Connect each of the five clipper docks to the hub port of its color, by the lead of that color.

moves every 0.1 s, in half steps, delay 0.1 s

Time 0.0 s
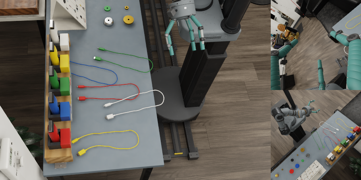C561 R573774442522555419403509479128e563693544

hold
B500505500
B500518500
B500534500
B500544500
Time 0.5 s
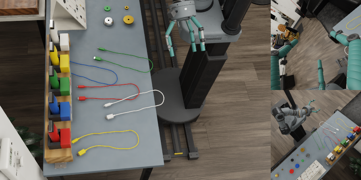C561 R574774438522554419403509479128e563693541

B500545500
B500536500
B500521500
hold
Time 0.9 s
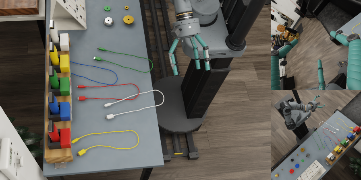C561 R576775418522555420403509479128e565693522

hold
hold
hold
hold
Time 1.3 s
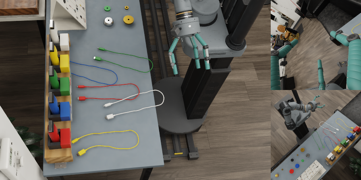C561 R576774420522555419403509479128e566693521

hold
hold
hold
hold
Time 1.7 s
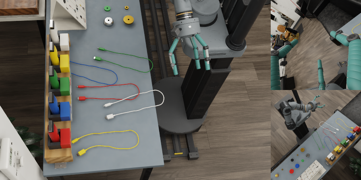C561 R576774419522555419403509479128e566693521

hold
hold
R496506500503500501500
R487516501505502502500
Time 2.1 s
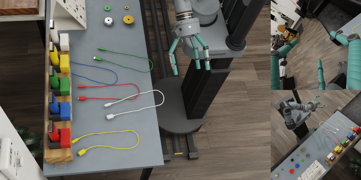C561 R576775419522555420403509479128e566693521

R478528501510504502500
R469540503512506503500
R460550505518506505500
R451560507520508506500
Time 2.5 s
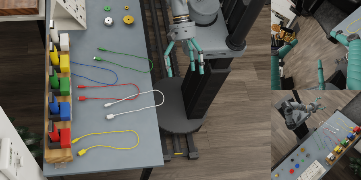C561 R571782420519562424402509483128e564693518

R441566510523510507500
R432574516527512510500
R425578519529512511500
R419580524532514512500
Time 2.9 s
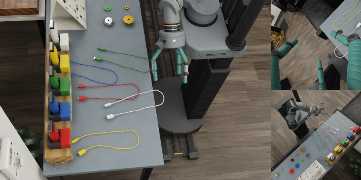C561 R557797423510576435401506491128e559695509

R411580527534516513500
R405580533534518517500
R399578540535520519500
R397572545536520521500
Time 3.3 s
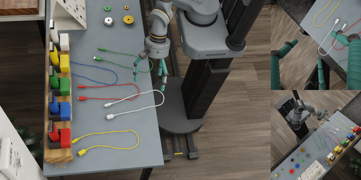C561 R537815429495590456400496503128e551698494

R395564544537518523500
R393558545536518525500e464528417
R393550545535518528500e465530415
R397538543531516530500e466534417
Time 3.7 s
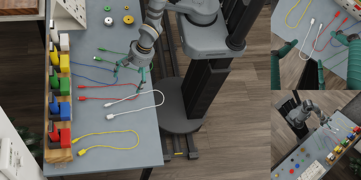C561 R514829439477596483403479513128e542703477

R401530539529514531500e467536414
R406524534528514531500e469540413
R411518527526510532500e472542420
R418510522524506533500e475544421
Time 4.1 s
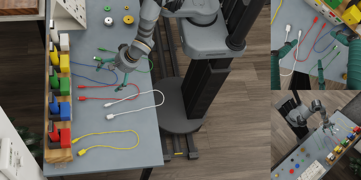C561 R493836447457590506411456516128e534711459

R428506515519504533500e479546426
R436504505516502530500e480548428
R444502497513500529500e483544433
R452502491511496528500
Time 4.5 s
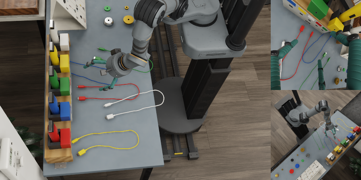C561 R478838450439577519423437511128e528721444

R461502487507494525500
R470506483504492522500
R478506477503490521500
R486508474499490518500
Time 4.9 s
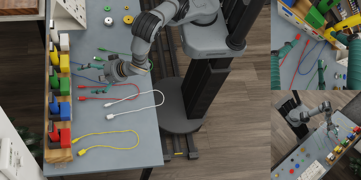C561 R470839447426564519435424504128e527731435

R492510473498490514500e479542446
R497512475497490512500e477542445
R507518468496488511500e488546455
R515518467494486511500e497544470
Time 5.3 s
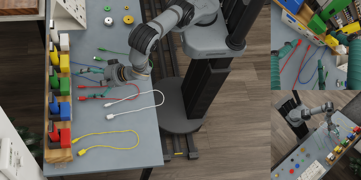C561 R468841442419557514443418501128e525738428

R514514474495490509500
R510512482495492504500
R506510484495492503500
R507510486495494503500
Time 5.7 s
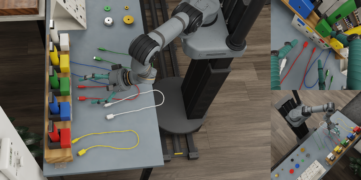C561 R471844436415553505447415500128e525746422

R508508488497496503500e502516499
R507504492
R505502496500498500500
hold
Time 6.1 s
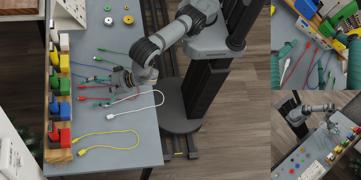C561 R472845433414551502449414500128e526750422

hold
hold
hold
R502504514499500503460
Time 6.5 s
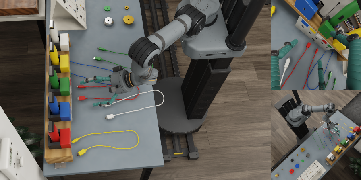C561 R472845433414552501448414500128e526750422

R500512533499500503460
R497520552500500504460
R496524559499500507460
R489532549499500507460
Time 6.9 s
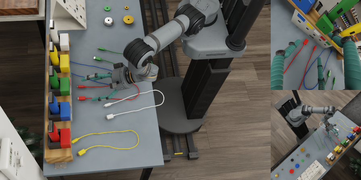C561 R472848442413549501451413501108e521755425

R480538533500498504460
R477534517501498502460
R483524506500500500461
R493512499
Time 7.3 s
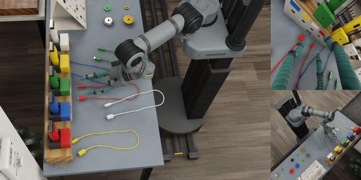C561 R468856448411547500453411501071e514767432

hold
hold
hold
R490512507501494497478
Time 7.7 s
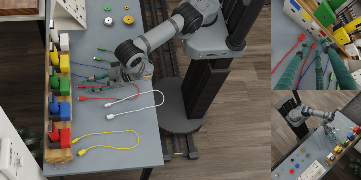C561 R468857448412547500453412501046e513768432

R483524512501490497500
R483524512
R487518506500496500500
R490514498
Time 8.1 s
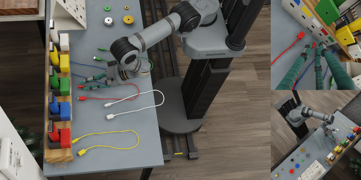C561 R464861450412548496453412498024e509771438

R491512500500500500476
R494510501
R498506501
R502504499
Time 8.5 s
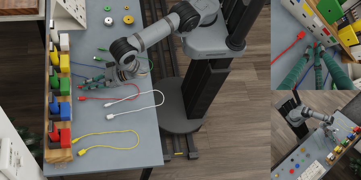C561 R463863450412547496453412498016e508774439

hold
hold
hold
hold
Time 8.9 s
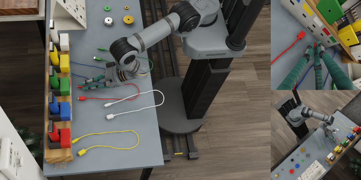C561 R463863450412547496453412498014e508774439

hold
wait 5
R511484499
R521464497
R526450484
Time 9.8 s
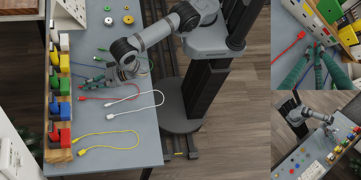C561 R464862449412547496453412498014e508773439

R525448464
R520458434501498502500
R516470409
R512476398500498500500
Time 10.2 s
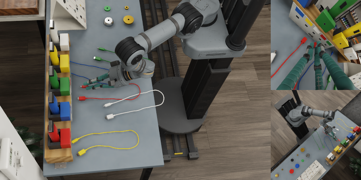C561 R469852442412548495452412498014e515762430

R512476398500496500500
R513476399500496500500
R513476399499496498500
R512476398499496498500
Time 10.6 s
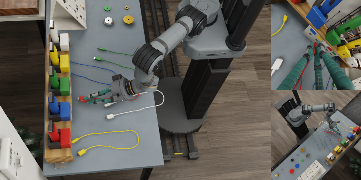C561 R472846419412547494453412496014e531753417

R511476398500496500500
R511476398500496500500
R513478399
R512478402500496500500
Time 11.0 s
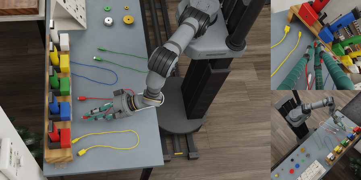C561 R474841397412548492453412495014e543747410

R508480408
R494486430498496501500
R479494455
R469502477
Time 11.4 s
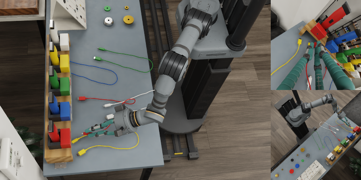C561 R475837378413548491453412495014e551748407

R470506492
R479504498
hold
hold
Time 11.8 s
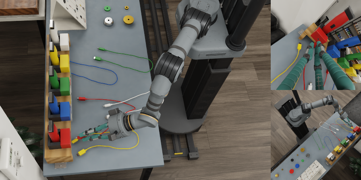C561 R470838375413547490453412495014e548750407

hold
hold
hold
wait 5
R496500500
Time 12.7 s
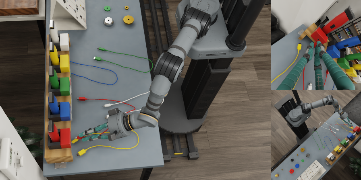C561 R470838375413547489453412495014e548750407

R489498501
R487498501
R487498500
R488498499
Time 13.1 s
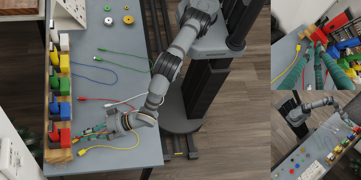C561 R468837375413547490453412495014e546750408

R489500501
R489500501
R488500499
R488500499
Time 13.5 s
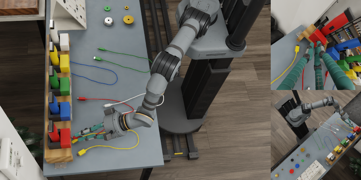C561 R465837375413547490453412495014e545751409

R488500499
R483500497
R479500497
R474500496501498502500
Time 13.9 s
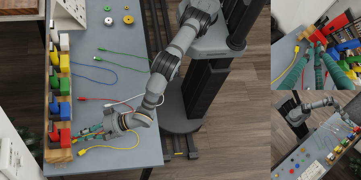C561 R465837374413548490452412494014e544751409

R475502498
R472502497
R468502497
R465502496
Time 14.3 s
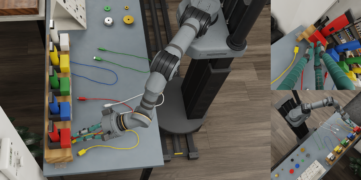C561 R463837374413548490452412493014e543752409

R495504498500500500500
R496502500
hold
R494502501498500501500
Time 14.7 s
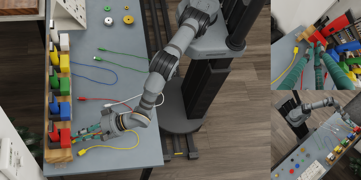C561 R463837374413549490452413493014e543751409

hold
hold
hold
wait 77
R498502501499500503500
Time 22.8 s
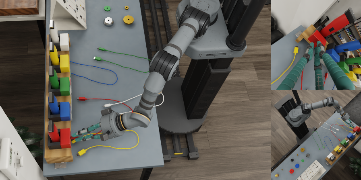C561 R463837374413549489452413494014e543751409

R503500501499500503510
R503500503501500502509
hold
hold
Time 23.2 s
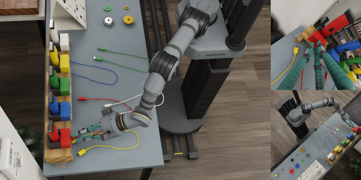C561 R463837374413547489453412494018e543751409

R504500498
R520492500
R538484507
R548480522500502500500
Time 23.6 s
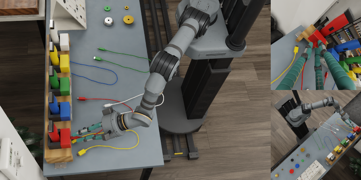C561 R465836375413547489453412494023e545750409

R544482544500504500500
R533490573500506500500
R523498597501510502500
R515508610501510502500
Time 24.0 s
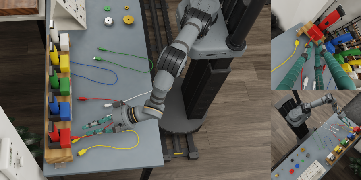C561 R475833383413548490453412495023e549742409

R512518609501510502523
R504530606501510502500
R497540603501510502500
R490550599501510502500
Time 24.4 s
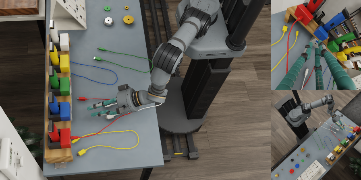C561 R477836406412547496453412498028e544743411

R487558592501508502500
R481560573501506502500
R475556551500506500500
R474546530
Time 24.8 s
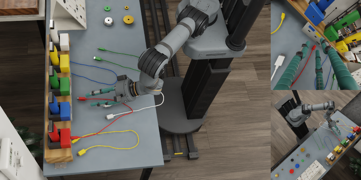C561 R475848426411545500455411500046e533757415

R476534511
R487518501
hold
hold
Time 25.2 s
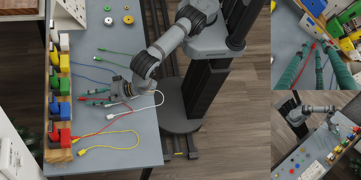C561 R470856430411545502455411501046e528764418

hold
R486506502500498500500
R471514504501496497500
R473518504
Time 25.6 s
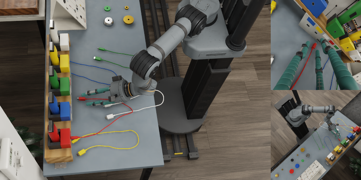C561 R469856429411546502454411501046e527765419

R484516494
R494510487
R500502485500498500500
R501500484
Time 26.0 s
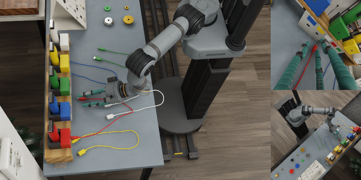C561 R465860429412547501453412500046e524767421

R500500487
hold
hold
hold
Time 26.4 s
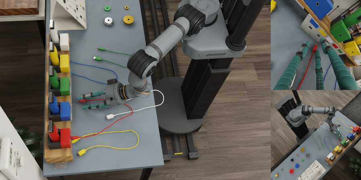C561 R465860426411546500454411500046e525766420

R497500495
R498498490
R498498486498500501500
R497498488
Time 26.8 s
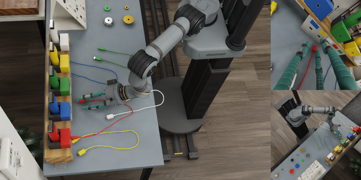C561 R465859425412547500453412499046e526766420

R497498488
R497498488
hold
R502498499
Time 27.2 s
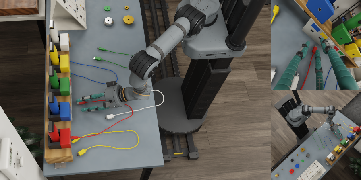C561 R464859423411546500454411500046e527766419

R504498505
R507496510
R508496514
R508498514
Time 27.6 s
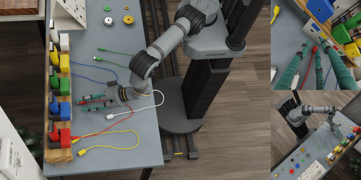C561 R465858424411546500454411500046e527765419

R507500515
R506500513
R503500507
hold
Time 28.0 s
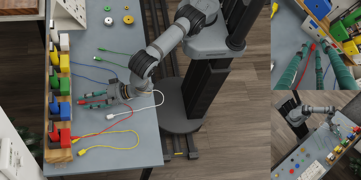C561 R467858426411546500454411500046e526765419

hold
hold
R500502504500496500485
R502506508500490500500
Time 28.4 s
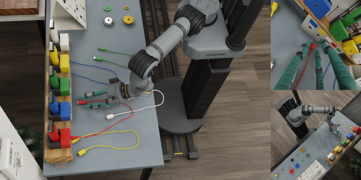C561 R467858427411546499454411500046e526765419

R501508511500488500500
R501510511500490500500
R498512505500494500500
R494512501
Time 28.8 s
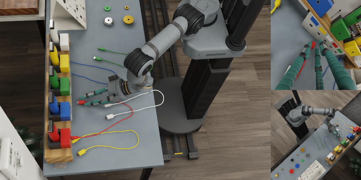C561 R467860429412546493454411496031e522768423

R493512499
R493512499500498500469
R496508500
R497504499
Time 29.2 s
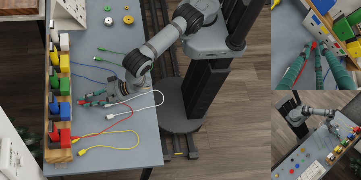C561 R465863429412546492454411496030e521771424

hold
R502502499
hold
hold
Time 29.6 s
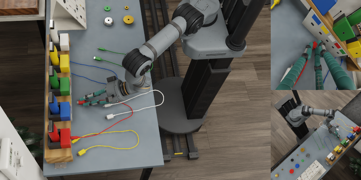C561 R465863429412546492454411496021e521771425

hold
hold
hold
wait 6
R510482502
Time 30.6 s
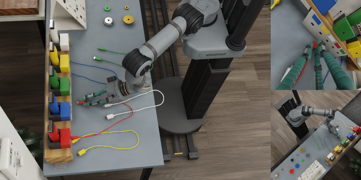C561 R465863429412546492454411496021e521771425

R520462506
R521452521
R516456543
R502474572
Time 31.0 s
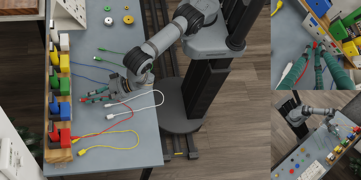C561 R469856431412547491453412496021e521765424

R487494587
R474506573
R467508548
R467508524
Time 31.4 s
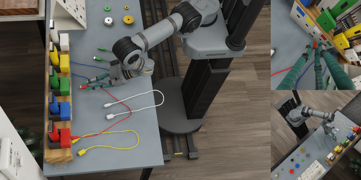C561 R467854446412546491454411496021e510767437

R469506505
R481504498
hold
hold
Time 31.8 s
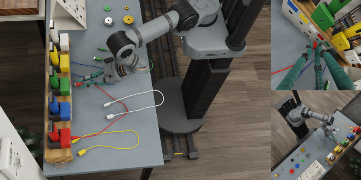C561 R461855449412546492454411496021e505767442

hold
hold
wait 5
R498500501
R494500501
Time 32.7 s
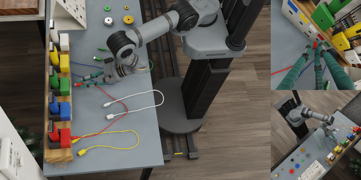C561 R461855449412546492454411496021e505767442

R491500500
R488500499
R488498499
R488498499
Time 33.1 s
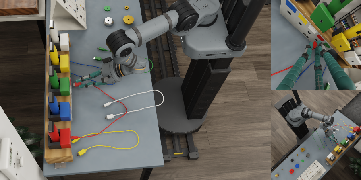C561 R459855449412546492454411496021e505766443

R490500498
R490500498
R488500499
R488500499
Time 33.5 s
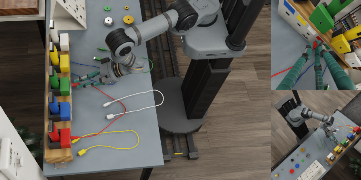C561 R457855448412546492454411496021e504766443

R487500500
R482500499
R479500498
R475500498
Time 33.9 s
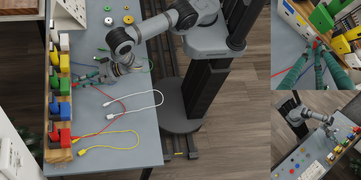C561 R456855448412547492453412495021e503764444

R472500497
R470502496
R465502496
R468502497
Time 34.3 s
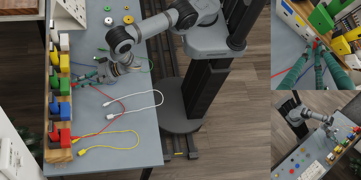C561 R455855448413548492453412495021e503763445

R496502500499500503500
hold
hold
hold
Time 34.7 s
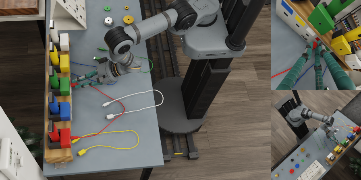C561 R455855448412547491453412495021e503764444

hold
hold
hold
hold
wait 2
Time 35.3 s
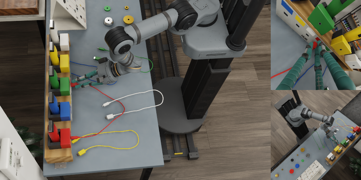C561 R455855448412547491453412496021e503764445

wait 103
R500500500499500503500
R503500501499500503510
R503500501501500502509
hold
R503498501
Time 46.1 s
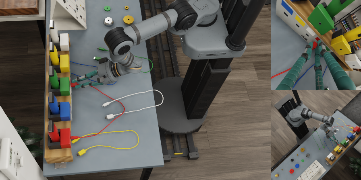C561 R455855448412546491454411496025e503765444

R504498500
R519492502
R534486507
R542482516500506500500
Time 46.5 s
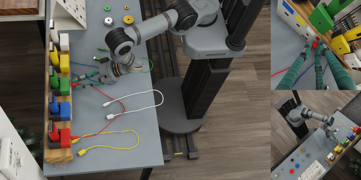C561 R457854448412546491454411495030e504765444

R539484528501512502516
R523492549501520502500
R503502565499526503500
R485514559498524501500
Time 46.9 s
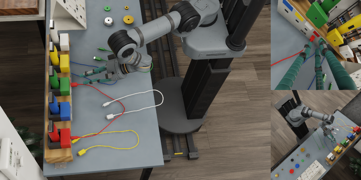C561 R465851455411546499454411499034e506765441

R475526547500518500500
R472530526500510500500
R477528508500504500500
R487516501
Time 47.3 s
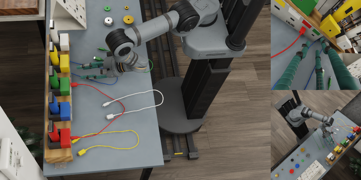C561 R460856465411545511455411506046e504768445

hold
hold
hold
hold
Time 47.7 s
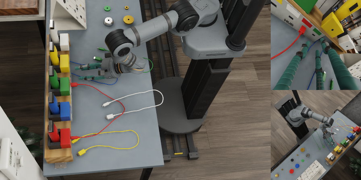C561 R459858465412545511455411506046e503770446

R493504503500504500460
R486510504501508497460
R486512502501510497460
R487512501499510498461
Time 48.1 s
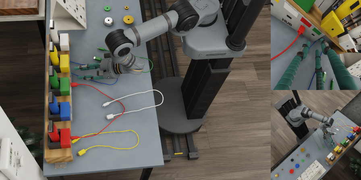C561 R457859466412546514455411507039e503769445

R487514501499510498500
R487514501499510498500
R492514502
R498514501
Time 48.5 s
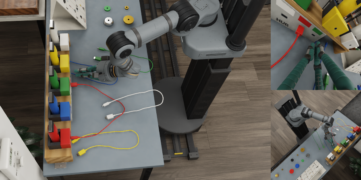C561 R454862466414547521455412511005e505770443

R500512500
R500510500
R508506503
R518502505
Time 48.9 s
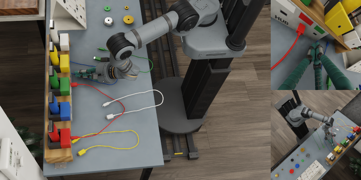C561 R454864466414547521454412511002e505772443

R530500508
R540500510
R545500512
R546500514
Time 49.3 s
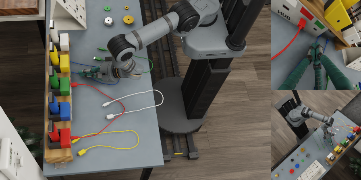C561 R460865468414547521454412512002e506774442

R548500513
R546500514
R543500513
R541500512
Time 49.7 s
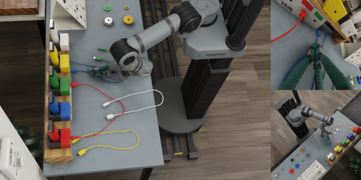C561 R470865471414547520454412512002e509778441

R530500508
R520498506503500501513
R508488503
R497476499500498500540
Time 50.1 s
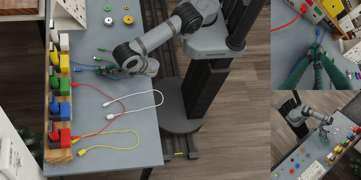C561 R477864473414547521454412511002e511782439

R480472494500494500539
R463476491500488500500
R449482486500482500500
R448486487499480498500
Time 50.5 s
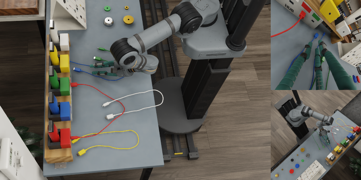C561 R474859471413547517454412509032e507776442

R457488487499482498500
R469490490500488500500
R484494494
R495498498
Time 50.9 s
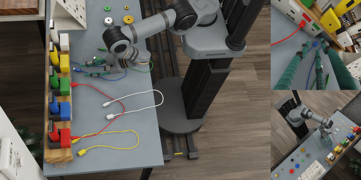C561 R464856469412548506452412503046e500771451

R500500500500498500500
R500500500
hold
R498500501498502501485
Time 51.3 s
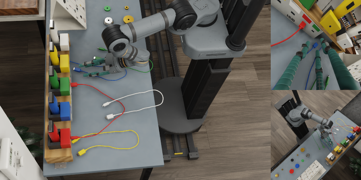C561 R464856469412548505452412502046e499771452

R495504504498506501500
R492508506500510500500
R490508507500512500500
R490508507500514500500
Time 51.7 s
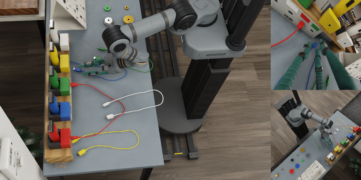C561 R462857470412547508453412505032e500771451

R488508508500514500500
R488508508500514500500
R488508508500512500500
R490510507500512500500
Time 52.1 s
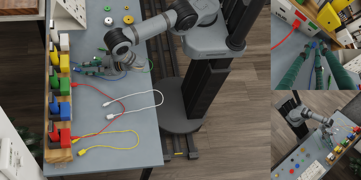C561 R460859471414547517454412510031e502770447

R492512506
R491512504
R490512502
R492512502500500500469
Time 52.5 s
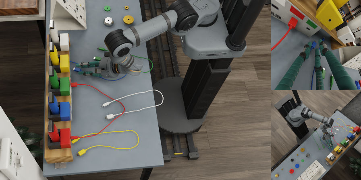C561 R458861473414547522455412512031e503771447

R496508502
R500506500
hold
hold
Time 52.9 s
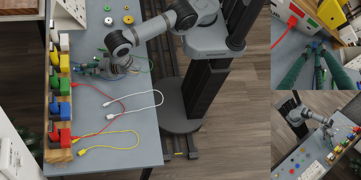C561 R457863473414547522455412512023e502773447

hold
hold
hold
hold
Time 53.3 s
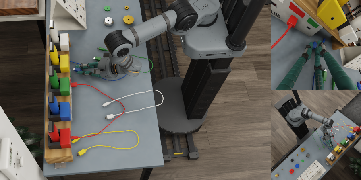C561 R457863473414547522455412512021e502773447

hold
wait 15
R502498499
R508484498
R515466495
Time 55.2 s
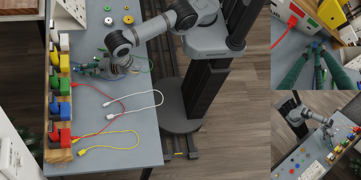C561 R457863473414547522455412512021e503772447

R527454481500498500500
R535452462501496502500
R540466438501490502500
R539484418501486502500
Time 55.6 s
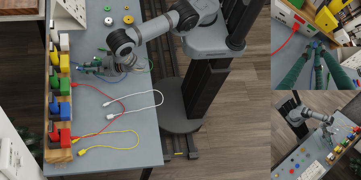C561 R462854468414547520454412512021e506765441

R537494408501484502500
R534496405500482500500
R527498404500482500500
R518500404500482500500
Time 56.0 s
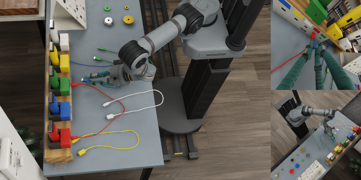C561 R470852449412547510454412506021e518763426

R510504401499480498500
R502506400499480498500
R496508405500482500500
R490508416500484500500
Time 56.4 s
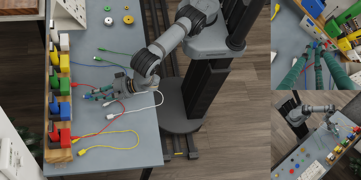C561 R473852428412547498453412499021e529761417

R481508440499488498500
R473508464
R468508484499496498500
R473506493
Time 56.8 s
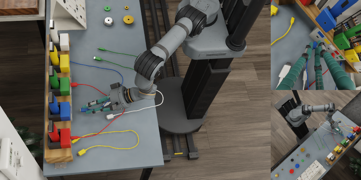C561 R469854414412547491453412495021e531761416

R484502499
hold
R500500500
hold
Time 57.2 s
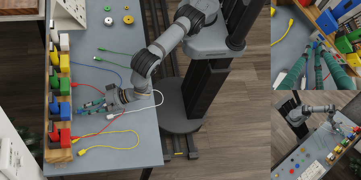C561 R465855413413547489453412495021e528761418

hold
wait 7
R498500501
R494500501
R489500501
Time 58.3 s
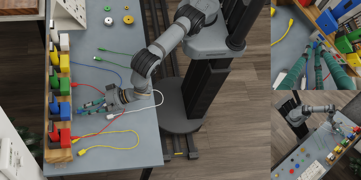C561 R465855413412547490453412495021e528761418

R487500500501500502500
R488498499
R490500498
R490500498
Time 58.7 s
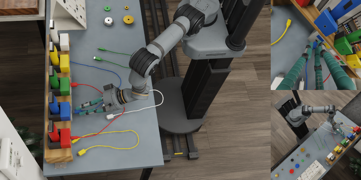C561 R462855413412546490454411495021e527761419

R488500499
R488500499
R488500499
R486500498
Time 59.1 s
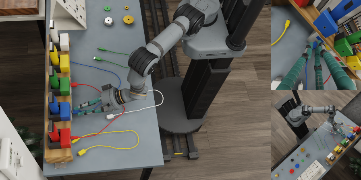C561 R461855413412547490454412494021e526761420

R482500499
R479500498
R477500497
R472500497
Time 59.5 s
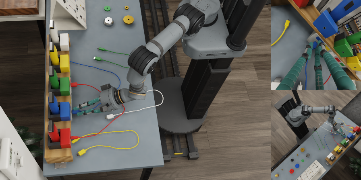C561 R460855412413547490453412494021e525761420

R472500497
R472500497
R468500497
R463500497
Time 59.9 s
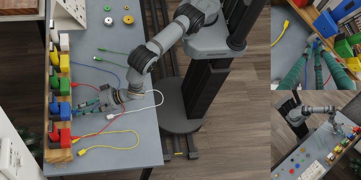C561 R459855412413548490452412494021e524760421

R494502501498500501500
R494502501499500503500
hold
R494502501
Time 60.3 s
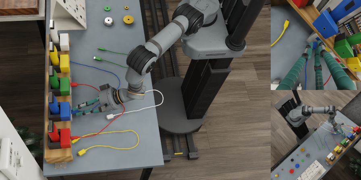C561 R459855412413548490452412494021e524760421

hold
hold
hold
hold
hold
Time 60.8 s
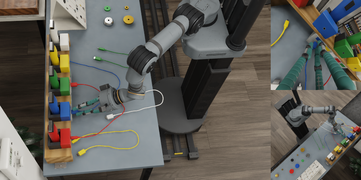C561 R459855412413548490453412494021e524760421

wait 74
R498500501499500503500
R503498503499500503510
R503498503499500503509
hold
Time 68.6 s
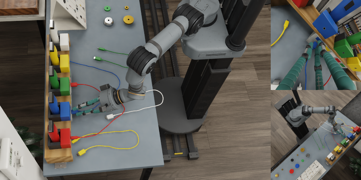C561 R459855412412547490454412495023e525761420

hold
R504500498
R518494501
R536484506
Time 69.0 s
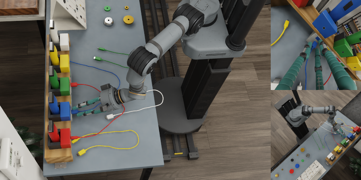C561 R460855413412546489454411495030e525761420

R546470519500502500500
R546462534500504500500
R536460560500510500500
R529462583500512500500
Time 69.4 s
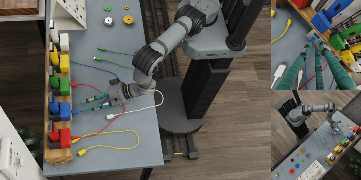C561 R470848418412547491453412496030e529756418

R527472598500514500500
R528484604501516502500
R528492604501516502500
R529498601500516500500
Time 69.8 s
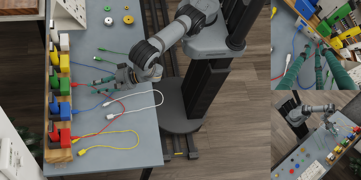C561 R476843439412547500453412501030e526753421

R522502582500512500500
R516502563501510502500
R513502553501508502500e475528527
R514502549500508500516e471520551
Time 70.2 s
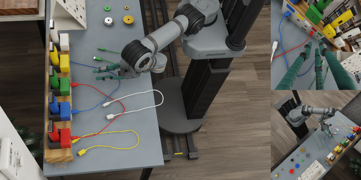C561 R481843455412547506453412505030e520760426

R515502552500508500500e468512579
R517504556500508500500e475506595
R519506560500508500500e481510599
R519510566500510500500e491510610
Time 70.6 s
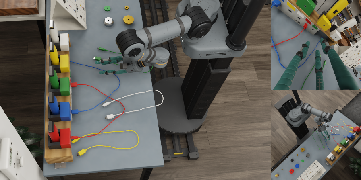C561 R485843467413547512453412507046e514763441

R523522580499512498500
R521534585499512498500
R507546572500508500500e506540618
R490550551500506500500e509532582
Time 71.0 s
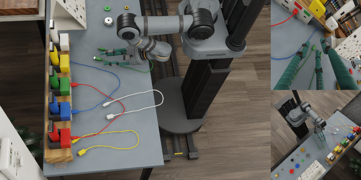C561 R489849483414548519453412511046e512769466

R486542526e500524539
R485530511e492514517
R490514502e495502503
hold
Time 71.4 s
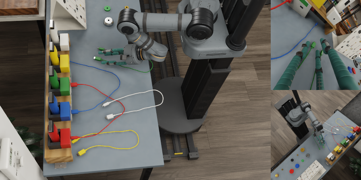C561 R486857488414547520454412512046e513775477

hold
hold
R493510508501500497485
R484520514e491504524
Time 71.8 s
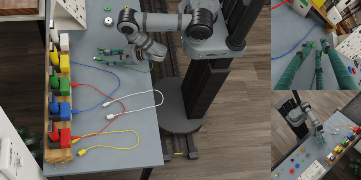C561 R485857488415548520454412512046e513775477

R483520512501498497500
R490514507
R493512503499500498500
R492514502499500498469
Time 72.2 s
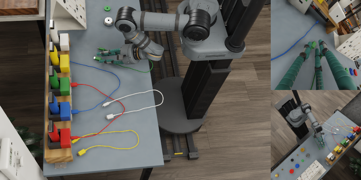C561 R482861491415549520452413511031e511776481

R494508501500500500500
R498504501
hold
R500502500
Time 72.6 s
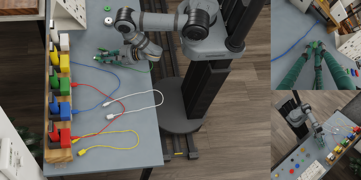C561 R481862491415549520452413511022e510778481

R500502500
hold
hold
hold
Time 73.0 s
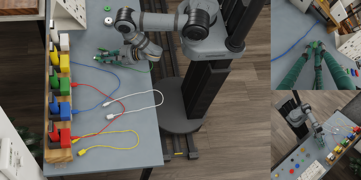C561 R481863491415549520452413511021e510778481

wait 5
R502500499
R508486498
R515468495
R513456485500496500500
R505456472500492500500e515454484
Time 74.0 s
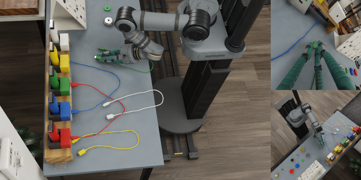C561 R483859490416550520452413511021e511775481

R482472451500484500500e512458474
R461490434501478502500e497472464
R449498422500474500500
R445502419500472500500
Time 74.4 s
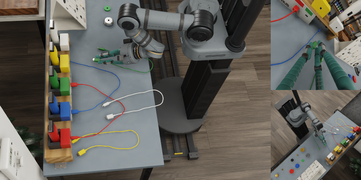C561 R480853481414549511451413506021e512766475

R446502426500472500500
R451502437498476501500
R456504456497484499500
R462504475499490498500
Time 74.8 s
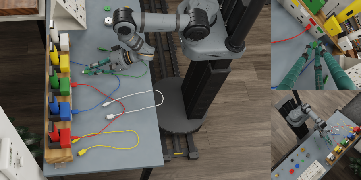C561 R468853464413549494451413496021e507764468

R466506489
R472506495
hold
R496500500
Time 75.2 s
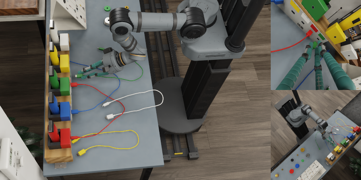C561 R461855461414550490451413494021e504762467

hold
hold
hold
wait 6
R496500500
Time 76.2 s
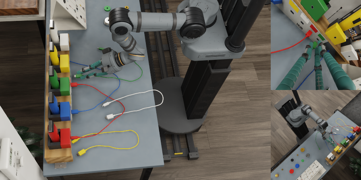C561 R460855461414550490451413494021e504762467

R491498500501500502500
R488498499
R488500499
R488500499
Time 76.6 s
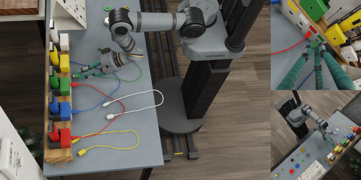C561 R458855461413549490451413494021e504762466

R489498501
R489500501
R488500499
R490500498
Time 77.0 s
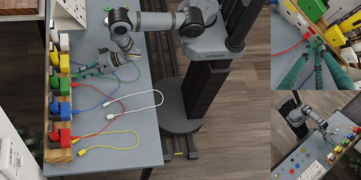C561 R456855461413549490451413494021e503761466

R486500498
R481500498
R479500497
R477500497
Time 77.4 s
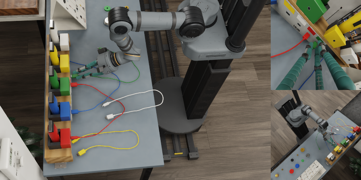C561 R455854460414550490450413494021e503761466

R472500497
R470500496
R467500495
R496504500500500500500
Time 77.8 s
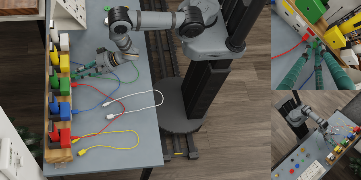C561 R454854460414551490450414494021e503760466

R496502500499500503500
hold
hold
hold
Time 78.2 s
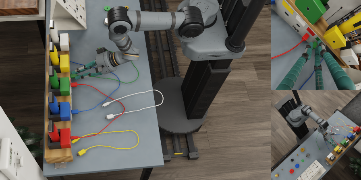C561 R454854460414550490450413494021e503760466

hold
hold
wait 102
R500500500502500504500
R504500500502500504510
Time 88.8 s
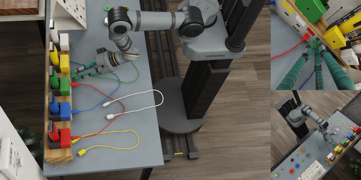C561 R454854460414550490450413494021e503760466

R504500500501500502509
hold
hold
R503500501
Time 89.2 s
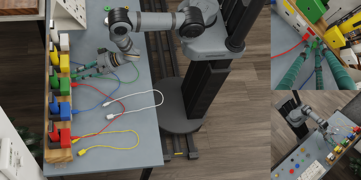C561 R454854460413549490452413494030e503761466

R519492502
R538482502
R556476492498496501500
R563474480498492501500
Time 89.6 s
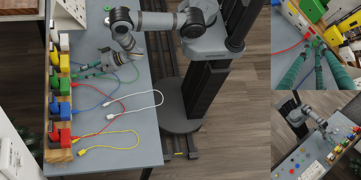C561 R460852460413549490452413493030e505760466

R569472458501484502500
R575474437501476502516
R579480427501472502500e539498484
R580490426501472502500e547500483
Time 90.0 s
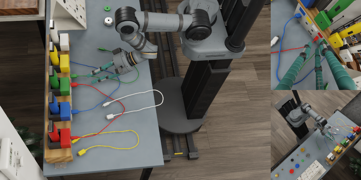C561 R476846450415548478453413487033e510758464

R580506426498472501500
R578520429498474501500e553526482
R565536440500478500500e551536481
R555542453501482502500
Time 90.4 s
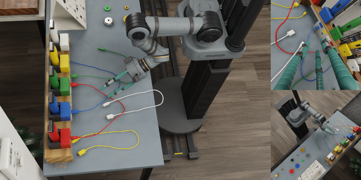C561 R493848435421547462458412478046e521761460

R534544473500488500500
R514540492
R504522498
R502506499
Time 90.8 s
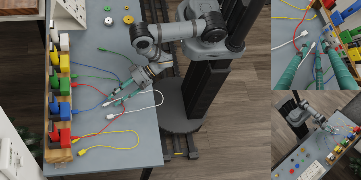C561 R499857430423547456460412475046e525771458

hold
hold
R487510500499498498478
R478518499498498496500
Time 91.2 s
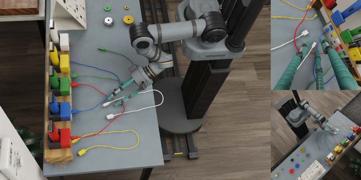C561 R499857429424547456460412475046e525772457

R478518499
R486514498
R493512494
R494512496502500499476
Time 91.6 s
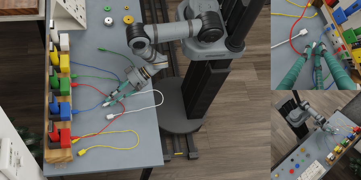C561 R495861429425548455459412476024e522774459

R495510498
R498506501
hold
hold
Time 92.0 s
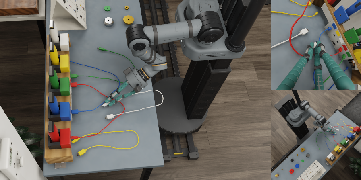C561 R494863429425548455459412475015e522775457

R500502500
hold
hold
hold
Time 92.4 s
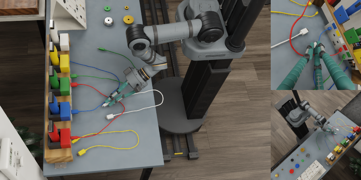C561 R494863429425548455459412475014e522775457

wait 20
R509482505
R515462513
R510450531500502500500
R498448549498506501500
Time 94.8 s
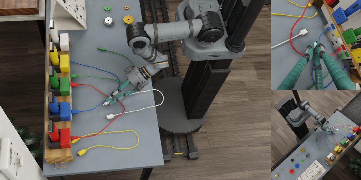C561 R496859430425549456458413475014e522771459

R475458571498510501500
R458470585498514501500e494462602
R449476591498516501500e516452596
R453476594500516500500e525450583
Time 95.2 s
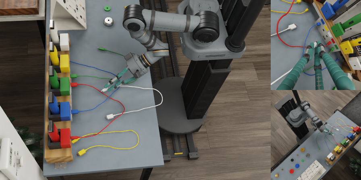C561 R491850444422549461456413479014e519763476

R451476595502518499500e513456576
R448476594500518500500e499462571
R448478594500516500500e498466567
R450476593500516500500
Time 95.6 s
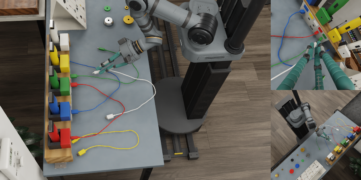C561 R481845465417549472454413484014e521753493

R452476597500516500500
R452478592500516500500
R450478589500516500500
R453480581500516500500
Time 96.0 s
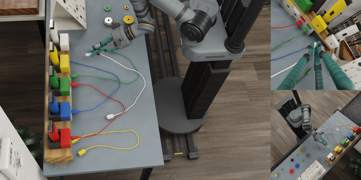C561 R470839486415549482452413490014e521746506

R457488559501512502500
R458496533501508502500
R459502512
R468504502
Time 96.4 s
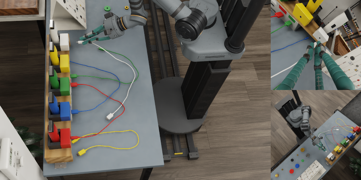C561 R460837499413548489452412494014e520742510

R482504499
hold
hold
hold
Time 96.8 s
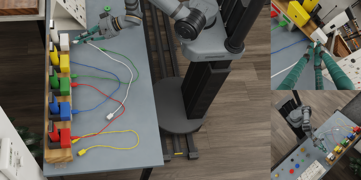C561 R455838499413548490452413494014e518742508

hold
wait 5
R497498499
R495498498
R491498500
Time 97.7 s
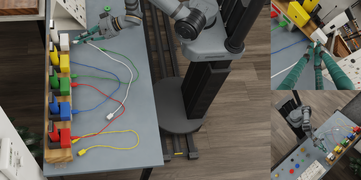C561 R455837499413548490452412494014e518742508

R489498501
R489498501
R488500499
R488500499
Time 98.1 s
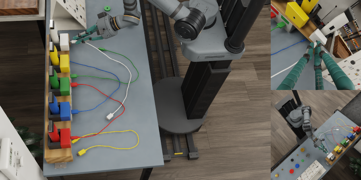C561 R453837499413548490452413494014e517742507

R489500501
R489500501
R487500500
R481500498
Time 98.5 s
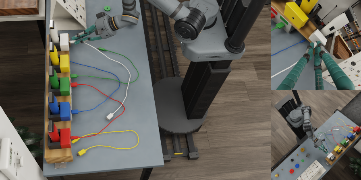C561 R451837499413549490451413494014e516742506

R479500498
R477500497
R474500496
R471500498
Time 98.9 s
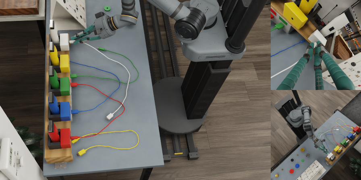C561 R450837499414550490451413495014e516741505

R474500496
R470500496
R465500496
R493504499501500502500
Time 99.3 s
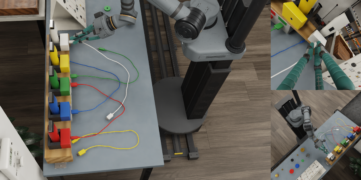C561 R449837499414550490450414495014e515741504

hold
hold
R493502499
hold
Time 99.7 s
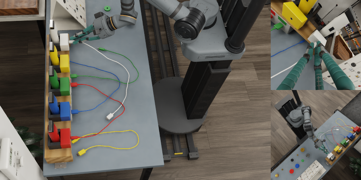C561 R449837499414550490451413495014e515741505

hold
hold
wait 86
R499500498502498504500
R504500498502498504510
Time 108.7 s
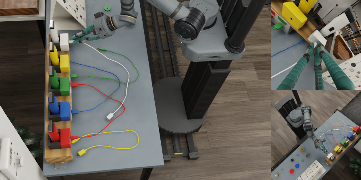C561 R450837499414550490451413495014e515741505

R506500499501500502509
hold
hold
R503500501
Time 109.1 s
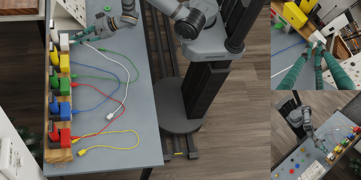C561 R450837499413549490452413494023e516742505

R519492502
R538484502500498500500
R555482490500494500500
R562484472500490500500
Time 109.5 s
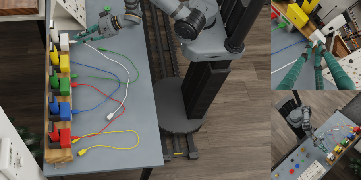C561 R456835499413549490452413493023e518740507

R565490446498484501500e539496498
R569498424498478501500
R573502414500474500500
R571502415500474500500
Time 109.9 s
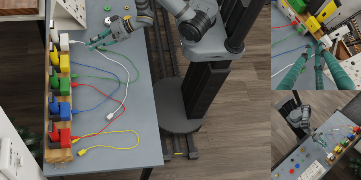C561 R471833486415548478453412487023e525739507

R566508415501474502500e552506461
R564514409501472502500e555512448
R563520407500472500500
R552532408499474498523
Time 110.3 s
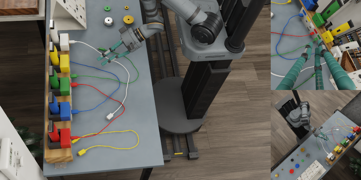C561 R486835466421547462458412478023e534741501

R540544409500474500500
R539546407500472500500
R541546407500472500500
R535548409500474500500
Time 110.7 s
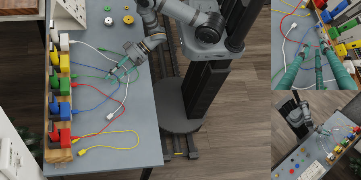C561 R495844447430547447463412470041e530751494

R520550423502480499500e492548435
R508550437502486499500
R496542458500492500500
R489530476
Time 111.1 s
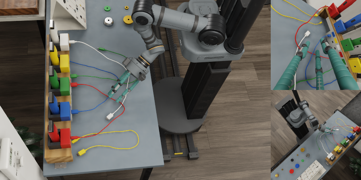C561 R499855430438548438468412465046e528762480

R490518492
hold
hold
hold
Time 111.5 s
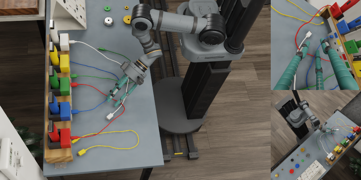C561 R497858428438547437468412465046e526766477

R486504489499500498485
R473508475
R478508466499502498500
R494506463
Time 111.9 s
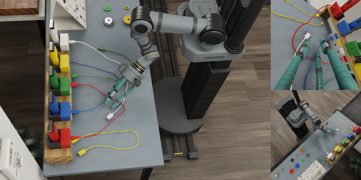C561 R494859425438548437467412466039e526766473

R513502466
R526500470502500499500
R530500473
R524500476
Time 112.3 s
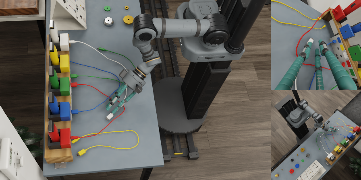C561 R497860418439549438466413465031e529766464

R513500485
R505500496
hold
hold
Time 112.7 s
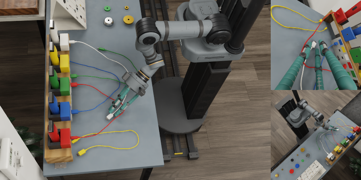C561 R500860415439549438466413465031e531766459

R498506496498500501500
R497510493
R496510491
R497510493500500500469
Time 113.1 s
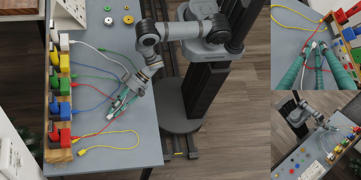C561 R499861414438548437467412466031e531768459

R498508496
R498506501
hold
hold
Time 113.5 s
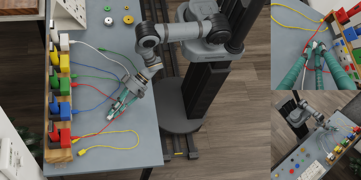C561 R499863413438547437467412466022e531769458

hold
hold
R500500500
hold
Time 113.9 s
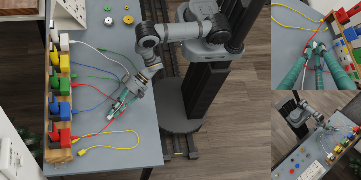C561 R499863414438548437467412466021e531770458

hold
hold
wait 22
R500490509
R497480521
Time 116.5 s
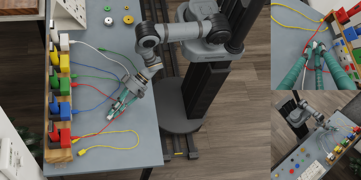C561 R499863413438548437467412466021e531769458

R482480537
R470484549
R478470548
R493454538500502500500
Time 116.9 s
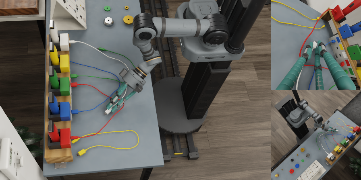C561 R495859421438548438467412466021e527766466

R495450528500512500500
R486456522498520501500
R467466519498528501500
R455476521500536500500
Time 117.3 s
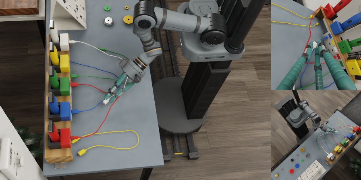C561 R493849428434548442464412469021e528756471

R450484521501540502500
R452492520501540502500
R452508520501540502500
R450520521501540502500e509518434
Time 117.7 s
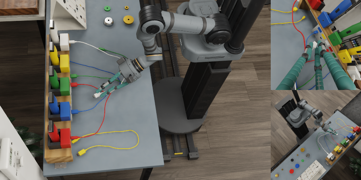C561 R483845433421547462457412480021e534751459

R450530521500538500500
R451536518502536499500
R455532512500526500500
R458522504500516500500
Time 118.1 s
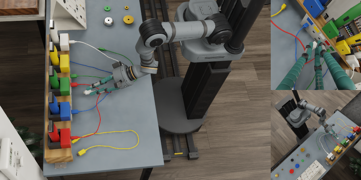C561 R472851437413547486453412493021e535756447

R461516500500508500500
R466510498
R479504498
hold
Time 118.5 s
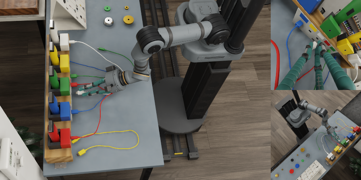C561 R463854437412547493453412496021e532760444

hold
hold
hold
hold
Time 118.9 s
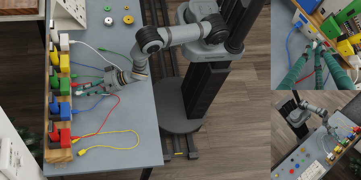C561 R462854437412547492453412496021e532760444

hold
hold
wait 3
R496500500
R490500498502502499500
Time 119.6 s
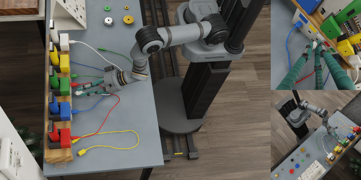C561 R462854437412547492453412496021e532760444

R489502496
R489502496
R488500499
R488500499
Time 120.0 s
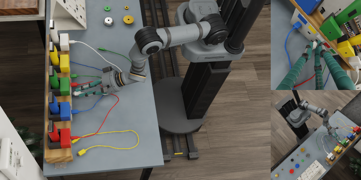C561 R460855437412547494453412496021e531761443

R488500499
R490500498
R490500498
R487500500
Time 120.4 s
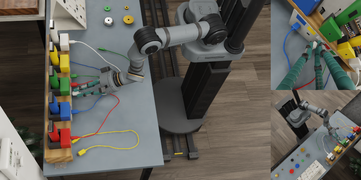C561 R458855437412548494452412496021e530761444

R484500499501500502500
R481500498
R479500497
R474500496
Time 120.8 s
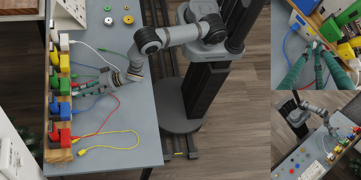C561 R457855436412548494452412495021e530761443

R474500496
R472500497
R470500496
R465500496
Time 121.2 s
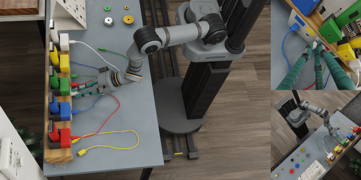C561 R456855436413549494451413495021e529760443

R493504499500500500500
R493504499499500503500
hold
hold
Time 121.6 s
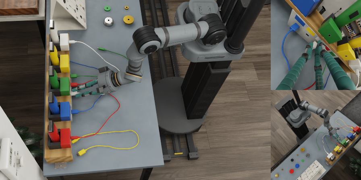C561 R456855436413548494452412496021e529760443

hold
hold
R493502499
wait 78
R500500500499500503500
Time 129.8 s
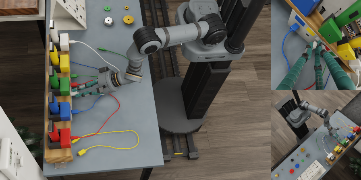C561 R456855436413548494452413496021e529760443

R505500502499500503510
R507500501499500503509
hold
R503500501
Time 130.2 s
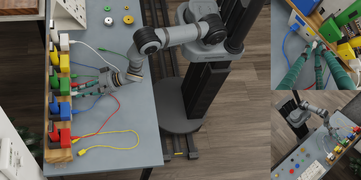C561 R457855436412547493453412496029e530761444

R503500501
R517494503
R537484503
R553470500
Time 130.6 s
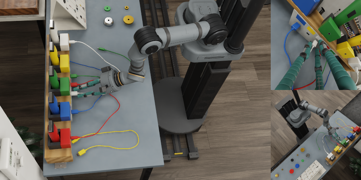C561 R460854437412547494453412496030e531760444

R560460492500498500500
R563448480500494500500
R564436466501492502500e543438478
R563438449501488502500
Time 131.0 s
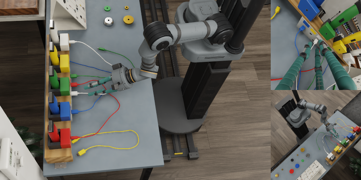C561 R473844434412547491453412495030e539751442

R556448430501484502500
R546464413501482502500
R534474401499480503500
R521488396499478503500
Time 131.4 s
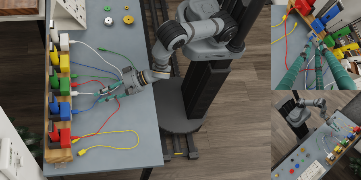C561 R485834418414546480455411489030e550741435

R513496395499476503500
R511502394499476503500
R511508394498476501516
R508522397500478500500e494526459
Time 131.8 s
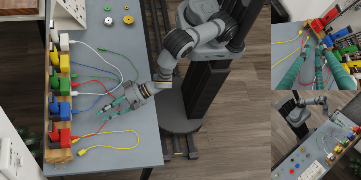C561 R488833395417544465460410482030e555741427

R503536402501478502500
R493560417498482501500
R486574436498486501500
R482574456500490500500
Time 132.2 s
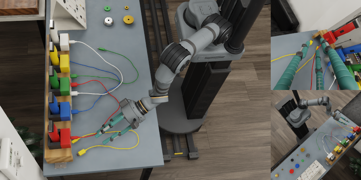C561 R488843375423543454463410477046e554750418

R476566467500492500500
R477550478
R481534487
R489516494
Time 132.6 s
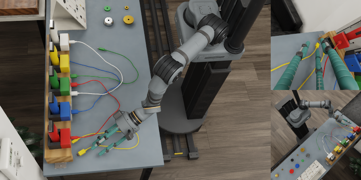C561 R483856368424543451465410475046e550765415

R496506500
hold
hold
R489504494499498498485
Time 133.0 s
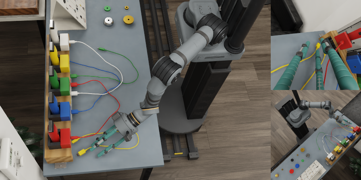C561 R482857367425543451465410475046e549768415

R476510487
R467512485499498498500
R466510489
R470506507499498498500
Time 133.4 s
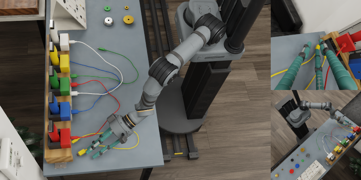C561 R476859365426544450464410475031e546770415

R477502522
R481500526
R485500520
R492500510
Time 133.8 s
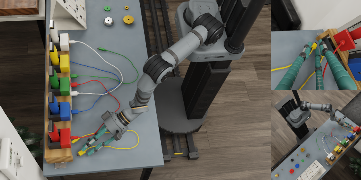C561 R472860369426544449463410475031e540771418

hold
hold
R497506499502500499500
R494512496
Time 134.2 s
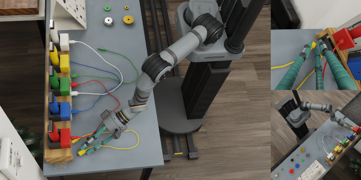C561 R471860370426544449463410475031e539771419

R492512497
R492510497501500502469
R496508500
R499506498500500500500
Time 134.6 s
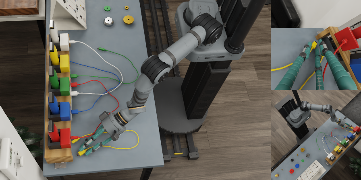C561 R469862369426544449464410474030e539773419

hold
hold
hold
hold
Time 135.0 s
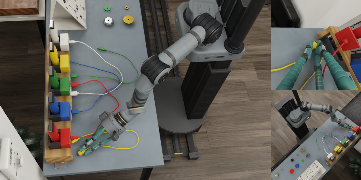C561 R469863369426544449464410474021e539774419

hold
hold
hold
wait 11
R502498499
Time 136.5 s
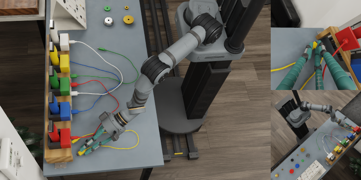C561 R469863369426544449464410474021e539774419

R511490499
R518478496
R528472485
R538474478
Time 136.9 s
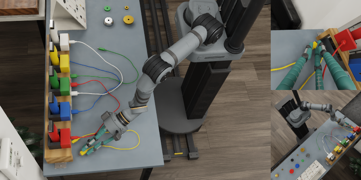C561 R472860368426545449463411474021e540771418

R541462492
R542446516500502500500
R551444540500506500500
R561452556500512500500
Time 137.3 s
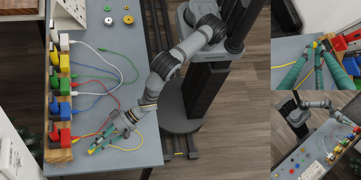C561 R482850368426545450463411475021e547762416

R558464570501516502500
R546474582501520502500
R526482596501524502500e514480507
R510488603500526500500
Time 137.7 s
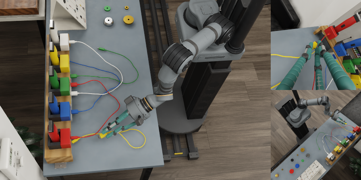C561 R494843384421545459460411479021e556751418

R494496606500526500500e483498512
R485504606501526502500e472506515
R472508601501526502500e468514526
R458516596501526502500
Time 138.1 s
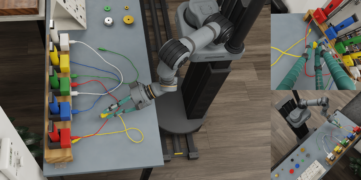C561 R493842407415545474457411486021e553750421

R443526581500522500500
R429536561500516500500
R423540539500512500500
R427538529500508500500
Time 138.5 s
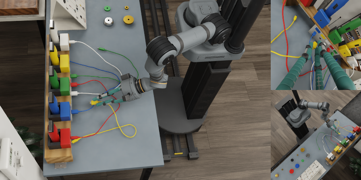C561 R479849423411544487456410493021e542756428

R441526516499504498500
R454516506499502498500
R464510499
R471508498
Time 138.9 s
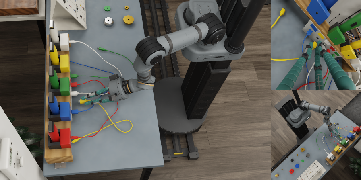C561 R467854426411545490456411495021e533761432

R484504499
R495500498
hold
hold
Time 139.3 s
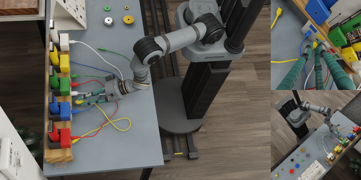C561 R464855425411545490455411494021e531762433

hold
hold
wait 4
R496500500
R491500500
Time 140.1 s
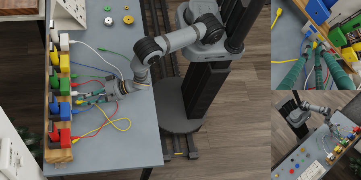C561 R464855425411545490455411495021e531762433

R488500499501500502500
R488500499
R490500498
R490500498
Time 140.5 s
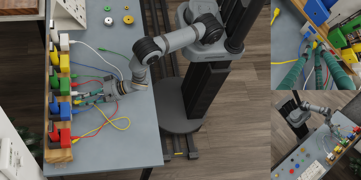C561 R461855425411544490456410494021e530763433

R490500498
R488500499
R488500499
R487500500
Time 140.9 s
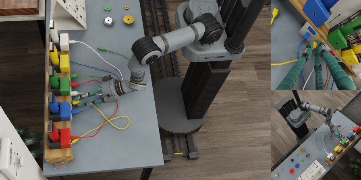C561 R460855425411544490456410494021e529763433

R482500499
R479500498
R475500498
R472500497
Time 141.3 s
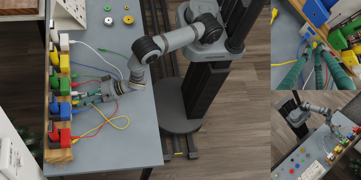C561 R459855425411545490455411494021e528762434

R468500497
R465502496
R495504498500500500500
R500502500499500503500
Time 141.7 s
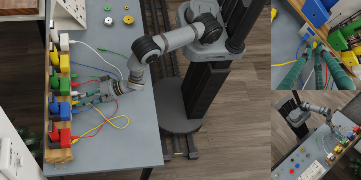C561 R458855424411546491455411494021e528762434

hold
R501502502500500500500
hold
hold
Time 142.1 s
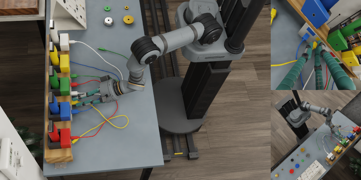C561 R458855424411544490456410494021e528763434

hold
hold
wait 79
R503500501500500500500
R503500503500500500510
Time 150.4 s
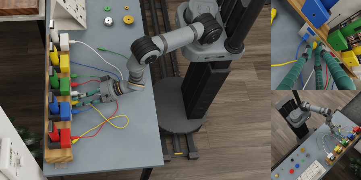C561 R458855424411544490456410494021e528763434

R503500503500500500509
R503498501
hold
R501496497
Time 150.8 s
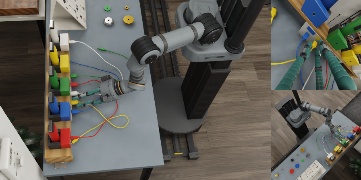C561 R458855425411544490456410494030e528763434

R518492501
R536484501
R544472495500496500500
R541464483500490500500
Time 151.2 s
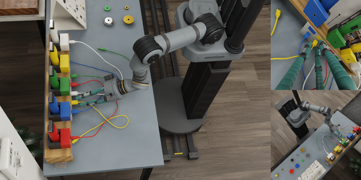C561 R464852425411544489456410494030e530761433

R529462462500480500500
R516462444500470500500
R511470433500466500500
R510480430500464500516
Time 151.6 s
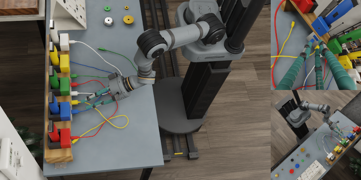C561 R470844416414545474458410486030e533753434

R509494428498462501500
R505506429498462501500
R501522429500464500500
R494536430500464500500
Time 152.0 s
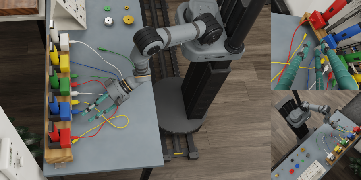C561 R471844400424544452463410476045e530751436

R487546438499470498500
R482550451499480498500
R482542466
R485532481500496500500
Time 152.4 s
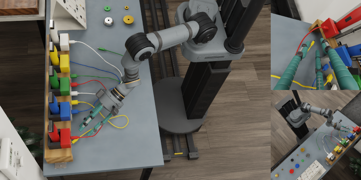C561 R469853388434544439468410469046e523760435

R490516492
R497506497
hold
hold
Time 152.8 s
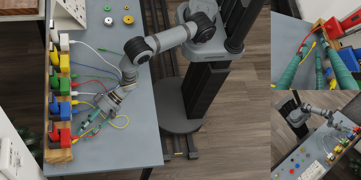C561 R467856386435544438468410469046e522765434

R488508497500500500478
R476514491
R473518490499500498500
R478516490
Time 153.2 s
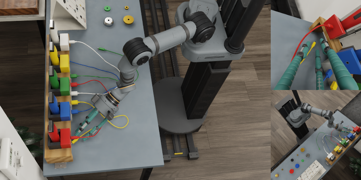C561 R464858384435544438468410469039e521767434

R486516493
R490512493
R493512494
R493510494500500500476
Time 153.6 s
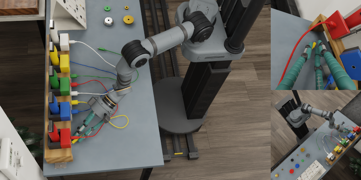C561 R460862383435544438468410469024e520770434

R497508497
R500506500
hold
R502502499
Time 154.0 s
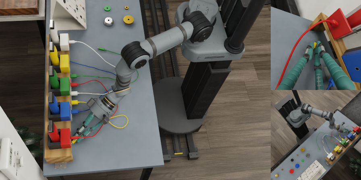C561 R460863382435544438468410470015e519772434

hold
R502502499
hold
hold
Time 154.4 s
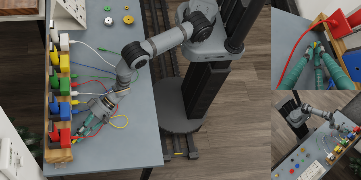C561 R460863382435544438468410470014e519772434

hold
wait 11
R507484506
R513466514
R517450532500504500500
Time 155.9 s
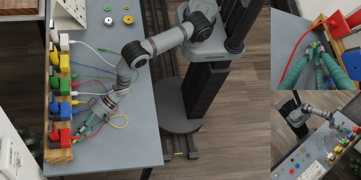C561 R461861383435545438468410469014e520771434

R520446553500508500500
R516456574499514503500
R510470590499520503500
R508478600499524503500
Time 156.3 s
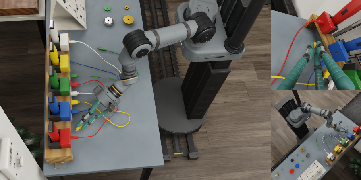C561 R465851396431545444466410472014e520760438

R508478600499524503500
R507478602499524503500
R505480601499522503500
R503480602501522502500
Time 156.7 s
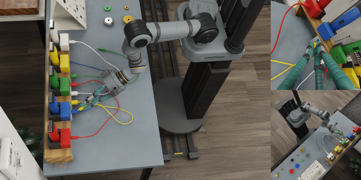C561 R467846418421543456462410479014e520756447

R501478603500524500500
R498478602498524501500
R497480603499524503500
R494480602501524502500
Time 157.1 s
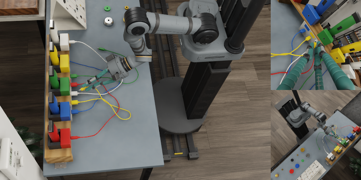C561 R468842440415543470459410486014e519752459

R493480600501524502500
R493480596499524503500
R492482587499520503500
R481490564500516500500
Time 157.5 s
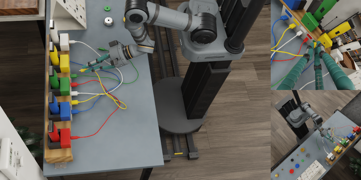C561 R467837461410542485459409493014e519749472

R471498538500510500500
R467502515
R472506502
R484504499
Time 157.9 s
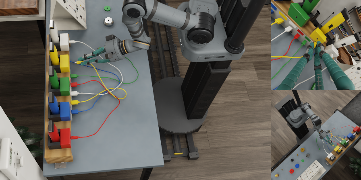C561 R461837469410541490459409496014e518748477

hold
hold
hold
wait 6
R497500499
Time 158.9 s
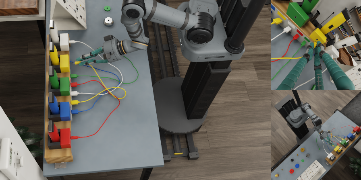C561 R459837468410542490459409496014e517748476

R493500499
R488500499
R488498499
R488498499
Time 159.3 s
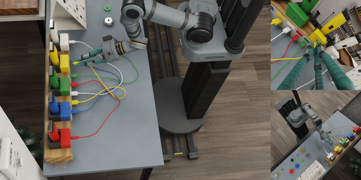C561 R458837468410542490459409496014e516748476

R488500499501502502500
R488500499
R490500498500500500500
R489500501
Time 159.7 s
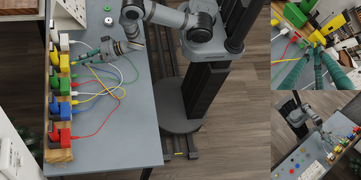C561 R455837468409541491459409496014e516748475

R489498501
R486498498
R481498498
R479498497
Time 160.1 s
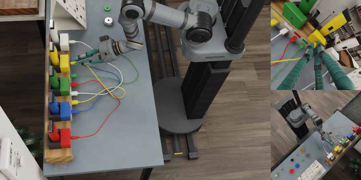C561 R454837468410542491458409496014e515747475

R479498497
R473498495
R469498494
R467498495
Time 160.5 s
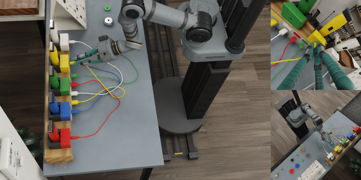C561 R453837468410543491457410496014e515747474

R496504500500500500500
R496502500501500502500
hold
hold
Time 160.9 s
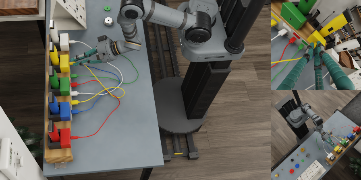C561 R453837467410543491458410496014e515747474

hold
hold
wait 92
R500498500500500504500
R503498501500500504510
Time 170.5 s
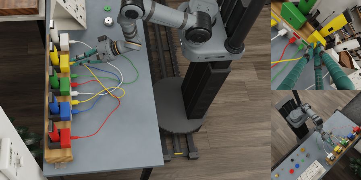C561 R453837467410543491458410495014e515747474

R504498500501500502509
R504498500500500500500
hold
R503500501
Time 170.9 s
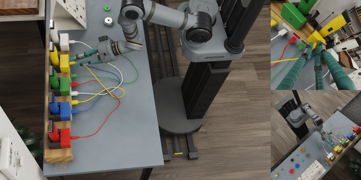C561 R453837467409541491459409495023e515747474

R519494502
R538486507
R556482512500504500500
R562482520500510500500
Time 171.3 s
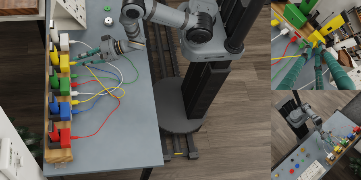C561 R457836468409541491459409495023e517746475

R563496533499518498500
R558514544499526498523
R524536542499528498500
R485554533501526497500
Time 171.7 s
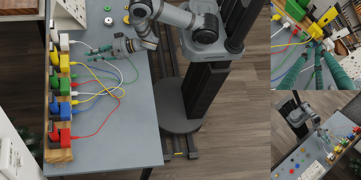C561 R471835475409542502458409501024e524746475

R452568524501522497500
R436572518499520498500
R439566515499514498500
R448556511499508498500
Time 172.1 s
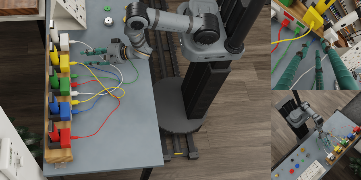C561 R463848481411543517458410509046e520757468

R462544509499504498500
R472534506
R486518502
hold
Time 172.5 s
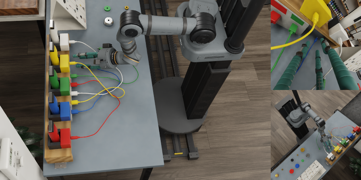C561 R454858483413544521457410510046e515767467

hold
R500500500
R496502502500500500478
R485506505501502497500
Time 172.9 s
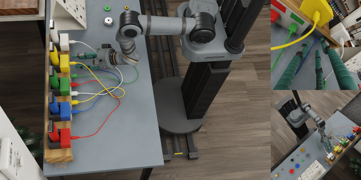C561 R453859483413544520457410510046e514767468

R471510509
R465512510
R465514510498500496500
R472508506
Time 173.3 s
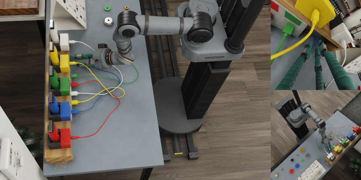C561 R448861485413545522456411510024e512768468

R481504507
R485502505500500500500
R484502503
R482502504
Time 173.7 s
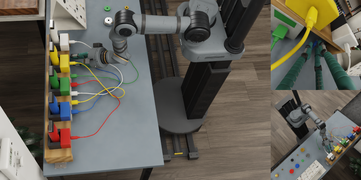C561 R443862486414546521455411511024e509769470

R486504504500500500476
R493504503
R498504501
hold
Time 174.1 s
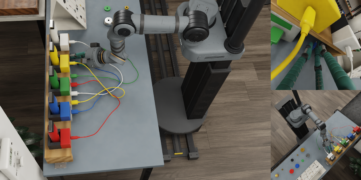C561 R440863487414546522455411511020e508770471

hold
hold
hold
hold
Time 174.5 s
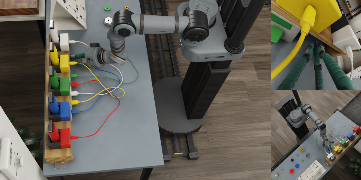C561 R440863487414546522455411511014e508770471

hold
hold
hold
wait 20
R518494496
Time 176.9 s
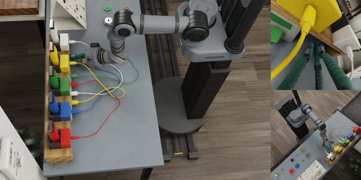C561 R440863487414546522455411511014e508770471

R538488491
R554480484
R565474479
R569462473
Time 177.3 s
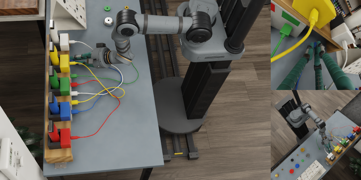C561 R449860484414547521455412511014e511767469

R565444470503498501500
R558426469503496501500
R550416466500496500500
R546418451500494500500
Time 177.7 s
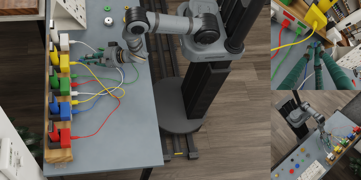C561 R463847478414547519454412510014e520756463

R542428432501492502500
R533448414501488502500
R524466399501486502500
R517484393500486500500
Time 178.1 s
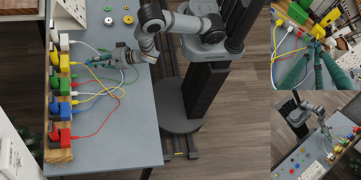C561 R472834462412547513454412506014e532741453

R513496389500486500500
R511500389500484500500
R513500389500484500500
R511502389500484500500
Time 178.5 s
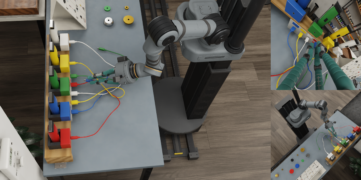C561 R475832438412546503454411501014e541739438

R508504397500486500500
R504504437499490498500
R501500478
hold
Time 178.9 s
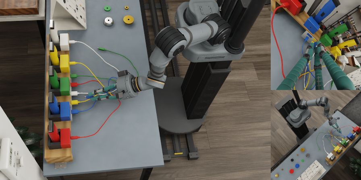C561 R476833420412547496453412497014e548740428

R500500504498500501500
hold
hold
hold
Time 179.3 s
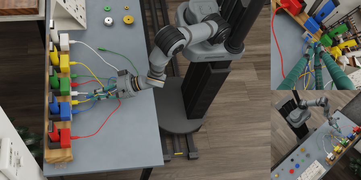C561 R476833420412547495454411498014e548740428

hold
hold
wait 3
R487506458500494500500
R475514421501490502500
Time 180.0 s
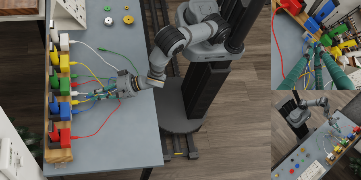C561 R476833420412546495454411498014e548740428

R467518429500492500500
R465516457500494500500
R462510480
R466506493
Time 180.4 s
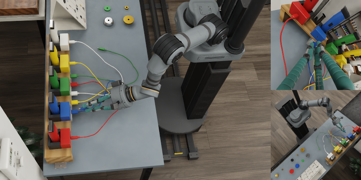C561 R470836407412546491454411494014e546745423

R481506498
hold
hold
R501498502
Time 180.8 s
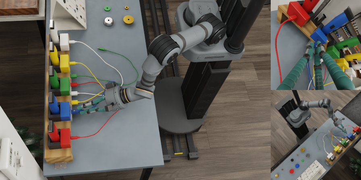C561 R465837406412546490454411494014e544746423

hold
hold
hold
hold
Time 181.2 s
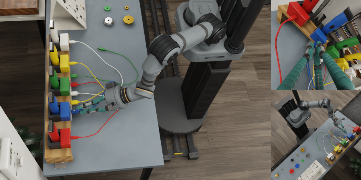C561 R465837406412546490454411494014e544746423

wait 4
R496500500
R491500500
R488500499499498498500
R488500499
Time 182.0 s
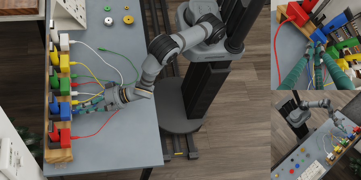C561 R464837406412546490454411494014e543746424

R488500499
R490500498
R490500498
R490500498
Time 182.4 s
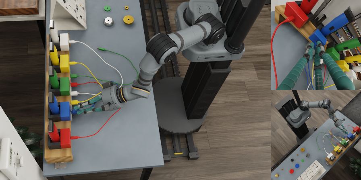C561 R462837406412547489454412494014e541746424

R488500499
R484500499
R481500498
R479500497
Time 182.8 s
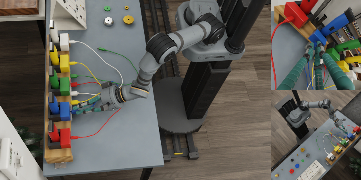C561 R461837405412547490453412494014e540746425

R477500497499500503500
R472500497
R470500496
R470500496
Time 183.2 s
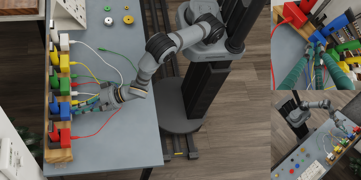C561 R459837405413547490453412494014e540747425

R496502500500500500500
R496502500499500503500
hold
hold
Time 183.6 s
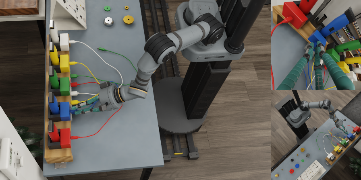C561 R460837405412547489453412494014e540746425

hold
hold
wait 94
R500500500
R504500500499500503510
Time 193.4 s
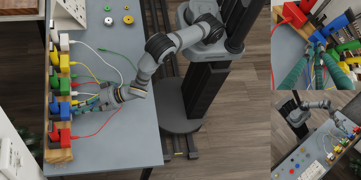C561 R460837405412547490453412494014e540747425

R504500500499500503509
R504500500500500500500
hold
R503500501
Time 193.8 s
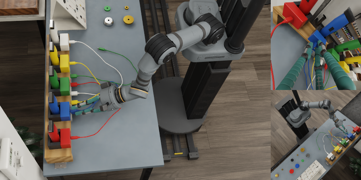C561 R460837405412546489454411494023e540747425

R519492502
R538482507
R556478521500502500500
R559482541500504500500
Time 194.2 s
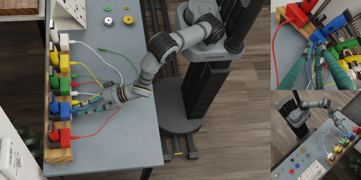C561 R464835406412546489454411494023e543744425

R552488566500508500500
R543492590500512500500
R536496602500512500500
R528498608500512500500
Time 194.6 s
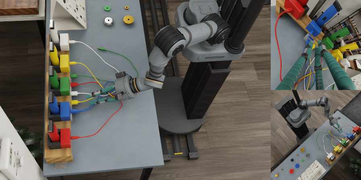C561 R476832419412547493453412497023e548739429

R522500611502514499500
R520502610502514499500
R520502610500514500500
R521502609500514500500
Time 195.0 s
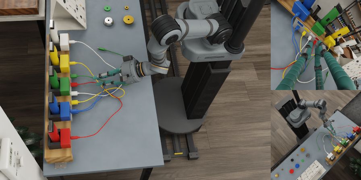C561 R482832443412547501453412501023e544738440

R521502609502514499500
R521502607502514499500
R519502608499514498500
R521504607499512498523
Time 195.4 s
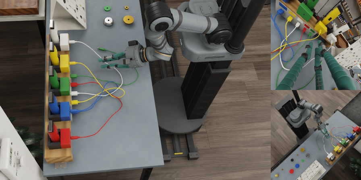C561 R486832467413548510453412506023e538739457

R521516607500512500500
R519530604500512500500
R516552587500510500500
R513572571502508499500
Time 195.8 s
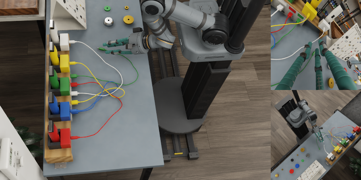C561 R491836490414548518453412511034e534744481

R502576552502506499500
R492570535499504498500
R484554523499504498500
R481538511
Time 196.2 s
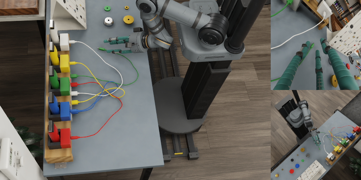C561 R491851502415548522453412512046e532761495

R488518503
R497506499
R500500500
hold
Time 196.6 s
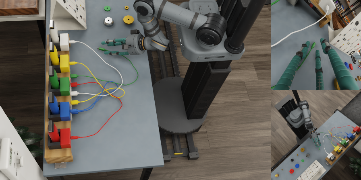C561 R489857504416549522453413513046e531766496

R498500501500500500478
R493510508500498500500
R487522515499496498500
R486522513
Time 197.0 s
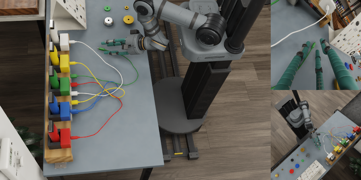C561 R488857504415549522453413512041e530766497

R488518508
R491514504
R492512502500500500476
R496510500
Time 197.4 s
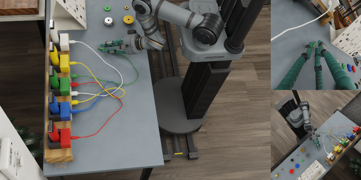C561 R485862507415549521452413512024e529770500

R498506501
hold
hold
hold
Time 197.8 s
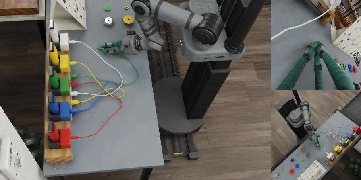C561 R485863507416549521452413512015e529771500

hold
hold
hold
hold
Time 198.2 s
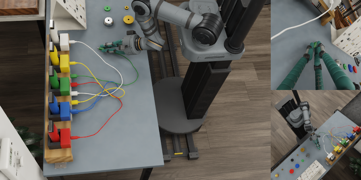C561 R485863507416549521452413512014e529771500

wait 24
R510482498
R518462492500498500500
R519446478500496500500
R510436460500494500500
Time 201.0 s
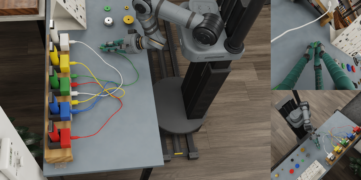C561 R487859506416550520452413512014e530767500

R494438439503492501500
R479444421503490501500
R473448413500488500500
R474450409500486500500
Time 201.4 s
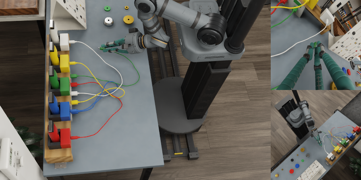C561 R486846494415550516451413508014e530753487

R474458409500486500500
R473464407500484500500
R471474403498484501500
R470484401498484501500
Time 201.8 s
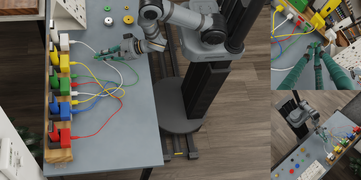C561 R480836473414550506450413503014e533741469

R470496401501484502500
R470504401500484500500
R469508404500484500500
R470510415500486500500
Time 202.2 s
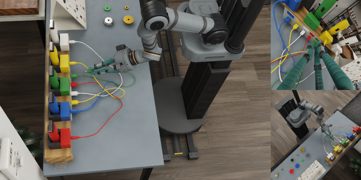C561 R474835452413550496450413498014e535739454

R470510439500490500500
R466508465
R466506483497496499500
R469506494
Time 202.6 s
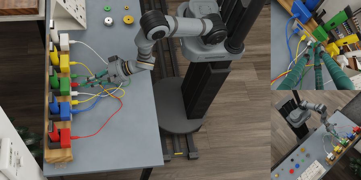C561 R467837437414550490451413494014e534741446

R481504498
hold
hold
hold
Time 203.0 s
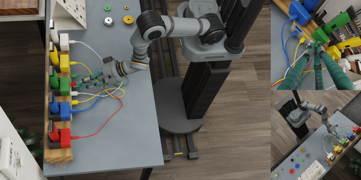C561 R462838437414550489450413494014e532742446

hold
hold
hold
hold
hold
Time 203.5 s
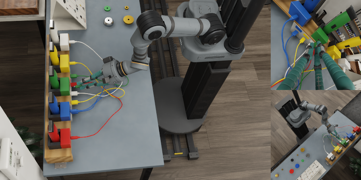C561 R462838437414550489451413494014e532742446

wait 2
R496498502
R492498502
R489498501
R489496501
R489496501501502502500
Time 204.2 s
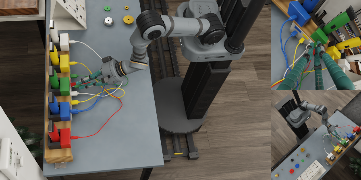C561 R461838437414550489450413494014e531742447

R488498499
R488500499
R488500499
R488500499
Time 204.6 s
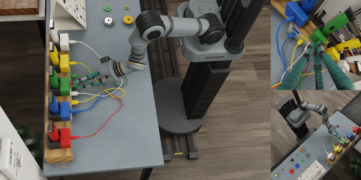C561 R458837437414549490451413494014e530742447

R488500499
R488498499
R486498498
R481498498
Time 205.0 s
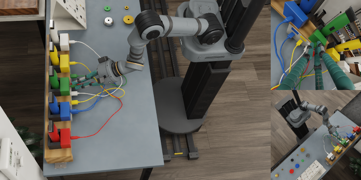C561 R457837437414550490450413494014e530742447

R479498498
R479498497
R477498497
R472498497
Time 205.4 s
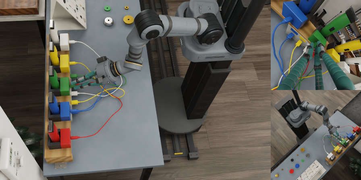C561 R456837436414550490450414494014e529742447

R468498497
R463498495
R493504499500500500500
hold
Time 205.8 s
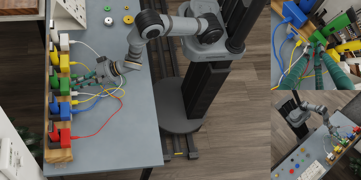C561 R456837436415552490449414494014e528741447

hold
R493504499
hold
hold
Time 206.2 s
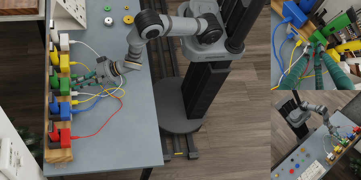C561 R456837436415551490449414494014e529741447

hold
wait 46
R500504500
R504504500500500500510
R504504500500500500509
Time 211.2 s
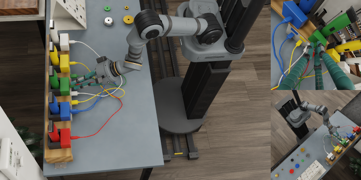C561 R456837436415551490449414494014e529741447

hold
R503500501
R503498501
R516492501
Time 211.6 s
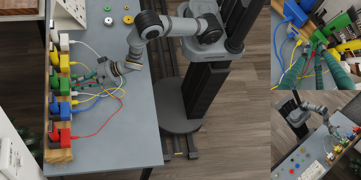C561 R457838436415551490449414494023e529742447

R533486505
R549478506501500497500
R553468506501500493527
R558456506501502484500
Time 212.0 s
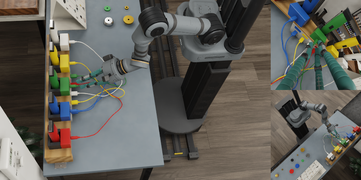C561 R465834437415552490448415493023e533738447

R562444507502502475540
R561438507503500468540
R554436508505500467540e586400533
R547440507505500467540
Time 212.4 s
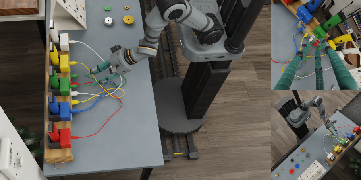C561 R477821439427568492433426492050e546718450

R544444504504500470540
R531458501503500477540
R520472495500500485540
R508486494498498492540
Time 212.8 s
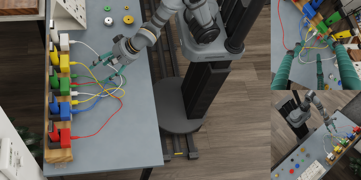C561 R485811440441580494420440491086e561704457

R502496495498498496537
hold
hold
hold
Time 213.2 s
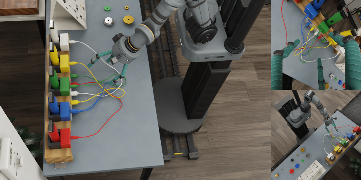C561 R486810440443582493419442491122e562702458

hold
hold
hold
hold
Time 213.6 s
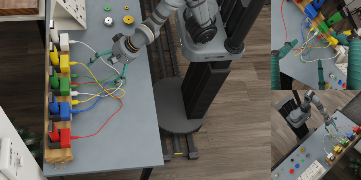C561 R486810440443582493419442491127e562702458

hold
hold
hold
hold
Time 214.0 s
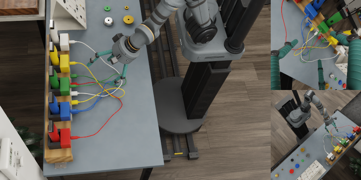C561 R486810440443582493419442491127e562702458

done
